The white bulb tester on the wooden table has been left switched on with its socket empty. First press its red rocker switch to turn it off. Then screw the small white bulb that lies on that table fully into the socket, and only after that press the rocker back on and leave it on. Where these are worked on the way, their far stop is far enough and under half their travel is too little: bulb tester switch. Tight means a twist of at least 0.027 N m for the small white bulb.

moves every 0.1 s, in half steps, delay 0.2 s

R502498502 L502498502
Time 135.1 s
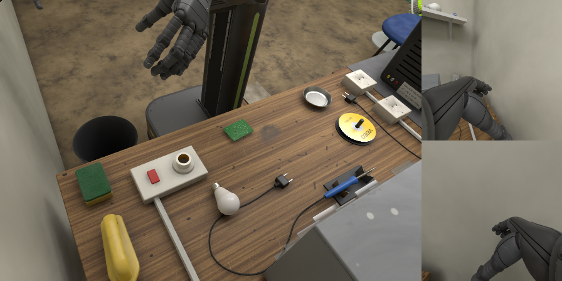C552 R389600423516568429407487467081t513490603i518589604m503590605r489590602l476588586e403605532 L484560337429565474470506595080t513510603i518411604m503411605r489410602l476412586e582542385

hold
Li501500500r500509501l500502501
Lm501500500r500536496l502520506
Li502500500m502500500r502554473l505545497
Lr502545457l506552474
Lr502522461l504535460
Lr501504479
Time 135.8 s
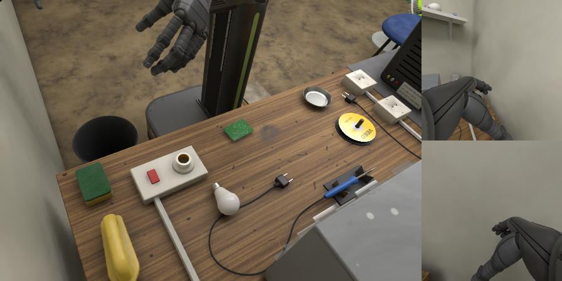C552 R389600423516568429407487467081t513490603i518589604m503590605r489590602l476588586e403605532 L484560337429565474470506595080t513510603i519411604m504411605r489445598l478433591e582542385

Ll500501487
Li500501500r500500496l500499495
L498508498496502497500t500495501i500508501m500505500
L493524491489508494500
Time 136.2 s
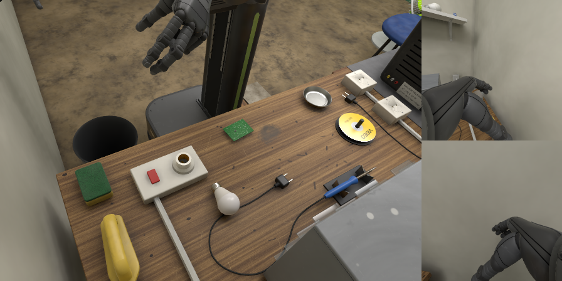C552 R389600423516568429407487467081t513490603i518589604m503590605r489590602l476588586e403605532 L484560337429565474470506595080t513511603i520411604m505411605r492467559l482468553e582542385

L489544482480514489500m500505500
L484564473472518483500t500495500m500505500
L481576466467522478500t500492501i500503500m500503500r500500499
L480584464465524478500t500476501i499512501m500511500r500500498l501500498
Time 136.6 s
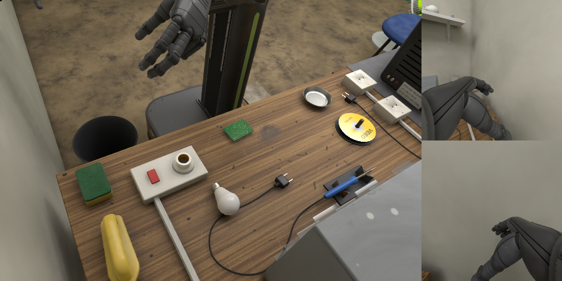C552 R389600423516568429407487467081t513490603i518589604m503590605r489590602l476588586e403605532 L483563335430566473474511596076t513506604i520419605m505415605r492467556l482467550e582543384

L480588464463524478500t500493501i500503500m500503500r500500499l501500500
L480588464463524478500t500505499i500497500m500499500
L480588464462524475500m500496500r500500501l500500501
L478588464462526475500
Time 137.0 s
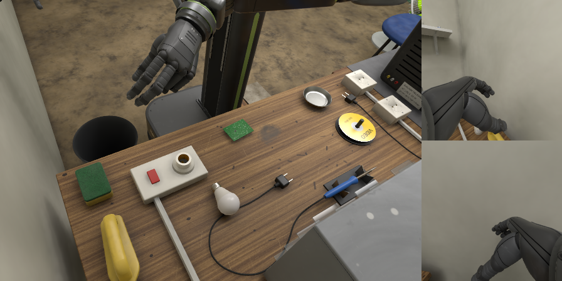C552 R389600423516568429407487467081t513490603i518589604m503590605r489590602l476588586e403605532 L480575329434568469487530595052t513490606i519427606m505424605r492467555l482467549e580546380

L478590464462526475500
L478590464463526476500
L480588472463526476500
L483584483463524476500
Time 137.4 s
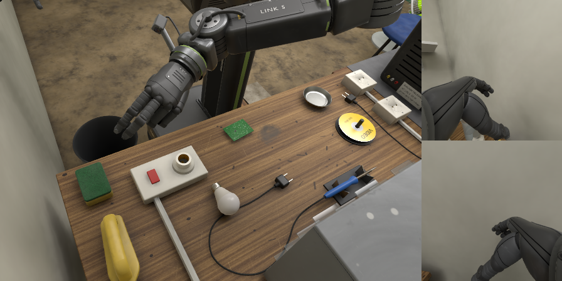C552 R389600423516568429407487467081t513490603i518589604m503590605r489590602l476588586e403605532 L477589323438570464504549587069t513502604i520420606m505420605r492467556l482467550e577551373

L487578504461524477500
L492574525461526477500
L493570541463526478500
L496568550463526476500
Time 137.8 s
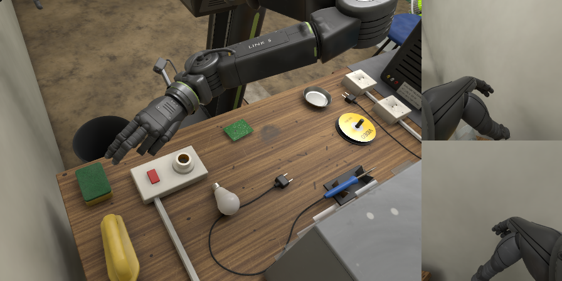C552 R389600423516568429407487467081t513490603i518589604m503590605r489590602l476588586e403605532 L474602319442570458522563574069t513502604i520420606m505420605r492467556l482467550e572557368

L495566554463526476500
R500500502 L497566554463526476500
L497566554463526478500
L497566554463526478500
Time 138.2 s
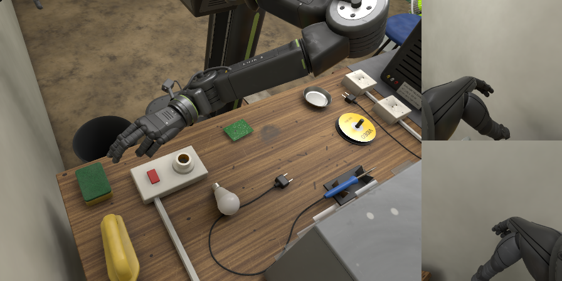C552 R389600423516568429407487467081t513490603i518589604m503590605r489590602l476588586e403605532 L473613325444568452540573556070t513502604i520420606m505420605r492467556l482467550e570560365

L497568552463526478500
L497568552463526476500
L498576550465524478500
L498588546469522479500
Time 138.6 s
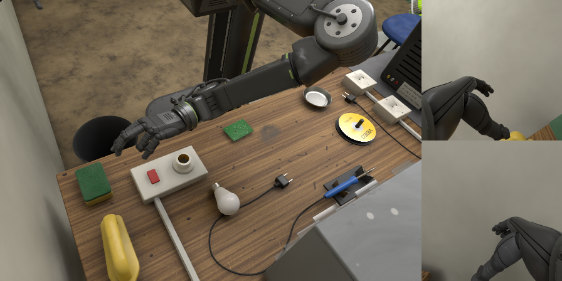C552 R388600423516568429407487467081t513490603i518589604m503590605r489590602l476588586e403605532 L472623333445564446555576535070t513502604i520420606m505420605r492467556l482467550e566564361

L498588536476516484500
L498576522
L500554512
hold
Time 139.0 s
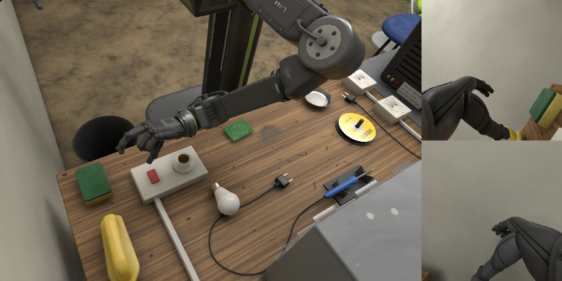C552 R388600423516568429407487467081t513490603i518589604m503590605r489590602l476588586e403605532 L472635340446560442566574514070t513502604i520420606m505420605r492467556l482467550e561571358

hold
hold
hold
hold
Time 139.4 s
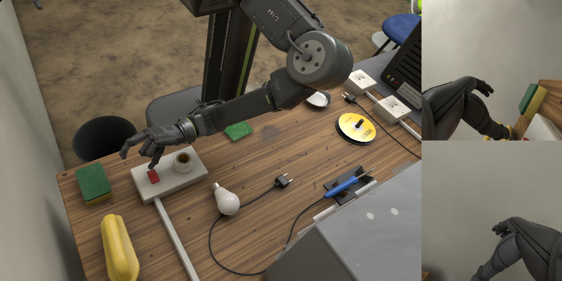C552 R388600423516568429407487467081t513490603i518589604m503590605r489590602l476588586e403605532 L472642341446560441568573511070t513502604i520420606m505420605r492467556l482467550e558575356

hold
hold
L502496502
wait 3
L499500504
L501510504
L501522506
L501526506
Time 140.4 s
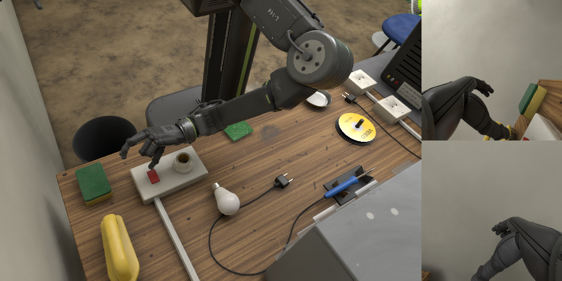C552 R388600423516568429407487467081t513490603i518589604m503590605r489590602l476588586e403605532 L472642341446560441568572511070t513502604i520420606m505420605r492467556l482467550e558575356

L501524504
L499520504
L499516504
L499516504
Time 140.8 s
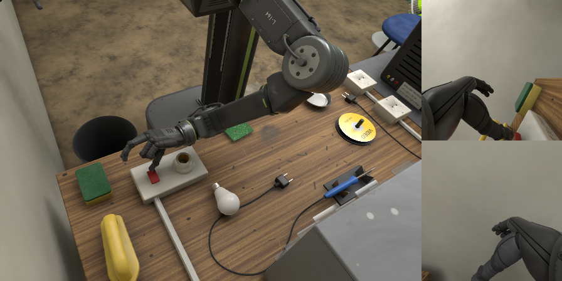C552 R388600423516568429407487467081t513490603i518589604m503590605r489590602l476588586e403605532 L472646342446560441568572511070t513502604i520420606m505420605r492467556l482467550e557577356

L499514504
hold
hold
hold
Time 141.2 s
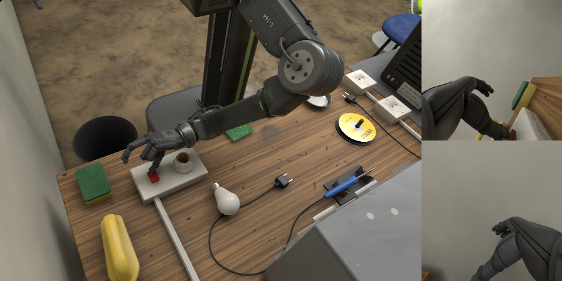C552 R388600423516568429407487467081t513490603i518589604m503590605r489590602l476588586e403605532 L472648342446560441568572511068t512501604i520420606m505420605r492467556l482467550e555579355

L500502500t502503500
Lt502504500
hold
L500498500t503505500
L500476500t503506500
L504452499500500500500t503507499
L519436493507498493500
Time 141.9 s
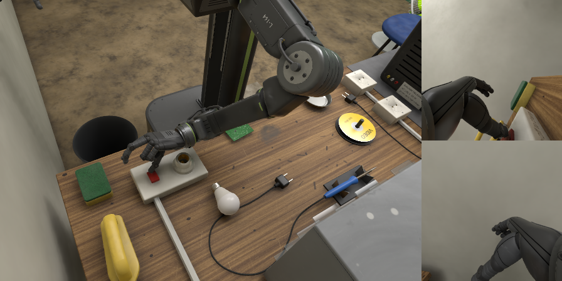C552 R388600423516568429407487467081t513490603i518589604m503590605r489590602l476588586e403605532 L472649342446560441568572511067t511499605i520420606m505420605r492467556l482467550e555580355

L538436488517496485500t500499500
L556454481526494476500t499497500
L567474477531492473500
L573488474534492469500t499498500
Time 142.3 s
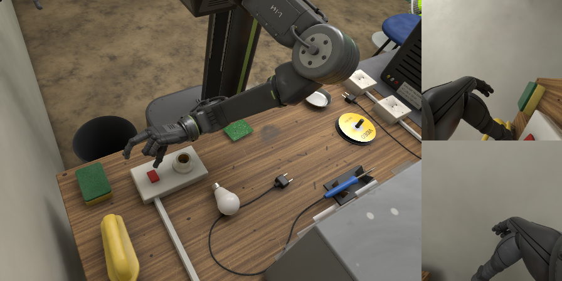C552 R388600423516568429407487467081t513490603i518589604m503590605r489590602l476588586e403605532 L475641341450566444571568516072t514505604i520420606m505420605r492467556l482467550e560572357

L575496474536492467500
L576500472536490467500
L576500472536490467500
L576502472536490467500
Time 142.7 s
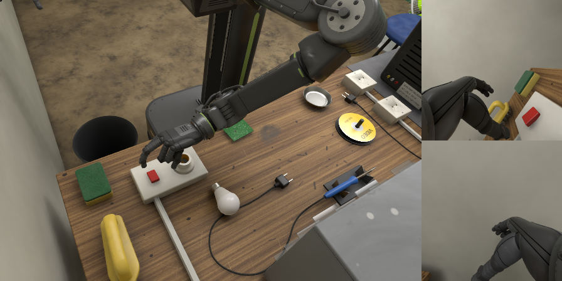C552 R388600423516568429407487467081t513490603i518589604m503590605r489590602l476588586e403605532 L486639337464582455580552530070t513502604i520420606m505420605r492467556l482467550e568559363

L576502470536490465500
L576502470536490465500
L576502470536490465500
L576502472534490467500
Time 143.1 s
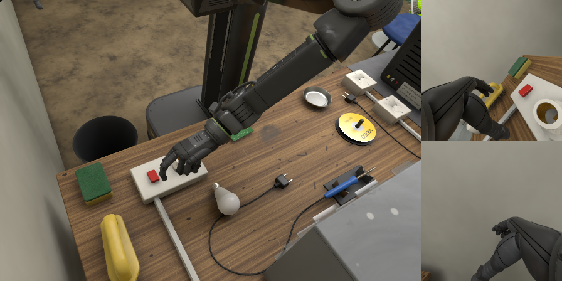C552 R389600423516568429407487467081t513490603i518589604m503590605r489590602l476588586e403605532 L498641333482594470586530542069t513502604i520420606m505420605r492467556l482467550e571550369

L576502472534490467500
L574504472534492467500
L574504470536490465500
L574506470536490465500
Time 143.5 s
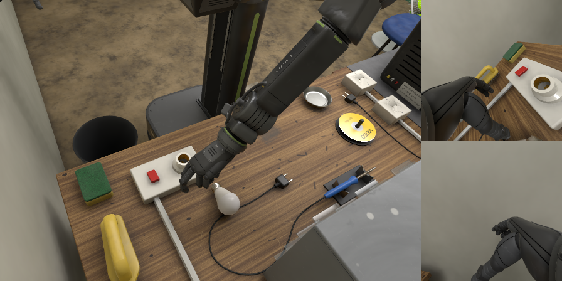C552 R389600423516568429407487467081t513490603i518589604m503590605r489590602l476588586e403605532 L510642328500599488587506550069t513502604i520420606m505420605r492467556l482467550e568541370

L574506470534490467500
L563512476529492472500
L548516482522494479500
L530514491
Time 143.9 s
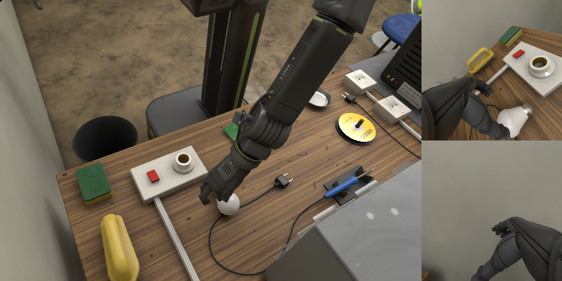C552 R388600423516568429407487467081t513490603i518589604m503590605r489590602l476588586e403605532 L522643324518598507583481553069t513502604i520420606m505420605r492467556l482467550e560535367

L515508496507498493500
L506502499
L502500500500500498500
L502498502
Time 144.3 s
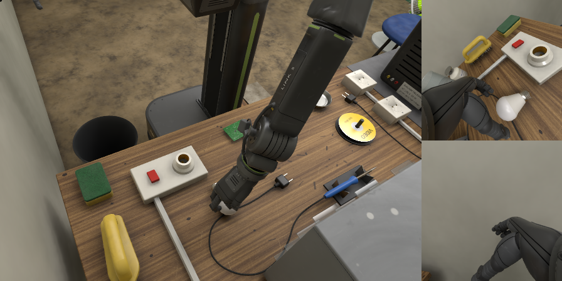C552 R389600423516568429407487467081t513490603i518589604m503590605r489590602l476588586e403605532 L527645322525596515580471552069t513502604i520420606m505420605r492467556l482467550e556536364

L502498502
L502502502
L501518504
L501540506500498498500
L501560506
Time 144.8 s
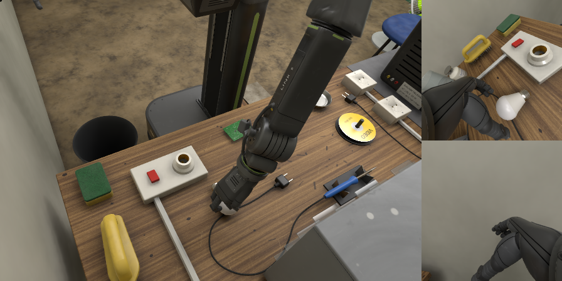C552 R388600423516568429407487467081t513490603i518589604m503590605r489590602l476588586e403605532 L527645322525596515580470552069t513502604i520420606m505420605r492467556l482467550e556536364

L501570504
L501562504
L502546502
L502526502
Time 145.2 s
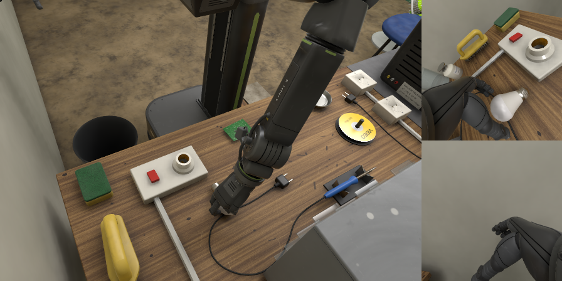C552 R388600423516568429407487467081t513490603i518589604m503590605r489590602l476588586e403605532 L527653323526595516579469553069t513502604i520420606m505420605r492467556l482467550e555541361

hold
hold
Lt500497500i500502500m500503500
Lt500495500i500504500m500505500
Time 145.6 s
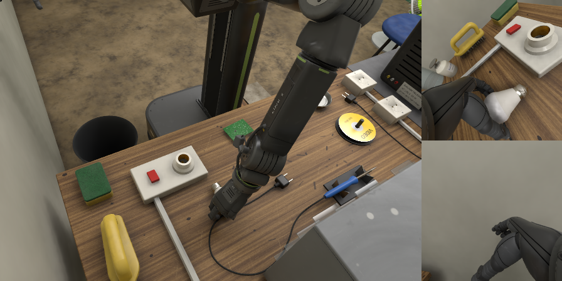C552 R389600423516568429407487467081t513490603i518589604m503590605r489590602l476588586e403605532 L528659323526595516579470553069t513502604i520420606m505420605r492467556l482467550e555546359

hold
Lt500495500i500504500m500505500
Lt500495500i500504500m500505500
Lt500495500m500505500
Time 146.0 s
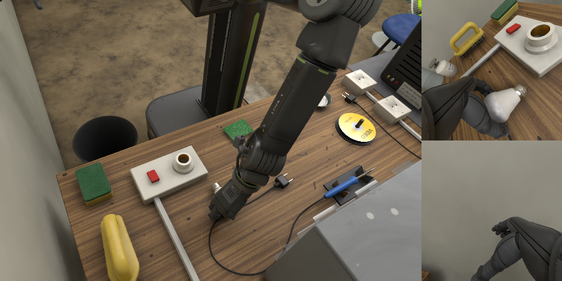C552 R388600423516568429407487467081t513490603i518589604m503590605r489590602l476588586e403605532 L528659323526595516579470553062t513498605i520423606m505424605r492467556l482467550e555546359

Lt500495500i500504500m500505500
Lt499496500i500504500m500505500
Lt500496500m500505500
Lt500501500i500504500m501500500
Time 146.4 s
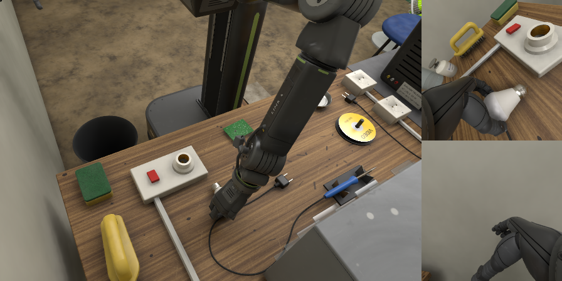C552 R389600423516568429407487467081t513490603i518589604m503590605r489590602l476588586e403605532 L528659323526595516579470553052t513493605i519427606m505429605r492467556l482467550e555546359

Li500504500m500499500
Li500501500
Lt500492500i500501500m500504499r500499499
Lt501484499i500504500m500508499r500500498l500500498
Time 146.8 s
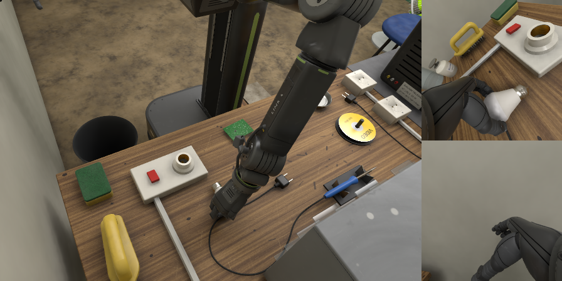C552 R389600423516568429407487467081t513490603i518589604m503590605r489590602l476588586e403605532 L528659323526595516579470553050t513493605i520431606m505430606r492467556l482467550e555546359

Lt501479497i500508499m500510498r500500497l501500498
Lt501482497
Lt501481497i499510499m500511498r500500498l501500498
Lt501482497r500500498
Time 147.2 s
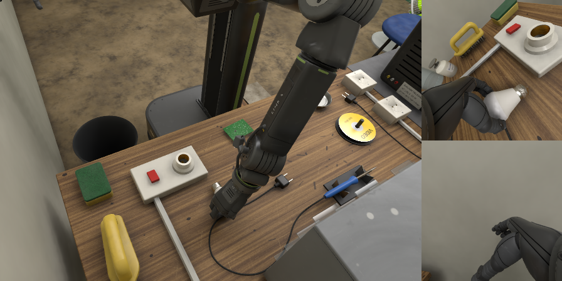C552 R389600423516568429407487467081t513490603i518589604m503590605r489590602l476588586e403605532 L528659323526595516579470553046t513490605i520431606m505432605r492467553l482467548e555546359

Lr500500498l500500498
Lr500500498l500500498
hold
Lr500500498l500500498
R502492502 L500492502
R502484502e500486500 L500482502e504488501
R502470502e500472500 L500470502r500499499l500499499e504474501
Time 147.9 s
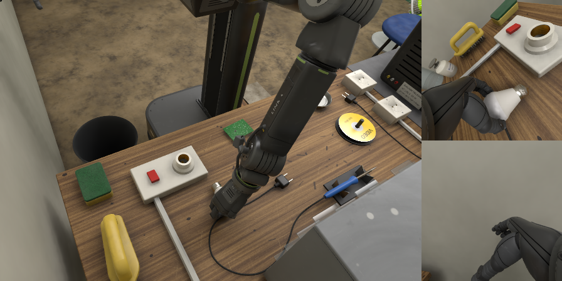C552 R389600423516568429407487467081t513490603i518589604m503590605r489590602l476588586e403605532 L528659323526595516579470553046t513490604i520431605m506432605r492467550l482467545e555546359

R500456502e500456500 L502456502e504460501
R502444502e498446498 L502442502e502446500
R500432502e496438497 L502430502e499434504
R499432504e498438498 L500430502r500499499l500499499e500434502
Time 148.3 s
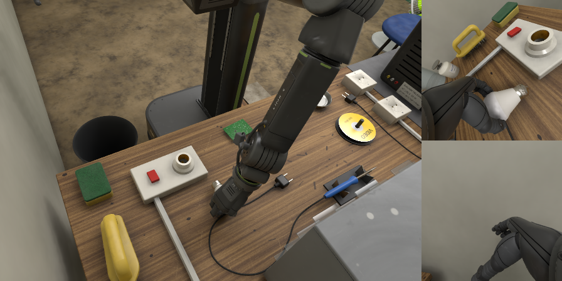C552 R389597423516568429407487467081t513490603i518589604m503590605r489590602l476588586e403602532 L527656323526595516579470553046t513490604i520431605m506432605r492466549l482466544e555543359

R499432504e498438498 L500432502e500434502
R502436502e500440498 L500436502e500438500
R502436502e500438498 L502436502e500438500
R502436502e500438500 L502436502r499499499e500438500
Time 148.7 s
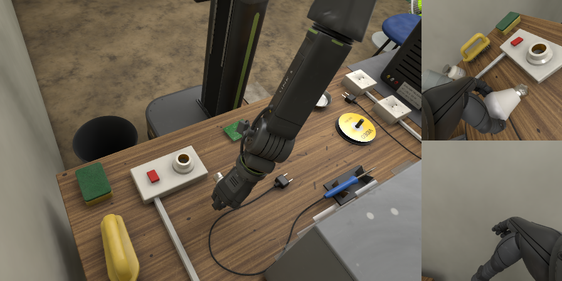C552 R388587423516568429407487467081t513490603i518589604m503590605r489590602l476588586e403592531 L527645323526595516579470553046t513490604i520431605m506432605r492465548l482465543e555533359

R502436502e500438500 L502436502e500438500
R502438502e500438500 L500436502e498438500
R502438502e500438500 L500436502e498438500
R500438502e500438500 L500436502e498438500
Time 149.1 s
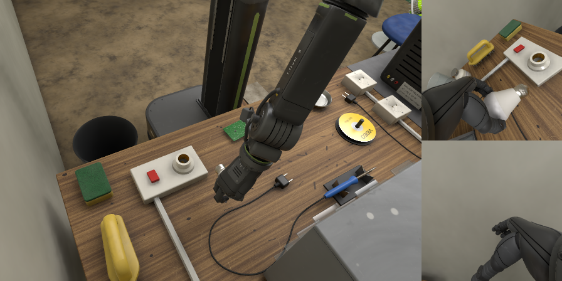C552 R389577423516568429407487467081t513490603i518589604m503590605r489590602l476588586e403583531 L528636323526595516579470553046t513490604i520431605m506432605r491464547l482465543e555523359

R499438504e500438500 L502436502e500438500
R499438504e500440500 L502438502e500440500
R501440504e500442500 L502440502e500442500
R502440502e500442498 L502440502e498442500
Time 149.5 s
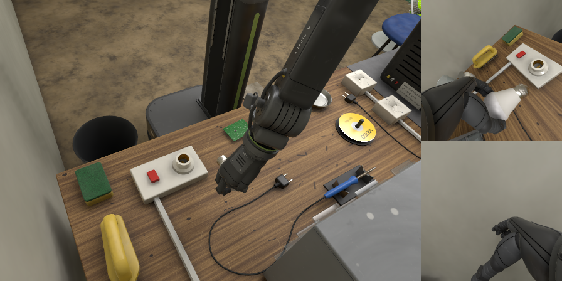C552 R389568423516568429407487467081t513490603i518589604m503590605r489590602l476588586e403573531 L527626323526595516579470553046t513490604i520431605m506432605r491464547l482465543e555514359

R502442502e500442500 L500440502e498442500
R502440502e500442500 L500440502e498442500
R499442504e500444500 L500440502e500444500
R499444504e500446500 L502444502e500446498
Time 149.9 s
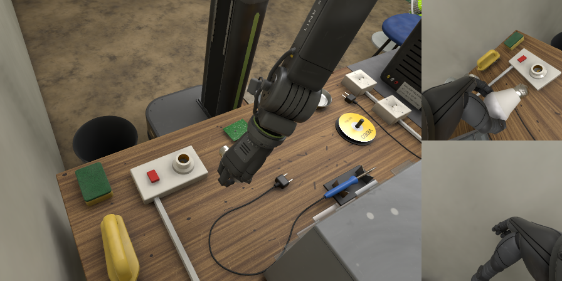C552 R389559423516568429407487467081t513490603i518589604m503590605r489590602l476588586e403564531 L528617323526595516579470553046t513490604i520431605m506432605r491464547l482465543e555505359

R499452504e504448503 L502450502e499452496
R502464502e504458503 L502462502e499462496
R502478502
hold
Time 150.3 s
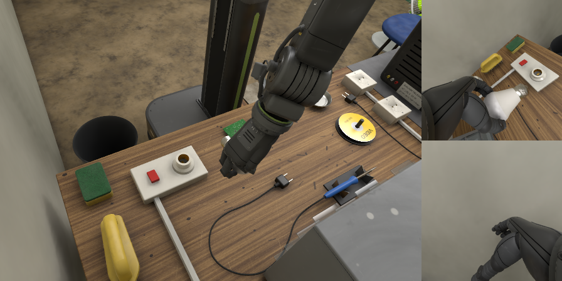C552 R388550423516568429407487467081t513490603i518589604m503590605r489590602l476588586e403556531 L527609323526595516579470553046t513490604i520431605m506432605r491464547l482465543e555497359

hold
hold
L494500509492504501500
L489504516482508499500
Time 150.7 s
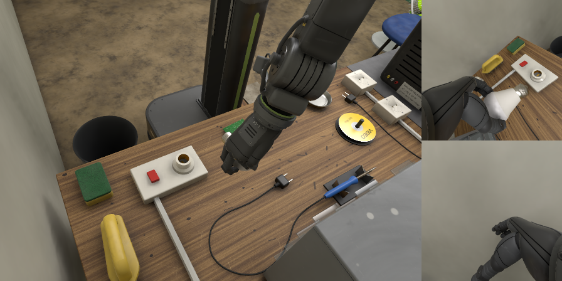C552 R389548423516568429407487467081t513490603i518589604m503590605r489590602l476588586e403553532 L527607323526595516579470553046t513490604i520431605m506432605r491464547l482465543e555494359

L480510525472514497500
L474516532464518496500
L467518537460520497500
L467520539458522497500
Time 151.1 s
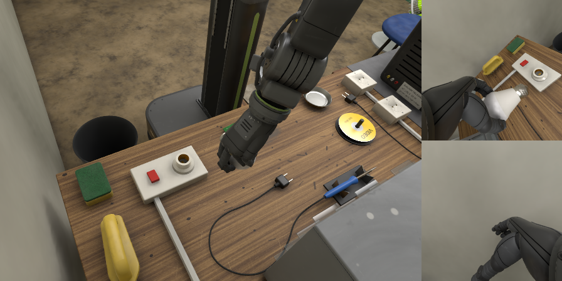C552 R389548423516568429407487467081t513490603i518589604m503590605r489590602l476588586e403553532 L526608325527596506581474552046t513490604i520431605m506432605r491464547l482465543e553493358

L467522539458522497500
L469522539458522495500
L471522540458522495500
L471522540456522495500e495556481
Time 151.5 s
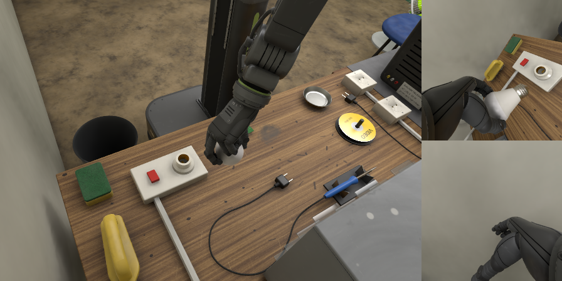C552 R388548423516568429407487467081t513490603i518589604m503590605r489590602l476588586e403553532 L520611329528594481587483547046t513490604i520431605m506432605r491464547l482465543e546493355

L471522540456522497500
L471524540456522497500
L471524538456522497500
L471524538456522497500
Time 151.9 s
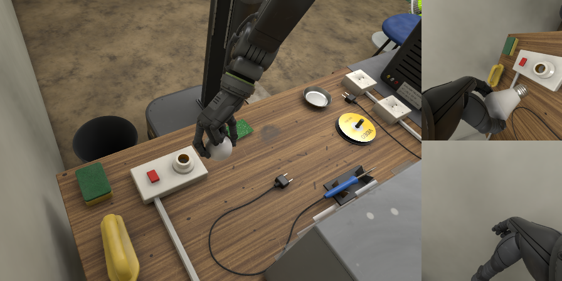C552 R388548423516568429407487467081t513490603i518589604m503590605r489590602l476588586e403552532 L516615334527587458592491539046t513490604i520431605m506432605r491464547l482465543e544501352

L471524538456522497500
L470522536456522497500
L470524536456522497500
L470524536456520497500
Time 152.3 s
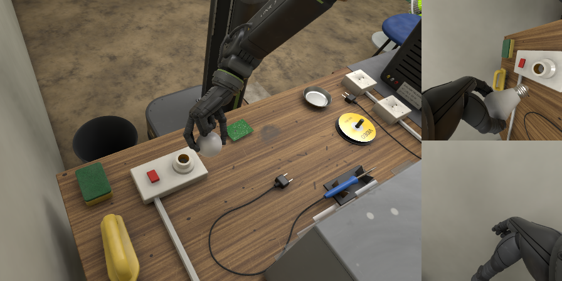C552 R389548423516568429407487467081t513490603i518589604m503590605r489590602l476588586e403552532 L511619339522574436596497529046t513490604i520431605m506432605r491464547l482465543e553516353

L470526536456522497500
L472526536456522497500
L469526538456522497500
L469526538456522497500e525600569
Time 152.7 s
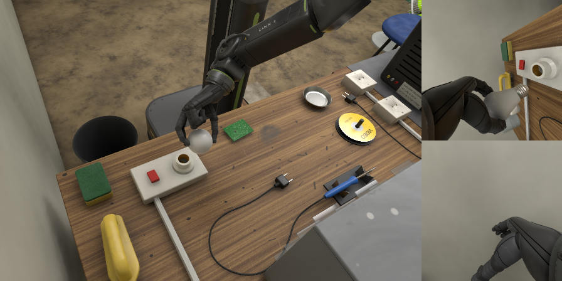C552 R389548423516568429407487467081t513490603i518589604m503590605r489590602l476588586e403552532 L506622343515557419598501519046t513490604i520431605m506432605r491464547l482465543e564535362

L469530538456524495500e518596572
L472532536458522495500e511588569
L477536529468518497500
L482538521478512498500
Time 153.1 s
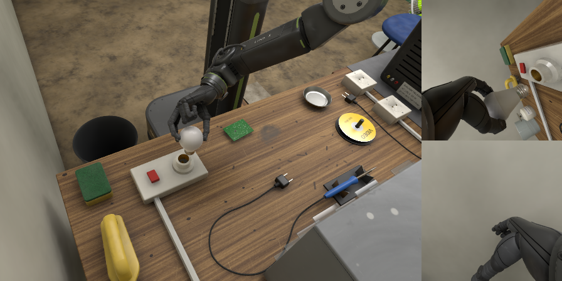C552 R388548423516568429407487467081t513490603i518589604m503590605r489590602l476588586e403552532 L501626348506536407600502507046t513490604i520431605m506432605r491464547l482465543e568551372

L490528513488508498500
hold
L499506504
hold
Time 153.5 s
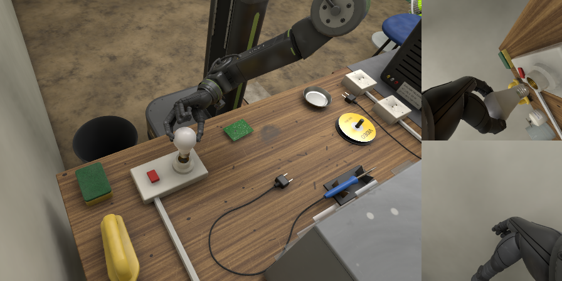C552 R388548423516568429407487467081t513490603i518589604m503590605r489590602l476588586e403553532 L498631351500524403600501500046t513490604i520431605m506432605r491464547l482465543e568561380

L502500502
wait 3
L502500500
L500504500
L500506500500500502500
L500508500
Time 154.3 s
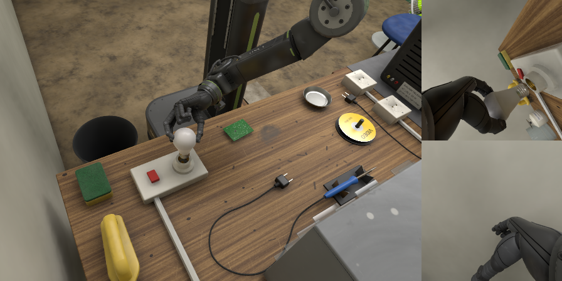C552 R388548423516568429407487467081t513490603i518589604m503590605r489590602l476588586e403553532 L498631351500524403600500500046t513490604i520431605m506432605r491464547l482465543e568562380

L502510500
L502512500
L502512502
L500514502
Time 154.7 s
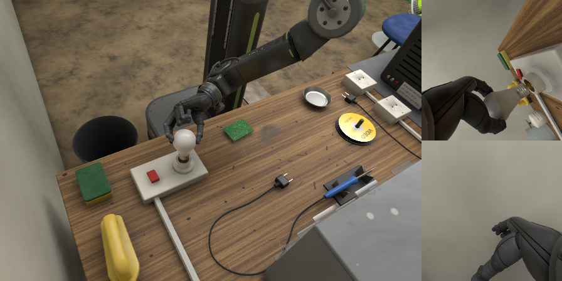C552 R388548423516568429407487467081t513490603i518589604m503590605r489590602l476588586e403553532 L498632351499523403600501500046t513490604i520431605m506432605r491464547l482465543e568563381

L502514502
L500514502
L502514502
L500514500
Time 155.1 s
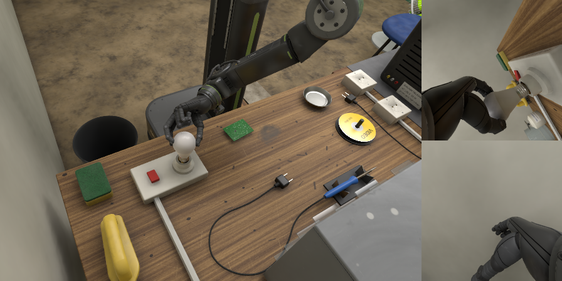C552 R388548423516568429407487467081t513490603i518589604m503590605r489590602l476588586e403553532 L498635351499524403600501500046t513490604i520431605m506432605r491464547l482465543e567564382

L500514500
L500514500
L502514502
L502514502t502481497
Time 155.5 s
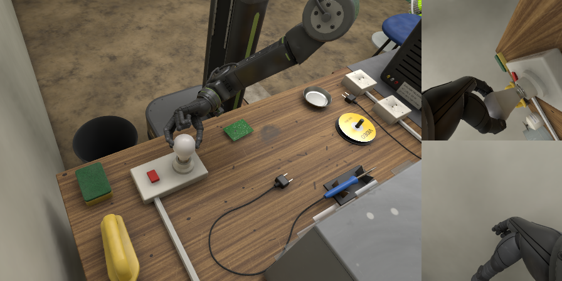C552 R388548423516568429407487467081t513490603i518589604m503590605r489590602l476588586e403553532 L498637351499523403600501500046t513490604i520431605m506432605r491464547l482465543e566566383

L500498500
L502496500
L502496500
hold
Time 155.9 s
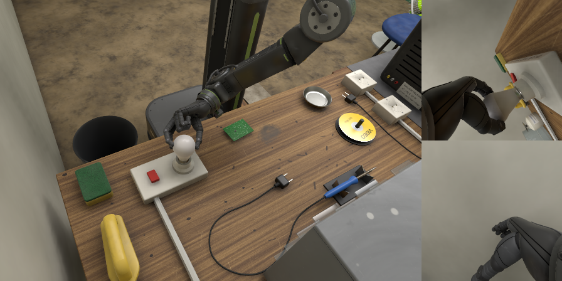C552 R388548423516568429407487467081t513490603i518589604m503590605r489590602l476588586e403553532 L498638351499523403600502500046t511491604i519432605m505432605r491464547l482465543e566567384

hold
hold
L504500501500516500500
L506500501500530500500
L508500499502544500500t503482498i499508499m500509498
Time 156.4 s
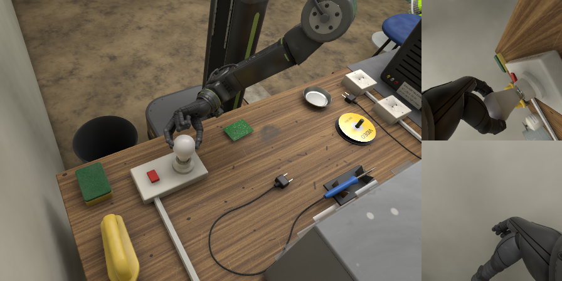C552 R388548423516568429407487467081t513490603i518589604m503590605r489590602l476588586e403553532 L498638351499523403600501500046t513491604i520432606m505432605r491464547l482465543e566566384

L510500500502550500500
L510500500502552500500t503483498
L510500500500552500500t502487499i499506500m500507499
L510500500500552500500t501496500i500502500m500502500
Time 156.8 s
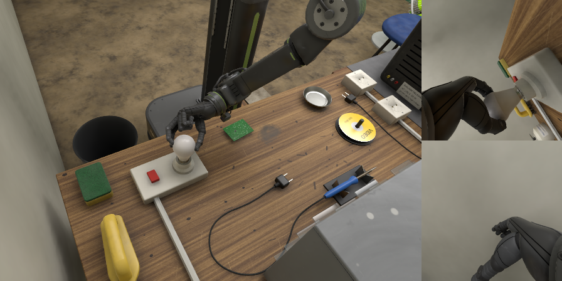C552 R388548423516568429407487467081t513490603i518589604m503590605r489590602l476588586e403553532 L498638351482524405598502481046t513491604i520432605m505432605r491464547l482465543e567562379

L511500498500550500500t500501500i500499500m500499500
L508500499500540498500t500501500i500499500m500499500
L506500499t500502500i500499500m500499500
L504500501500514500500t500503500i500498500m500498500
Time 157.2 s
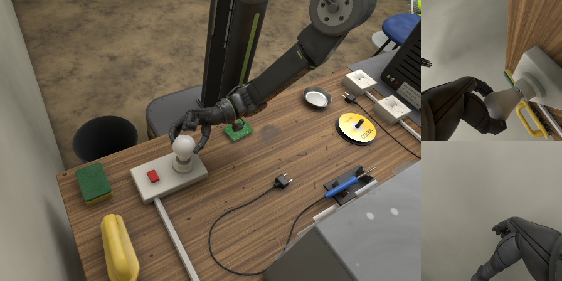C552 R388548423516568429407487467081t513490603i518589604m503590605r489590602l476588586e403553532 L498638351456524413590502456048t513491605i520430606m505431606r491464547l482465543e566557374

L502500500500508498500t500506500i500495500m500494500r500501501l500500501
L500498500507508485500t500510500i500489500m500488499r500502503
L498494498514512466500t500508500i500492500m500490499r500501505l501502504
L498492498523518445500m500495500r500501504l500501503
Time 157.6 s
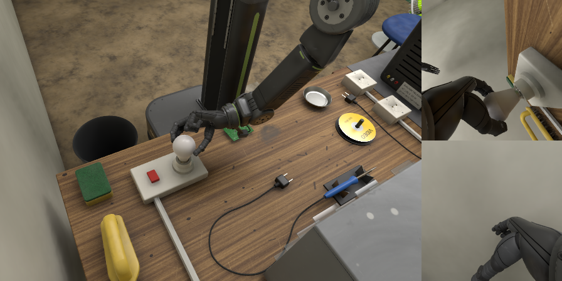C552 R388548423516568429407487467081t513490603i518589604m503590605r489590602l476588586e403553532 L499638351447524419584501446054t513495605i520427606m505428606r491465547l482465543e565555372

L498490498529524426500t500501500l501501505
L498488498534528416500r500500502
L496488497537528411500l501501503
L496488499537530409500r500500502l500500501
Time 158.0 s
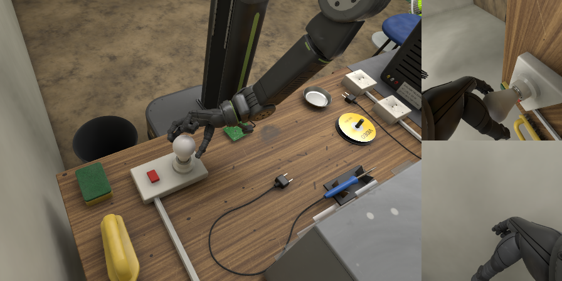C552 R389548423516568429407487467081t513490603i518589604m503590605r489590602l476588586e403553532 L499638350449543426578488439070t513502605i520420606m505419605r491466552l482466547e563544365

L496488499538530407500r500500502l500500501
L496488499538530407500l500500501
L494488499537528409500t500498500i500501500m500502500r500500502
L492488499534524418500t500495500i500504500m500504500r500500501
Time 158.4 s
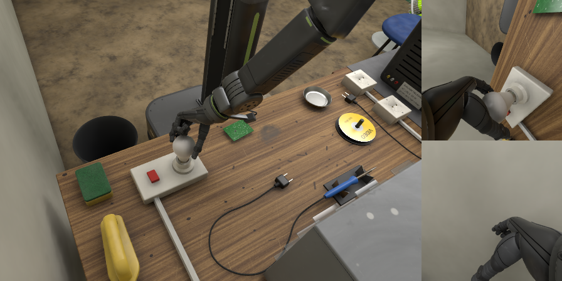C552 R388548423516568429407487467081t513490603i518589604m503590605r489590602l476588586e403553532 L498639350467576444557468424070t513502605i520419606m505419606r491466554l482467549e559531358

L492490497528520430500m500504500
L494492497520514453500t500496500i500503500m500505500
Lt500496500i500504500m500505500
Lt500496500m500505500
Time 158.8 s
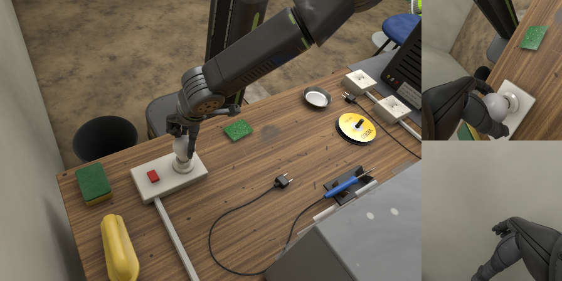C552 R388548423516568429407487467081t513490603i518589604m503590605r489590602l476588586e403553532 L499638350499592461529463412063t513498605i520423606m505422606r491466555l482467550e555537357

L500498502501500496500t500496500i500504500m500505500
Lt500496500i500503500m500502500
Lt500496500i500504500m500500499
Lt500496500i500499500
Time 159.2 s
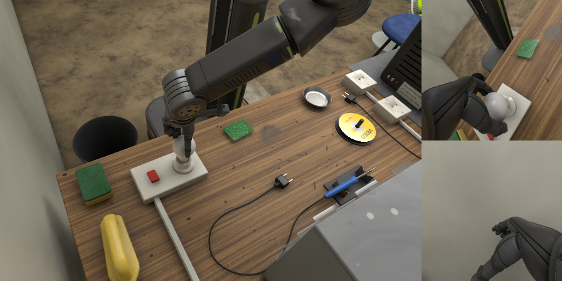C552 R388548423516568429407487467081t513490603i518589604m503590605r489590602l476588586e403553532 L498638350508594466522465409054t513494605i520426606m505427606r491466555l482467550e553542358

Lt500496500
L500498502500502500500t500496500
L502498502500522500500t500499500i500501500m500501500
L501498504498548500500t500493499i500504500m500505500r500500499l500500499
L503498505498582500500t500488499i500507500m500508500r500500497l501500498
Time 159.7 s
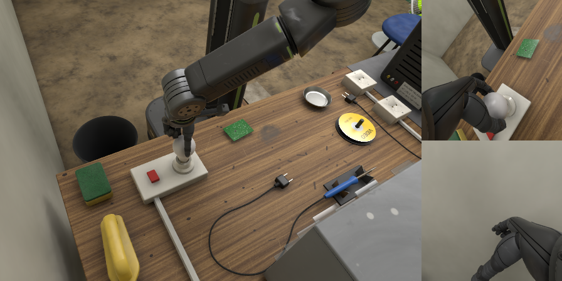C552 R388548423516568429407487467081t513490603i518589604m503590605r489590602l476588586e403553532 L499638350509593465522464409051t513490605i520426606m505426605r491466555l482467550e553542358

L506498503498610500500t500486498i499507500m500508499
L506498501500628500500t500484498i499507500m500508499l501500498
L506498501500636498500m500508499r500500498l501500498
L506498499500640498500r500500498
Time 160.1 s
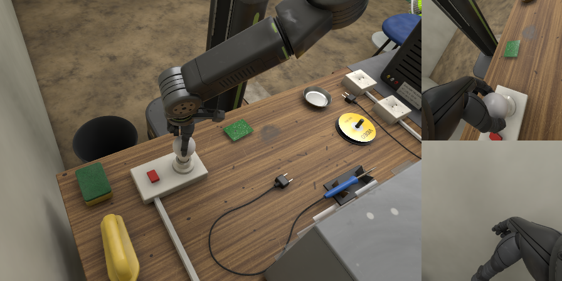C552 R388548423516568429407487467081t513490603i518589604m503590605r489590602l476588586e403553532 L499638350496593464490464407048t513489605i520429606m505428605r491466553l482467549e552543358

L506498499500642498500r500500498l500500498
L507498497500642498500r500500498l500500498
L507498497500642498500
L505498497500640498500r500500498l500500498
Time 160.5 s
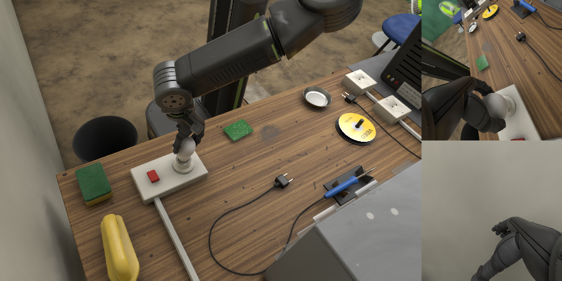C552 R388548423516568429407487467081t513490603i518589604m503590605r489590602l476588586e403553532 L498638350473593476431464437047t513489605i520429606m505429605r492466551l483467546e550544357

L503498496500640500500
L503498494500642500500
L503498494500642500500
L501498494500642498500r500499499l500499499
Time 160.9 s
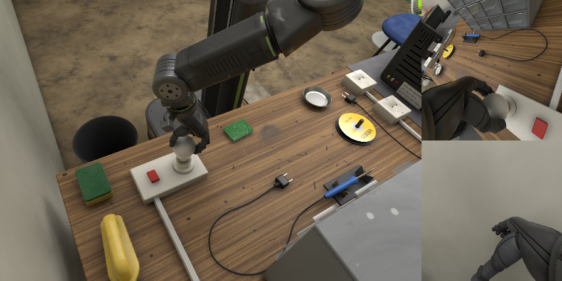C552 R388548423516568429407487467081t513490603i518589604m503590605r489590602l476588586e403553532 L498638350464593500407464501047t513489605i520430606m505429605r492467549l482467544e550543357

L501498496498642498500
L499498496498642500500
L498498498500642500500
L498498498500642500500
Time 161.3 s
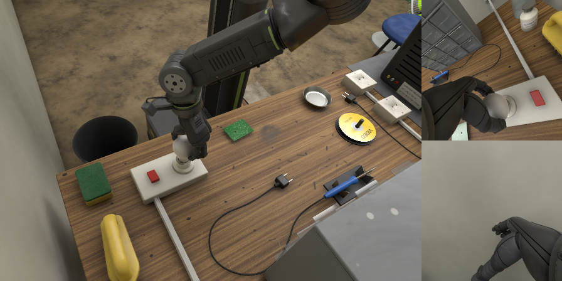C552 R388548423516568429407487467081t513490603i518589604m503590605r489590602l476588586e403553532 L498638350474593525432464564047t513490605i520430606m505429605r492466548l482466543e551540356

L498498498500642500500r500499499l500499500
L496498499500642500500
L496498499500640502500
L498498500500624502500
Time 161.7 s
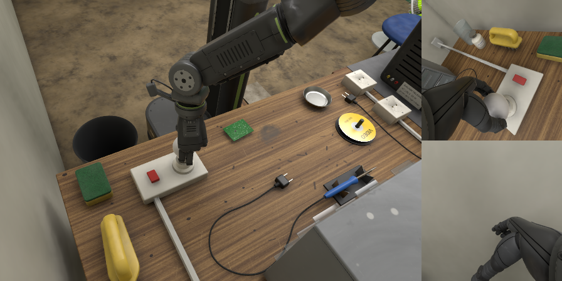C552 R388548423516568429407487467081t513490603i518589604m503590605r489590602l476588586e403553532 L498638350499593536494464593047t514490605i520430606m505430605r492466548l482466543e553537356

L498498500500604502500t498486498i500504500m500505499r500499500
L500498500498578502500t499495500i500502500m500502500
L500496500498554502500t500501500i500499500m500499500r500501500
L500496498500532502500m500499500r500501500
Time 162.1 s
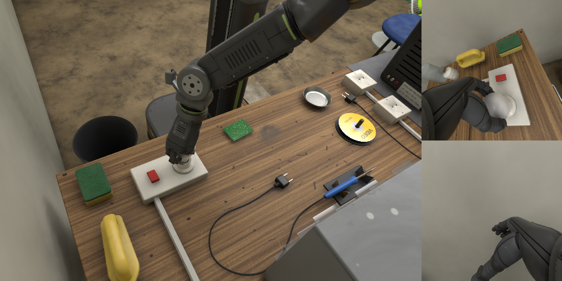C552 R388548423516568429407487467081t513490603i518589604m503590605r489590602l476588586e403553532 L498638350522593529554463575047t515490605i520429606m505429605r492465547l482465543e553534356

L502498498500518500500t499502500i499498500m500498500
L502498500t499502500i499498500m500497500
L502498502500502500500t499506500i500494500m500495500r500500501l500500501
L502498502500478500500t498509500i500492500m500494500r500501503l501502502
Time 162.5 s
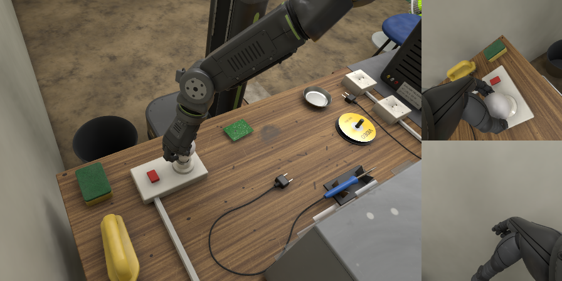C552 R388548423516568429407487467081t513490603i518589604m503590605r489590602l476588586e403553532 L498638349528593523571464560051t515492605i520428606m505428605r492465547l482465543e553533355

L502498500500450500500t498507500i500494500l500501502
L504498499500414500500t498503500i500499500r500501505l501501505
L504498499500388502500r500500504l500501504
L506498499498370502500
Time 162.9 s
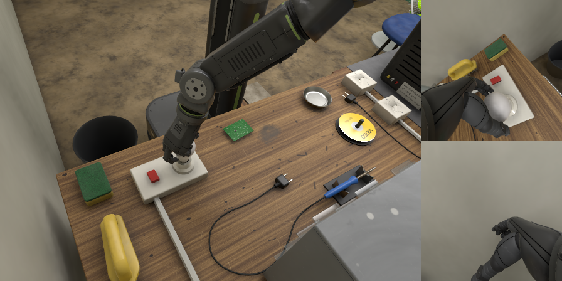C552 R388548423516568429407487467081t513490603i518589604m503590605r489590602l476588586e403553532 L498638349526593525566464565066t514500605i520420606m505422606r492466550l482466545e553533355

L508498499498364502500r500500503
L508498501498360500500l500500501
L508500503498358500500
L507500505498358500500
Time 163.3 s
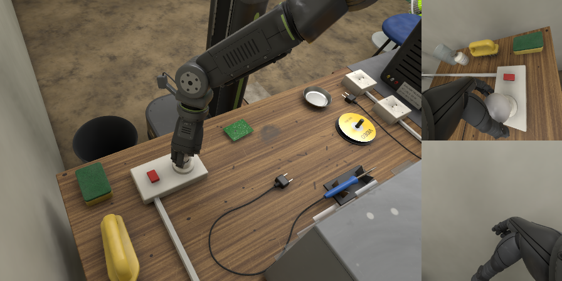C552 R388548423516568429407487467081t513490603i518589604m503590605r489590602l476588586e403553532 L498638349506593536516464592066t513500605i520421606m505421605r492466554l482467549e553535356

L507498505498358500500e484522499
L507498507498360500500e484520499
L507498507500360500500e486522502
L505500509500360500500e489526504
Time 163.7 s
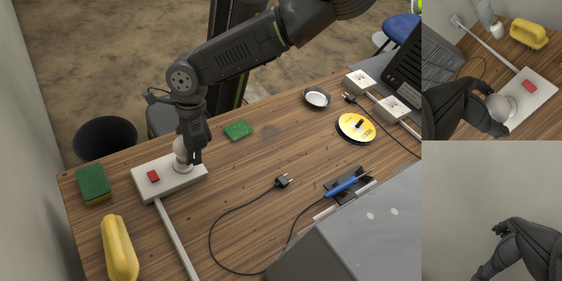C552 R388548423516568429407487467081t513490603i518589604m503590605r489590602l476588586e403553532 L499638349480593530449464578066t513500605i520421606m505421605r492467555l482467549e552539356

L505498509500358500500e491524505
L502498511500358500500e491518503
L500498510500358500500e493516503
L498498510500358498500
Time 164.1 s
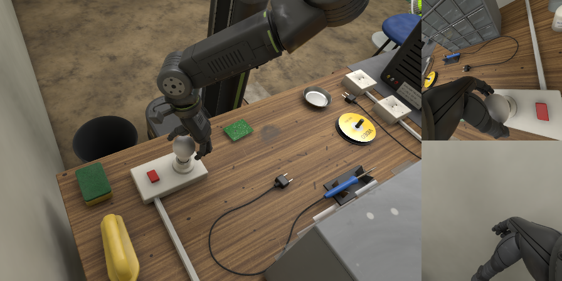C552 R388548423516568429407487467081t513490603i518589604m503590605r489590602l476588586e403553532 L499638350465593509410464523066t513500605i520421606m505421605r492466555l482467549e550542357

L496498510500360498500
L497498508500360500500
L495498507500360500500
L495498505500358500500
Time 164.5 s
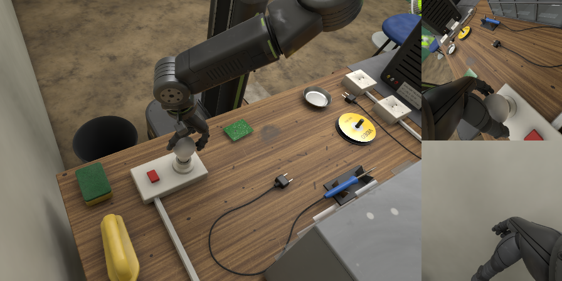C552 R388548423516568429407487467081t513490603i518589604m503590605r489590602l476588586e403553532 L499638350469593482418464455066t513500605i520421606m505421605r492466555l482467549e549544357

L493498505500360500500
L495498503500374500500
L495498503500394500500t500501500m500502500
L498498502500422500500t500498500i500502500m500505500
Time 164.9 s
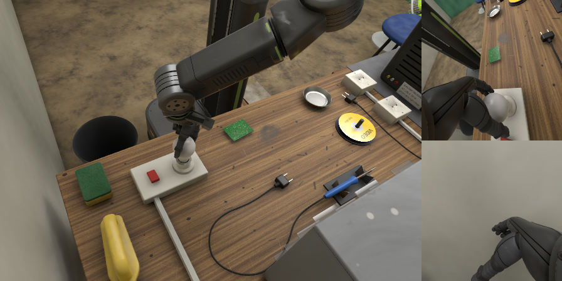C552 R388548423516568429407487467081t513490603i518589604m503590605r489590602l476588586e403553532 L498638350489593465471464411066t513500605i520421606m505421605r492466555l482467549e551544358

L498498502500448502500
L500498502500470502500m500505500
L500498502t500498500i500502500m500505500
L500498502500494500500m500505500
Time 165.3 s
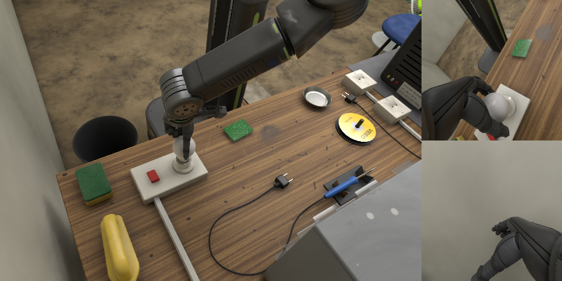C552 R388548423516568429407487467081t513490603i518589604m503590605r489590602l476588586e403553532 L498638350507593464516464408062t513499605i520423606m505425605r492466555l482467549e552543358

Lt500498499i500502499m500500499
Li500502499
Lt500498500i500503500m500499500
Lt500495500i500505500
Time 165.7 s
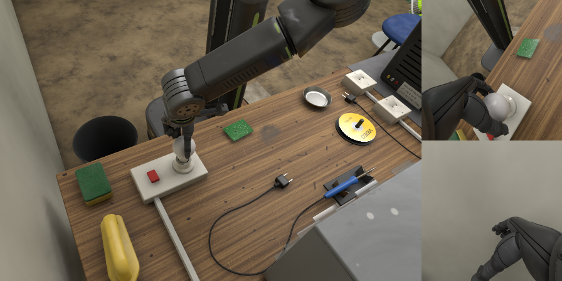C552 R388548423516568429407487467081t513490603i518589604m503590605r489590602l476588586e403553532 L498638350509593465522464409058t513497605i520425606m505428606r492466555l482467549e552543358

Lt500495500i500506500
hold
L502498502500518500500t500496500i500499500
L504500503500542500500i500502500m500502500
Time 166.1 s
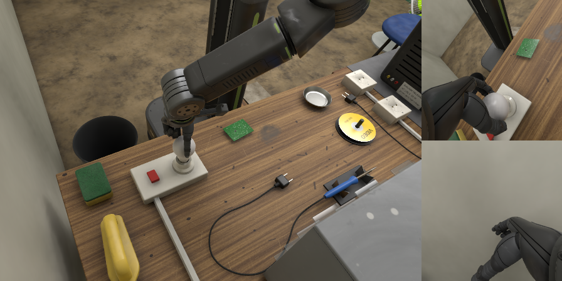C552 R388548423516568429407487467081t513490603i518589604m503590605r489590602l476588586e403553532 L498638350509593465522464409052t513492605i520429605m505427605r492466555l482467549e552543358

L506500501500576502500t500491499i499505500m500505499r500499498l501500499
L508500501500604500500t501486499i499509500m500508499r500500497l501500498
L508500501500626500500t501485499
L508500499500636500500t501485498i500510499m500508499r500500498l501500498
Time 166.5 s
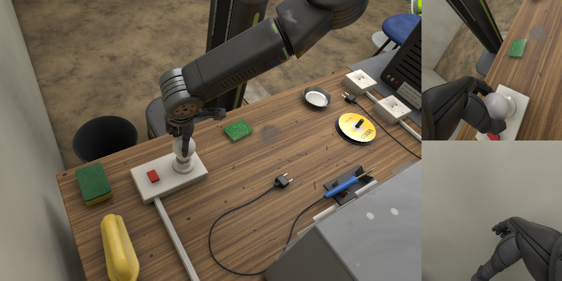C552 R388548423516568429407487467081t513490603i518589604m503590605r489590602l476588586e403553532 L498638350500593464500464407050t513491604i520429605m505428605r492466554l482467549e552543358

L508498499500640500500m500508499r500500498l500500498
L507498497500640500500t502484498r500500498
L505498495500640498500r500500498l500500498
L505498495500642498500
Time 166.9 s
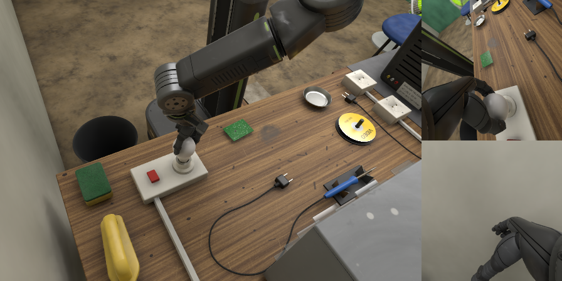C552 R388548423516568429407487467081t513490603i518589604m503590605r489590602l476588586e403553532 L499638350476593473440464429048t512491604i520431605m505429605r492466552l483467546e550544357

L505498495498642500500t502483498r499500498l500499498
L503498494498642500500
L501498494500640500500
L501498494500640500500i499507500m500506499r500499498l500499499
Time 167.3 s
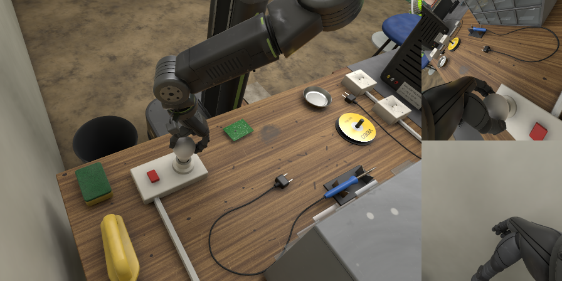C552 R388548423516568429407487467081t513490603i518589604m503590605r489590602l476588586e403553532 L499638350464593496407464489048t512491605i520431605m505430605r492466550l482467544e550544357

L499498494500640500500
L499498496498642500500
L499500496498642500500
L496498497498642500500
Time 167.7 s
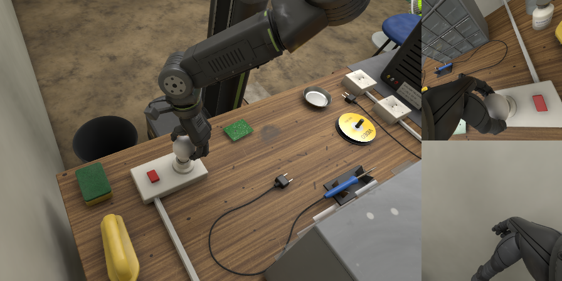C552 R388548423516568429407487467081t513490603i518589604m503590605r489590602l476588586e403553532 L498638350471593522425464555048t513491605i520431605m505430605r492466548l482466543e551541356

L496498497500642500500
L496498499500642500500
L496500499500642500500
L496500501500640502500
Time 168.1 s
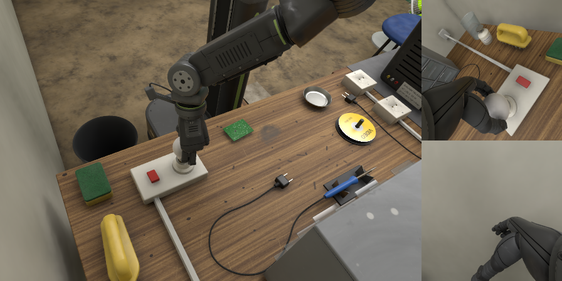C552 R388548423516568429407487467081t513490603i518589604m503590605r489590602l476588586e403553532 L498639350494593535483464592048t514492605i520431606m505430605r492466548l482466543e552538356

L496498501500628502500
L498498502500610502500t498485498m500505499r500499500l500499500
L500498502500582502500t499493500i499503500m500502500
L500498502500558502500t500501500i500501500m500500501r500501500l500501500
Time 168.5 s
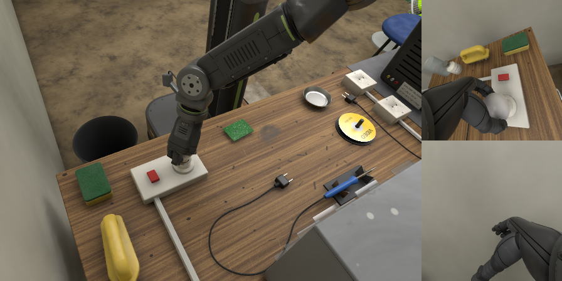C552 R388548423516568429407487467081t513490603i518589604m503590605r489590602l476588586e403553532 L498639350519593531548464580048t515491605i521431606m505430605r492466548l482466543e553535356

L500498500500534502500i500499500m500499500r500501500l500501500
L502498500500520500500t500502500i500499500m500499500
Lt499502500i500498500m500498499
Lt499504500i500496500m500496500
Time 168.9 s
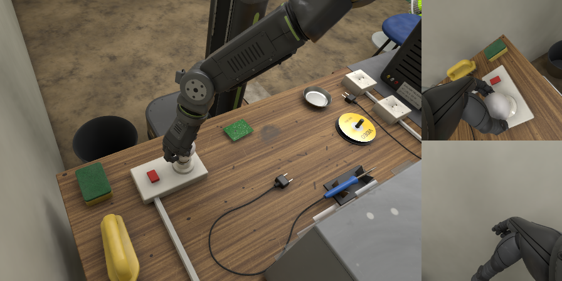C552 R388548423516568429407487467081t513490603i518589604m503590605r489590602l476588586e403553532 L498639349527593523571464561051t515493605i521429606m505429606r492466548l482466543e553533355

L500498502500484500500t499507500i499492500m500493500r500500503l501501503
L502498500500456500500t498506500i499494500r500501503
L502500500500422500500t498503500r500500506l501501505
L506500499500392500500r500500504
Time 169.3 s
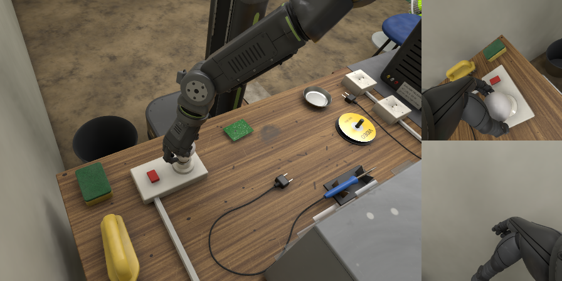C552 R389548423516568429407487467081t513490603i518589604m503590605r489590602l476588586e403553532 L498639349527593524570464562062t514498605i520423606m505424606r492466549l482466544e553533355

L506498499500374502500l500500503
L508498499498364502500r500500502
L508498501498360502500l500500501
L508498503498358500500l500500501
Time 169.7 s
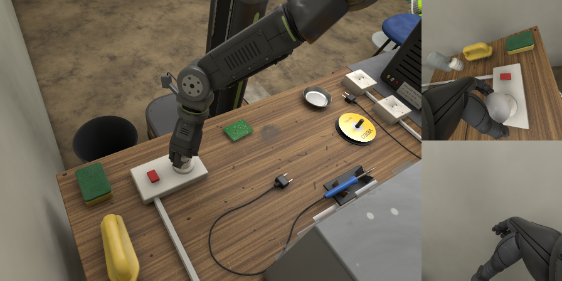C552 R388548423516568429407487467081t513490603i518589604m503590605r489590602l476588586e403553532 L498639349511593535528463589066t513500605i520421606m505421606r492466554l482467549e553535356

L508498503500358500500r500500501
L507498505500358500500
L507500507500358498500
L507500507500358498500e484524501
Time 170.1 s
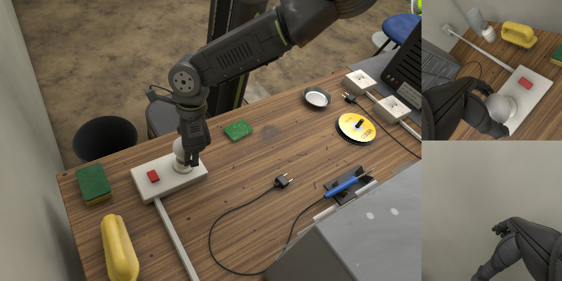C552 R388548423516568429407487467081t513490603i518589604m503590605r489590602l476588586e403553532 L498639349484593533460464584066t513500605i520421606m505421606r492466555l482467550e552538356

L507500509500360498500
L505498509500360500500
L500498510500360500500
L500498510500358498500
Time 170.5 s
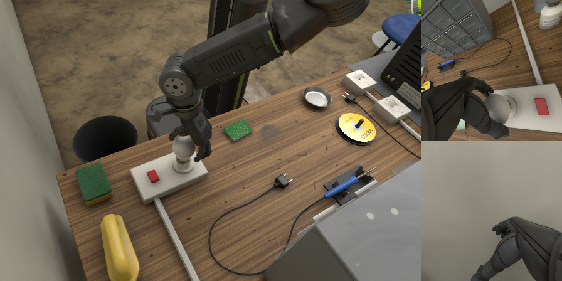C552 R388548423516568429407487467081t513490603i518589604m503590605r489590602l476588586e403552532 L499639349466593513413464534066t513500605i520421606m505421606r492466555l482467550e551542357

L498498510500358498500
L498498510500358498500
L496498510500360500500
L497498508500360500500
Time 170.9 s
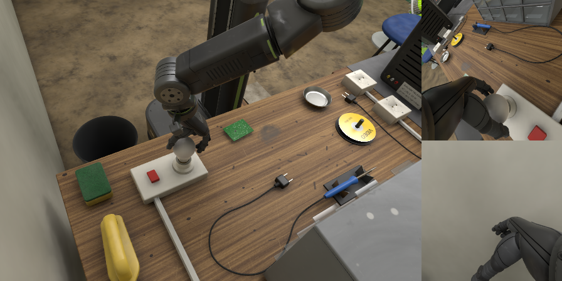C552 R388548423516568429407487467081t513490603i518589604m503590605r489590602l476588586e403552532 L499639350466593487413464466066t513500605i520421606m505421606r492466555l482467550e549544357

L495498507500360500500
L493498505500358500500
L493498503500372500500
L494498501500390500500m500501500
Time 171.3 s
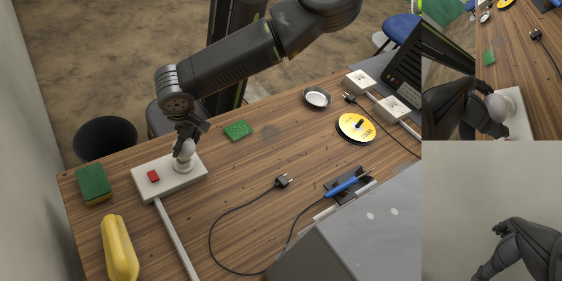C552 R388548423516568429407487467081t513490603i518589604m503590605r489590602l476588586e403552532 L499639350484593467460464416066t513500605i520421606m505421606r492466555l482467550e550545358

L498498502502418500500t500496500i500503500m500505500
L498498502500442500500
L500498502500464500500i500503500m500505500
Lt500496500i500503500m500505500
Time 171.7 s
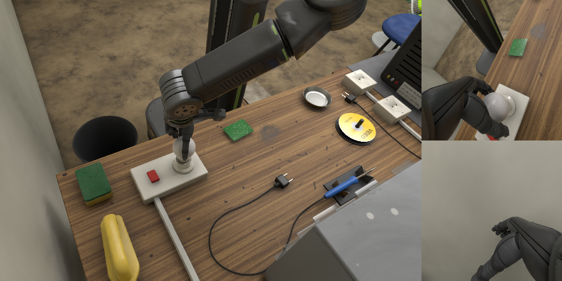C552 R388548423516568429407487467081t513490603i518589604m503590605r489590602l476588586e403552532 L498639350505593464511464407062t513498605i520423606m505424606r492466555l482467550e552544358

Lt500496500i500504500m500505500
Lm500500499
Lt500496500i500504500m500499500
Lt500496500i500499500
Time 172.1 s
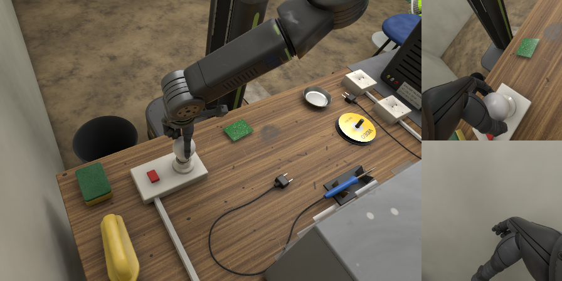C552 R388548423516568429407487467081t513490603i518589604m503590605r489590602l476588586e403552532 L498639350509593465522464409054t513494605i520427606m505427606r492466555l482467550e552543358

hold
Lt500496500
L502498502500518502500t500496500i500499500
L503498505500542502500i500501500m500502500
L505498505500574502500t500492499i500504500m500505499r500500498l500500498
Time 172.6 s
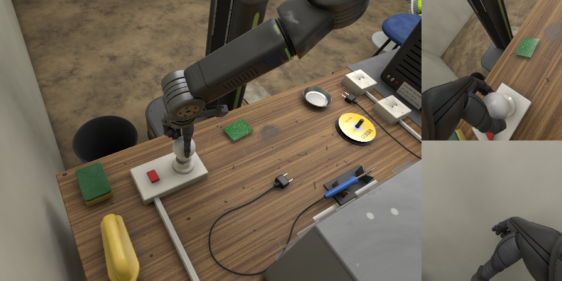C552 R388548423516568429407487467081t513490603i518589604m503590605r489590602l476588586e403552532 L498639350509593465522464409052t513490605i520426606m505426606r492466555l482467550e552543358

L506500503500600500500t501486498i500507500m500508499
L508500501500618500500r500500497l501500498
L508498501500626500500t501484498i499507500m500508499l501499498
L508498499500630500500r500500498
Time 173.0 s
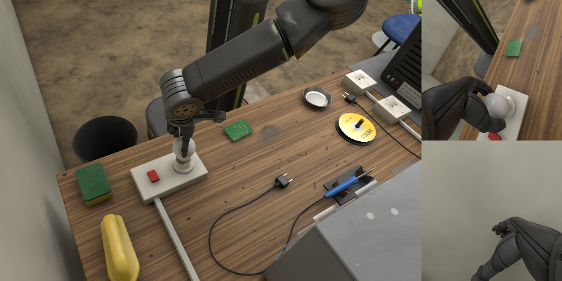C552 R388548423516568429407487467081t513490603i518589604m503590605r489590602l476588586e403552532 L499639350497593464494464407049t513489605i520427606m505428605r492466554l482467548e552544358

L508498499500630498500r500500498l500500498
L507498497498630498500r500500498l500500498
L507498497498630498500
L505498497498632500500r500500498l500500498
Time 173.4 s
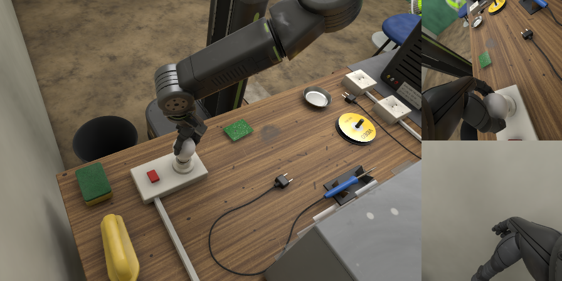C552 R388548423516568429407487467081t513490603i518589604m503590605r489590602l476588586e403552532 L499639350475593474438464431048t513489605i520428606m505429605r492466552l483466546e550545358

L505498497498632500500
L505498495498632500500
L503498494498630500500m500506499r500499498l500499499
L503498494498630500500
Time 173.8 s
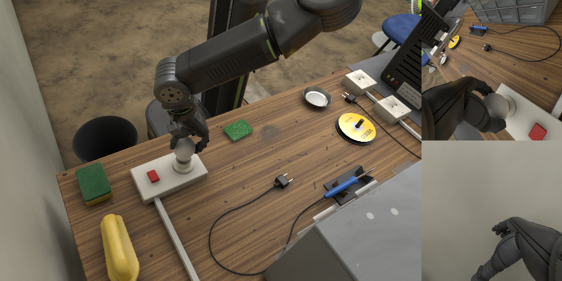C552 R388548423516568429407487467081t513490603i518589604m503590605r489590602l476588586e403552532 L498639350464593495408463487048t513490605i520429606m505429605r492466549l482466544e550544357

L501498494498632500500
L501498496498632500500
L499498496498632500500t499483497r499499499l500499499
L499498496498620500500
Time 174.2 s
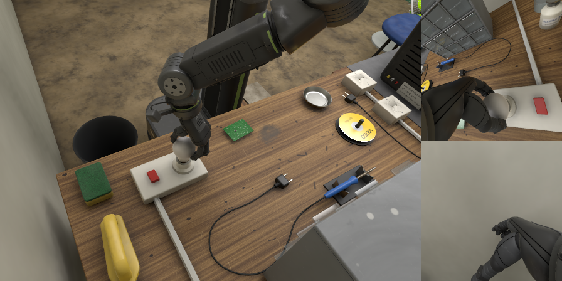C552 R388548423516568429407487467081t513490603i518589604m503590605r489590602l476588586e403552532 L498639350468593519421463548048t514490605i519429606m505429605r492466548l482466543e551542357

L500498498498604500500
L500498498498580500500
L502498498500558500500
L502498498500536500500
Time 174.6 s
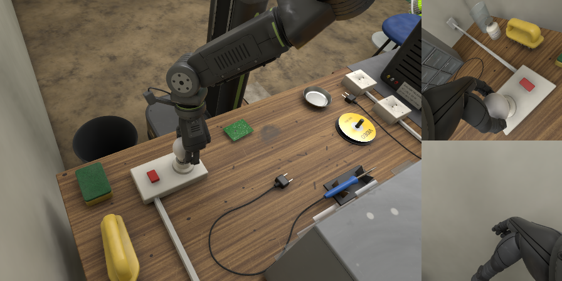C552 R388548423516568429407487467081t513490603i518589604m503590605r489590602l476588586e403552532 L498639350486593534466464587048t514490605i520429606m505429605r491465547l482465542e552539356

Lt497484497i500505499r500499500
hold
hold
hold
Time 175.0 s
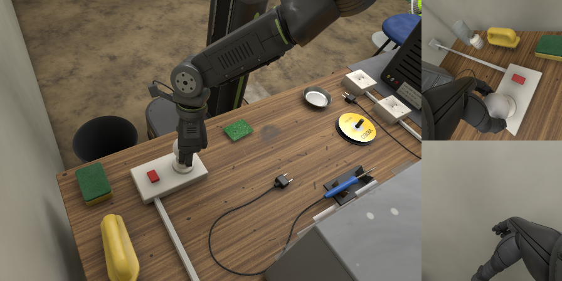C552 R388548423516568429407487467081t513490603i518589604m503590605r489590602l476588586e403552532 L498639350496593536489464593048t514490605i520429606m505429605r491465547l482465542e552537356

L505496497498514500500
L505496495498528500500
L505496495498540500500
L505496495498546500500
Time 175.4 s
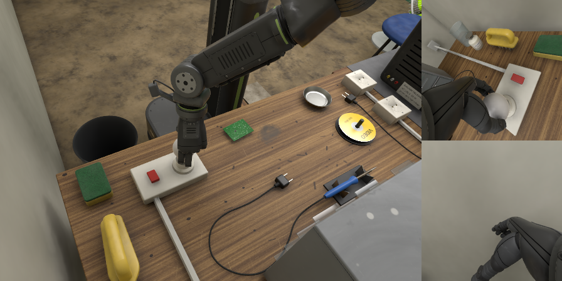C552 R388548423516568429407487467081t513490603i518589604m503590605r489590602l476588586e403552532 L498639350496593536491464593048t514490604i520429605m505429605r491464547l482465542e552537356

L503496494498548500500
L503496494498548500500
L503496494498548500500
L503496496498548500500
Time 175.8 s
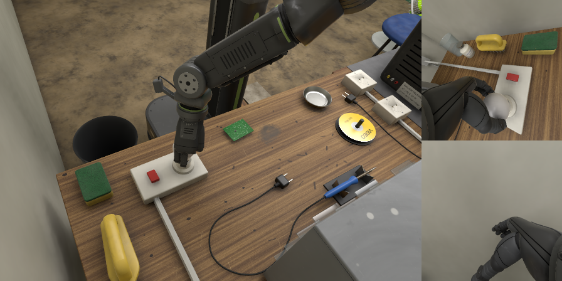C552 R388548423516568429407487467081t513490603i518589604m503590605r489590602l476588586e403552532 L498639350505593536512464592048t514490604i520429605m506429605r491464547l482465542e553536356

L503496496500550500500
L503496496500550500500t495483498
L503496496500550500500
L501496496498546502500t492484497
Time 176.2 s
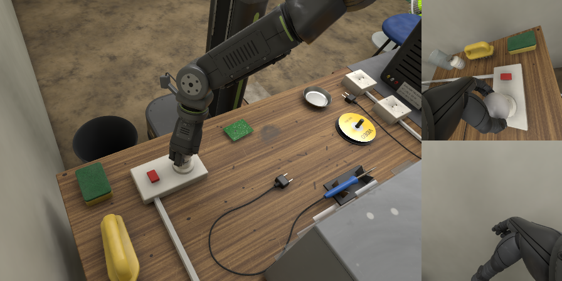C552 R388548423516568429407487467081t513490603i518589604m503590605r489590602l476588586e403552532 L498639350514593533535464586048t515490604i520428605m506429605r491464547l482465542e553535356

L502500500500492500500
Lt488484497m501505499
hold
hold
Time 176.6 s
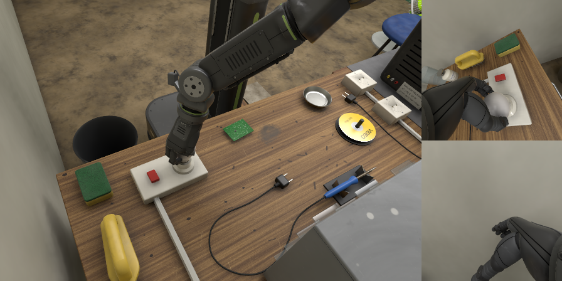C552 R388548423516568429407487467081t513490603i518589604m503590605r489590602l476588586e403552532 L498639350521593529552464577047t518489605i520429605m505430605r491464547l482465542e553534356

L504500499
Lt494489498i500504500m501504499
L505500497t499497500i500501500m500501500
L505500495500502500500t500501500i500499500m500499500
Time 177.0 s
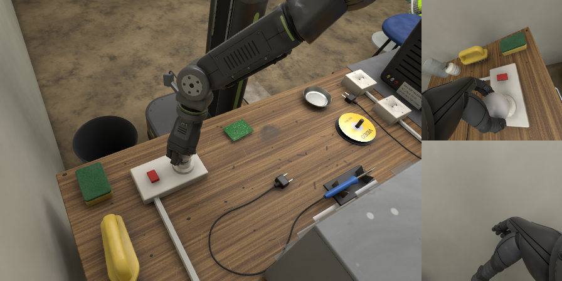C552 R388548423516568429407487467081t513490603i518589604m503590605r489590602l476588586e403552532 L498639350517593532543464583048t514489605i520429605m505429605r491464547l482465542e553535356

Lt500501500i500498500
L505498495t499501500i500497500m500498500
Lt499501500i500497500m500497500
L502494498500494500500t498507500i499494500m500493500r500500501l500500501
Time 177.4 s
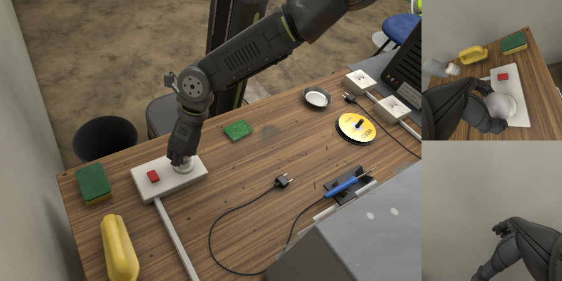C552 R388548423516568429407487467081t513490603i518589604m503590605r489590602l476588586e403552532 L498639349518593531544464582052t516492605i521427605m506428605r491464547l482465542e553535356

L502494500500472500500t497511499i499492500m500491500r500501504l500501503
L502494500500444500500t497511499i499495500m500494500r500501503l501502505
L504496501500412500500t498505500r500502505l500501503
L506498503500388500500t499500500r500500503l501501504
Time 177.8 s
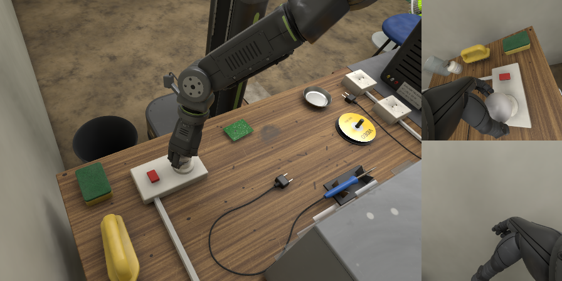C552 R388548423516568429407487467081t513490603i518589604m503590605r489590602l476588586e403552532 L499639349516593533538464585067t514500604i520420605m506420605r491465549l481465544e553534356

L506498503500374500500r500499503l500501503
L508498503500368500500r500500502
L508498503500364500500
L507498505500364500500
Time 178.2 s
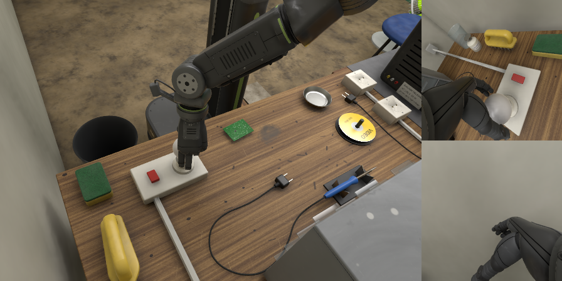C552 R388548423516568429407487467081t513490603i518589604m503590605r489590602l476588586e403552532 L499639349495593537486463592070t512502604i520419605m506419605r492465553l482467549e553536356

L507498507500364498500r500500501l501500501
L505498507500364498500r500500501
L505500509500362498500
L503500507500362498500
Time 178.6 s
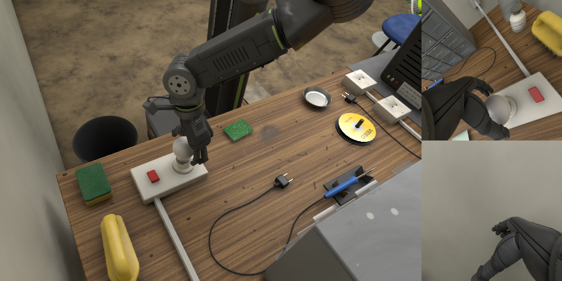C552 R388548423516568429407487467081t513490603i518589604m503590605r489590602l476588586e403552532 L499639349472593525429463560070t512502604i520419605m506419605r492466554l482467550e552540357

L501498508500364498500
L501498508500364498500
L498498510500364498500
L499498508500364498500
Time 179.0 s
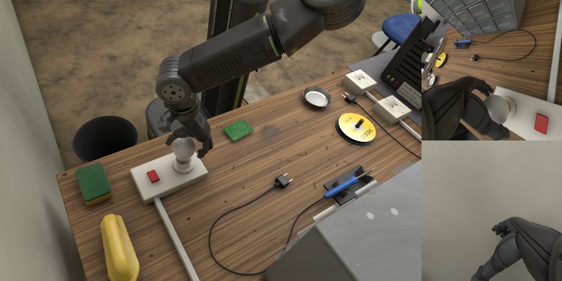C552 R388548423516568429407487467081t513490603i518589604m503590605r489590602l476588586e403552532 L499639349463593500407463497070t512502604i520419605m506419605r492466555l482467550e550543357

L497498508500362500500
L497496508500362500500
L495484505500362500500
L495470503502364500500
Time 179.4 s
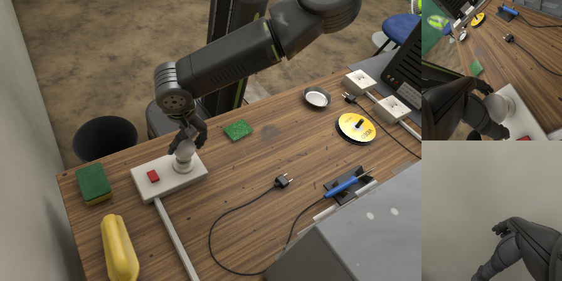C552 R388548423516568429407487467081t513490603i518589604m503590605r489590602l476588586e403552532 L499639349473593476432464436070t512502604i520419605m506419605r492466555l482467550e550545358

L495458503502364500500
L496454501502364500500
L496452501502364500500
L494452499502366500500
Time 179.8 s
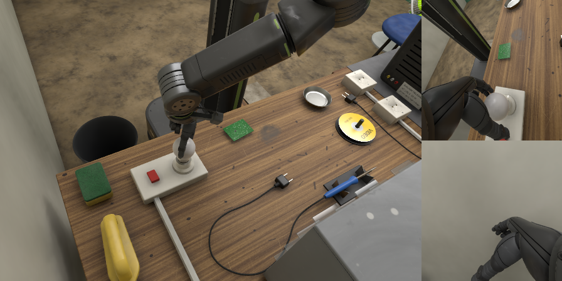C552 R388548423516568429407487467081t513490603i518589604m503590605r489590602l476588586e403552532 L499635349496593464492464407070t512502604i520419605m506419605r492466555l482467550e552542358

L496452499502374500500
L494454499504388503500
L488468498509422510500
L479482494513456522500
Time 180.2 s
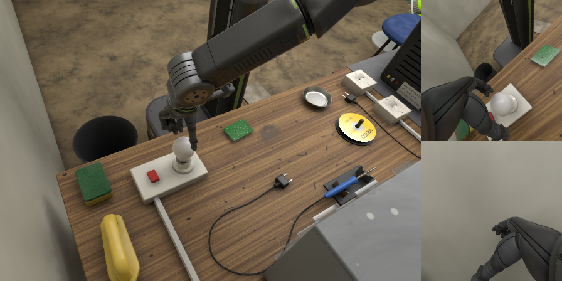C552 R388548423516568429407487467081t513490603i518589604m503590605r489590602l476588586e403552532 L499628349520593470554464424070t512502604i520419605m506419605r492466555l482467550e555532356

L469496491516480535500
L462502486519492546500
L457506481522494552500
L453508478521496556500
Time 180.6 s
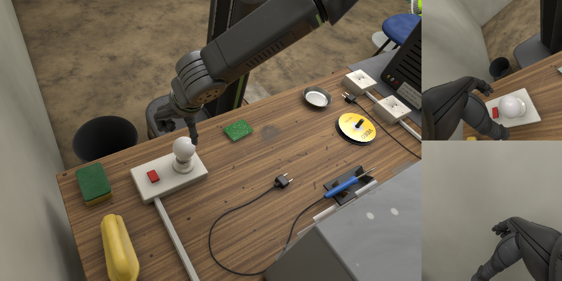C552 R388548423516568429407487467081t513490603i518589604m503590605r489590602l476588586e403552532 L495625349515597482575477438070t512502604i520419605m506419605r492466555l482467550e556526355

L451510478521494558500
L453514478521494558500
L453516478520496560500
L453522478523496559500
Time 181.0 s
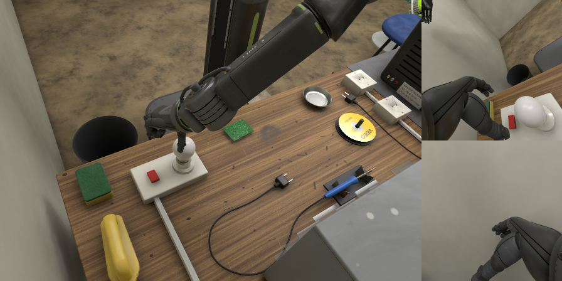C552 R388548423516568429407487467081t513490603i518589604m503590605r489590602l476588586e403552532 L487627346488599494579506439070t512502604i520419605m506419605r492466555l482467550e556532357

L455532478521496556500
L459552481518496550500
L471582489513496535500
L482602499507498519500
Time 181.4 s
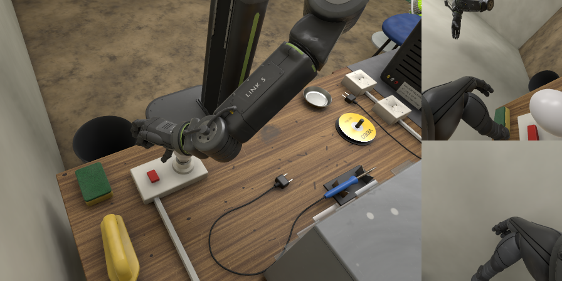C552 R389548423516568429407487467081t513490603i518589604m503590605r489590602l476588586e403552532 L479630342459591505574537443070t512502604i520419605m506419605r492466555l482467550e555549362

L491596507
L495572507
L497542506
hold
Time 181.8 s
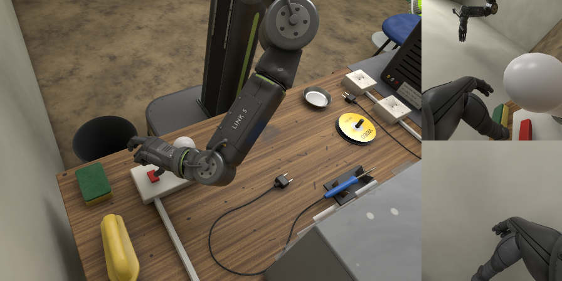C552 R388548423516568429407487467081t513490603i518589604m503590605r489590602l476588586e403552532 L476644341448585509569548446070t512502604i520419605m506419605r492466555l482467550e542567369

hold
hold
hold
hold
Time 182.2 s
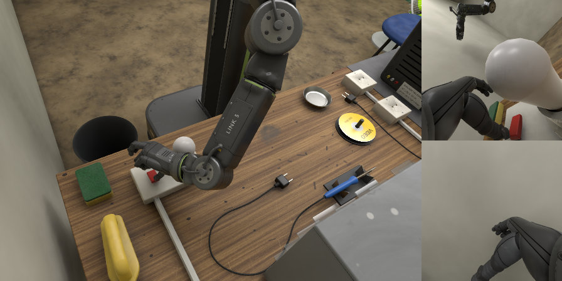C552 R389548423516568429407487467081t513490603i518589604m503590605r489590602l476588586e403552532 L476648341448585509569548446070t512502604i520419605m506419605r492466555l482467550e537571370

L499502504
L499508504
L500512502
L500514498
L503514496
L505514497
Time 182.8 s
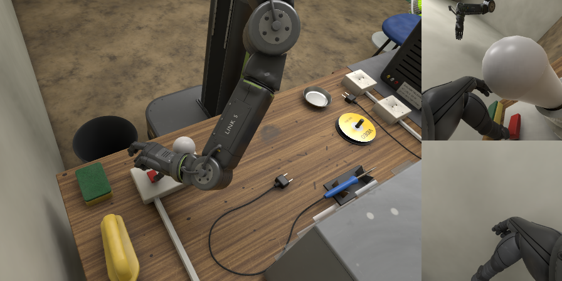C552 R389548423516568429407487467081t513490603i518589604m503590605r489590602l476588586e403552532 L475649341448585509570548446070t512502604i520419605m506419605r492466555l482467550e535571371

hold
L502504498
hold
hold
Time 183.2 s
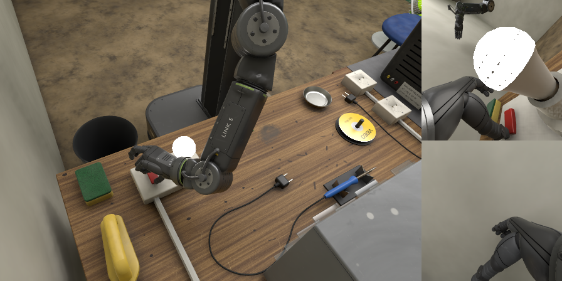C552 R388548423516568429407487467081t513490603i518589604m503590605r489590602l476588586e403552532 L476651341448585509569548446070t512502604i520419605m506419605r492466555l482467550e530573371

hold
Lt501501500
L502494502t501502500i500499500m500499500
L506476501t501509499i500496501m500493500
L512450500t501511497i500492499m500491500
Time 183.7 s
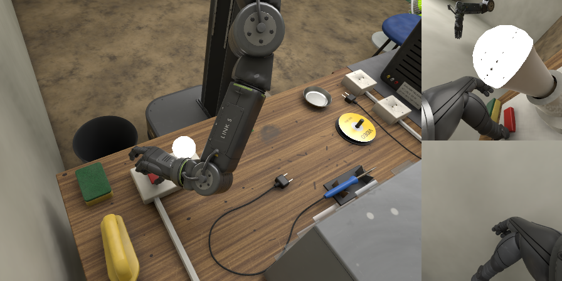C552 R388548423516568429407487467081t513490603i518589604m503590605r489590602l476588586e403552532 L476652340449585509570547446070t512502604i520419605m506419605r492466555l482467550e529573371

L529420499t500507499
L543398497
L562388494t499499501
L574392492
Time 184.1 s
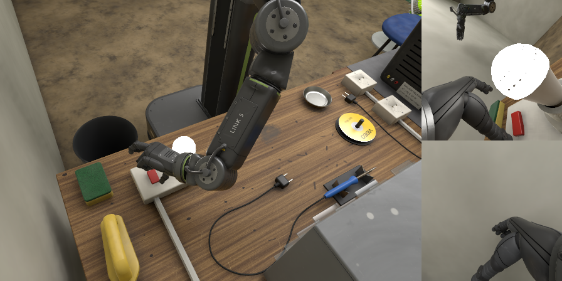C552 R388548423516568429407487467081t513490603i518589604m503590605r489590602l476588586e403552532 L478644340449586508570547446080t513512603i520414605m506411605r492466555l482467550e539569369

L574406494
L566422495
L545448497
hold
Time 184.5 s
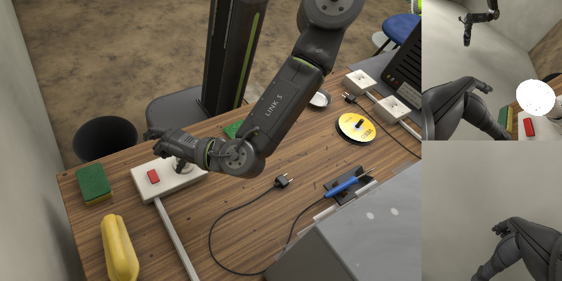C552 R389548423516568429407487467081t513490603i518589604m503590605r489590602l476588586e403552532 L489629338449586508570547446080t512510603i519415606m506410605r492466555l482467550e556555366

hold
L504494501
hold
hold
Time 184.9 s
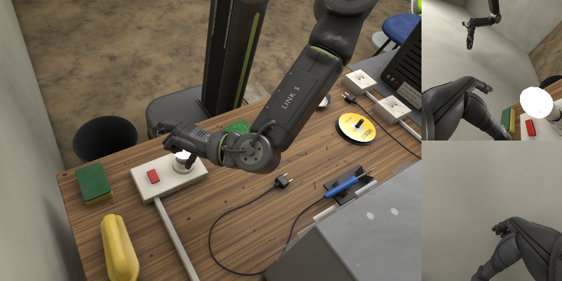C552 R388548423516568429407487467081t513490603i518589604m503590605r489590602l476588586e403552532 L493624338449585509570547446080t512510603i519415605m506410605r492466555l482467550e560548365

hold
hold
hold
hold
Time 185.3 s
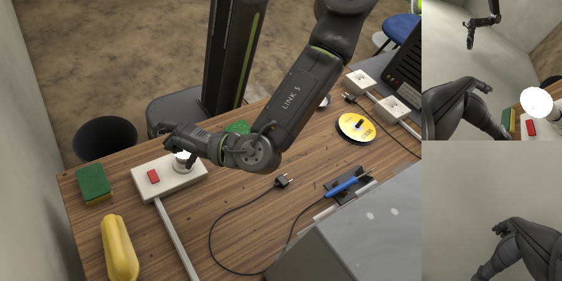C552 R389548423516568429407487467081t513490603i518589604m503590605r489590602l476588586e403552532 L493624338449585509570547446080t512510603i519415605m506410605r492466555l482467550e560548365

hold
hold
hold
hold
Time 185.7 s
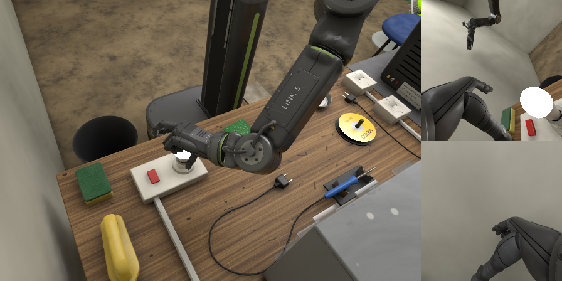C552 R389548423516568429407487467081t513490603i518589604m503590605r489590602l476588586e403552532 L493624338449585509570547446080t512510603i519415605m506410605r492466555l482467550e560548365

done
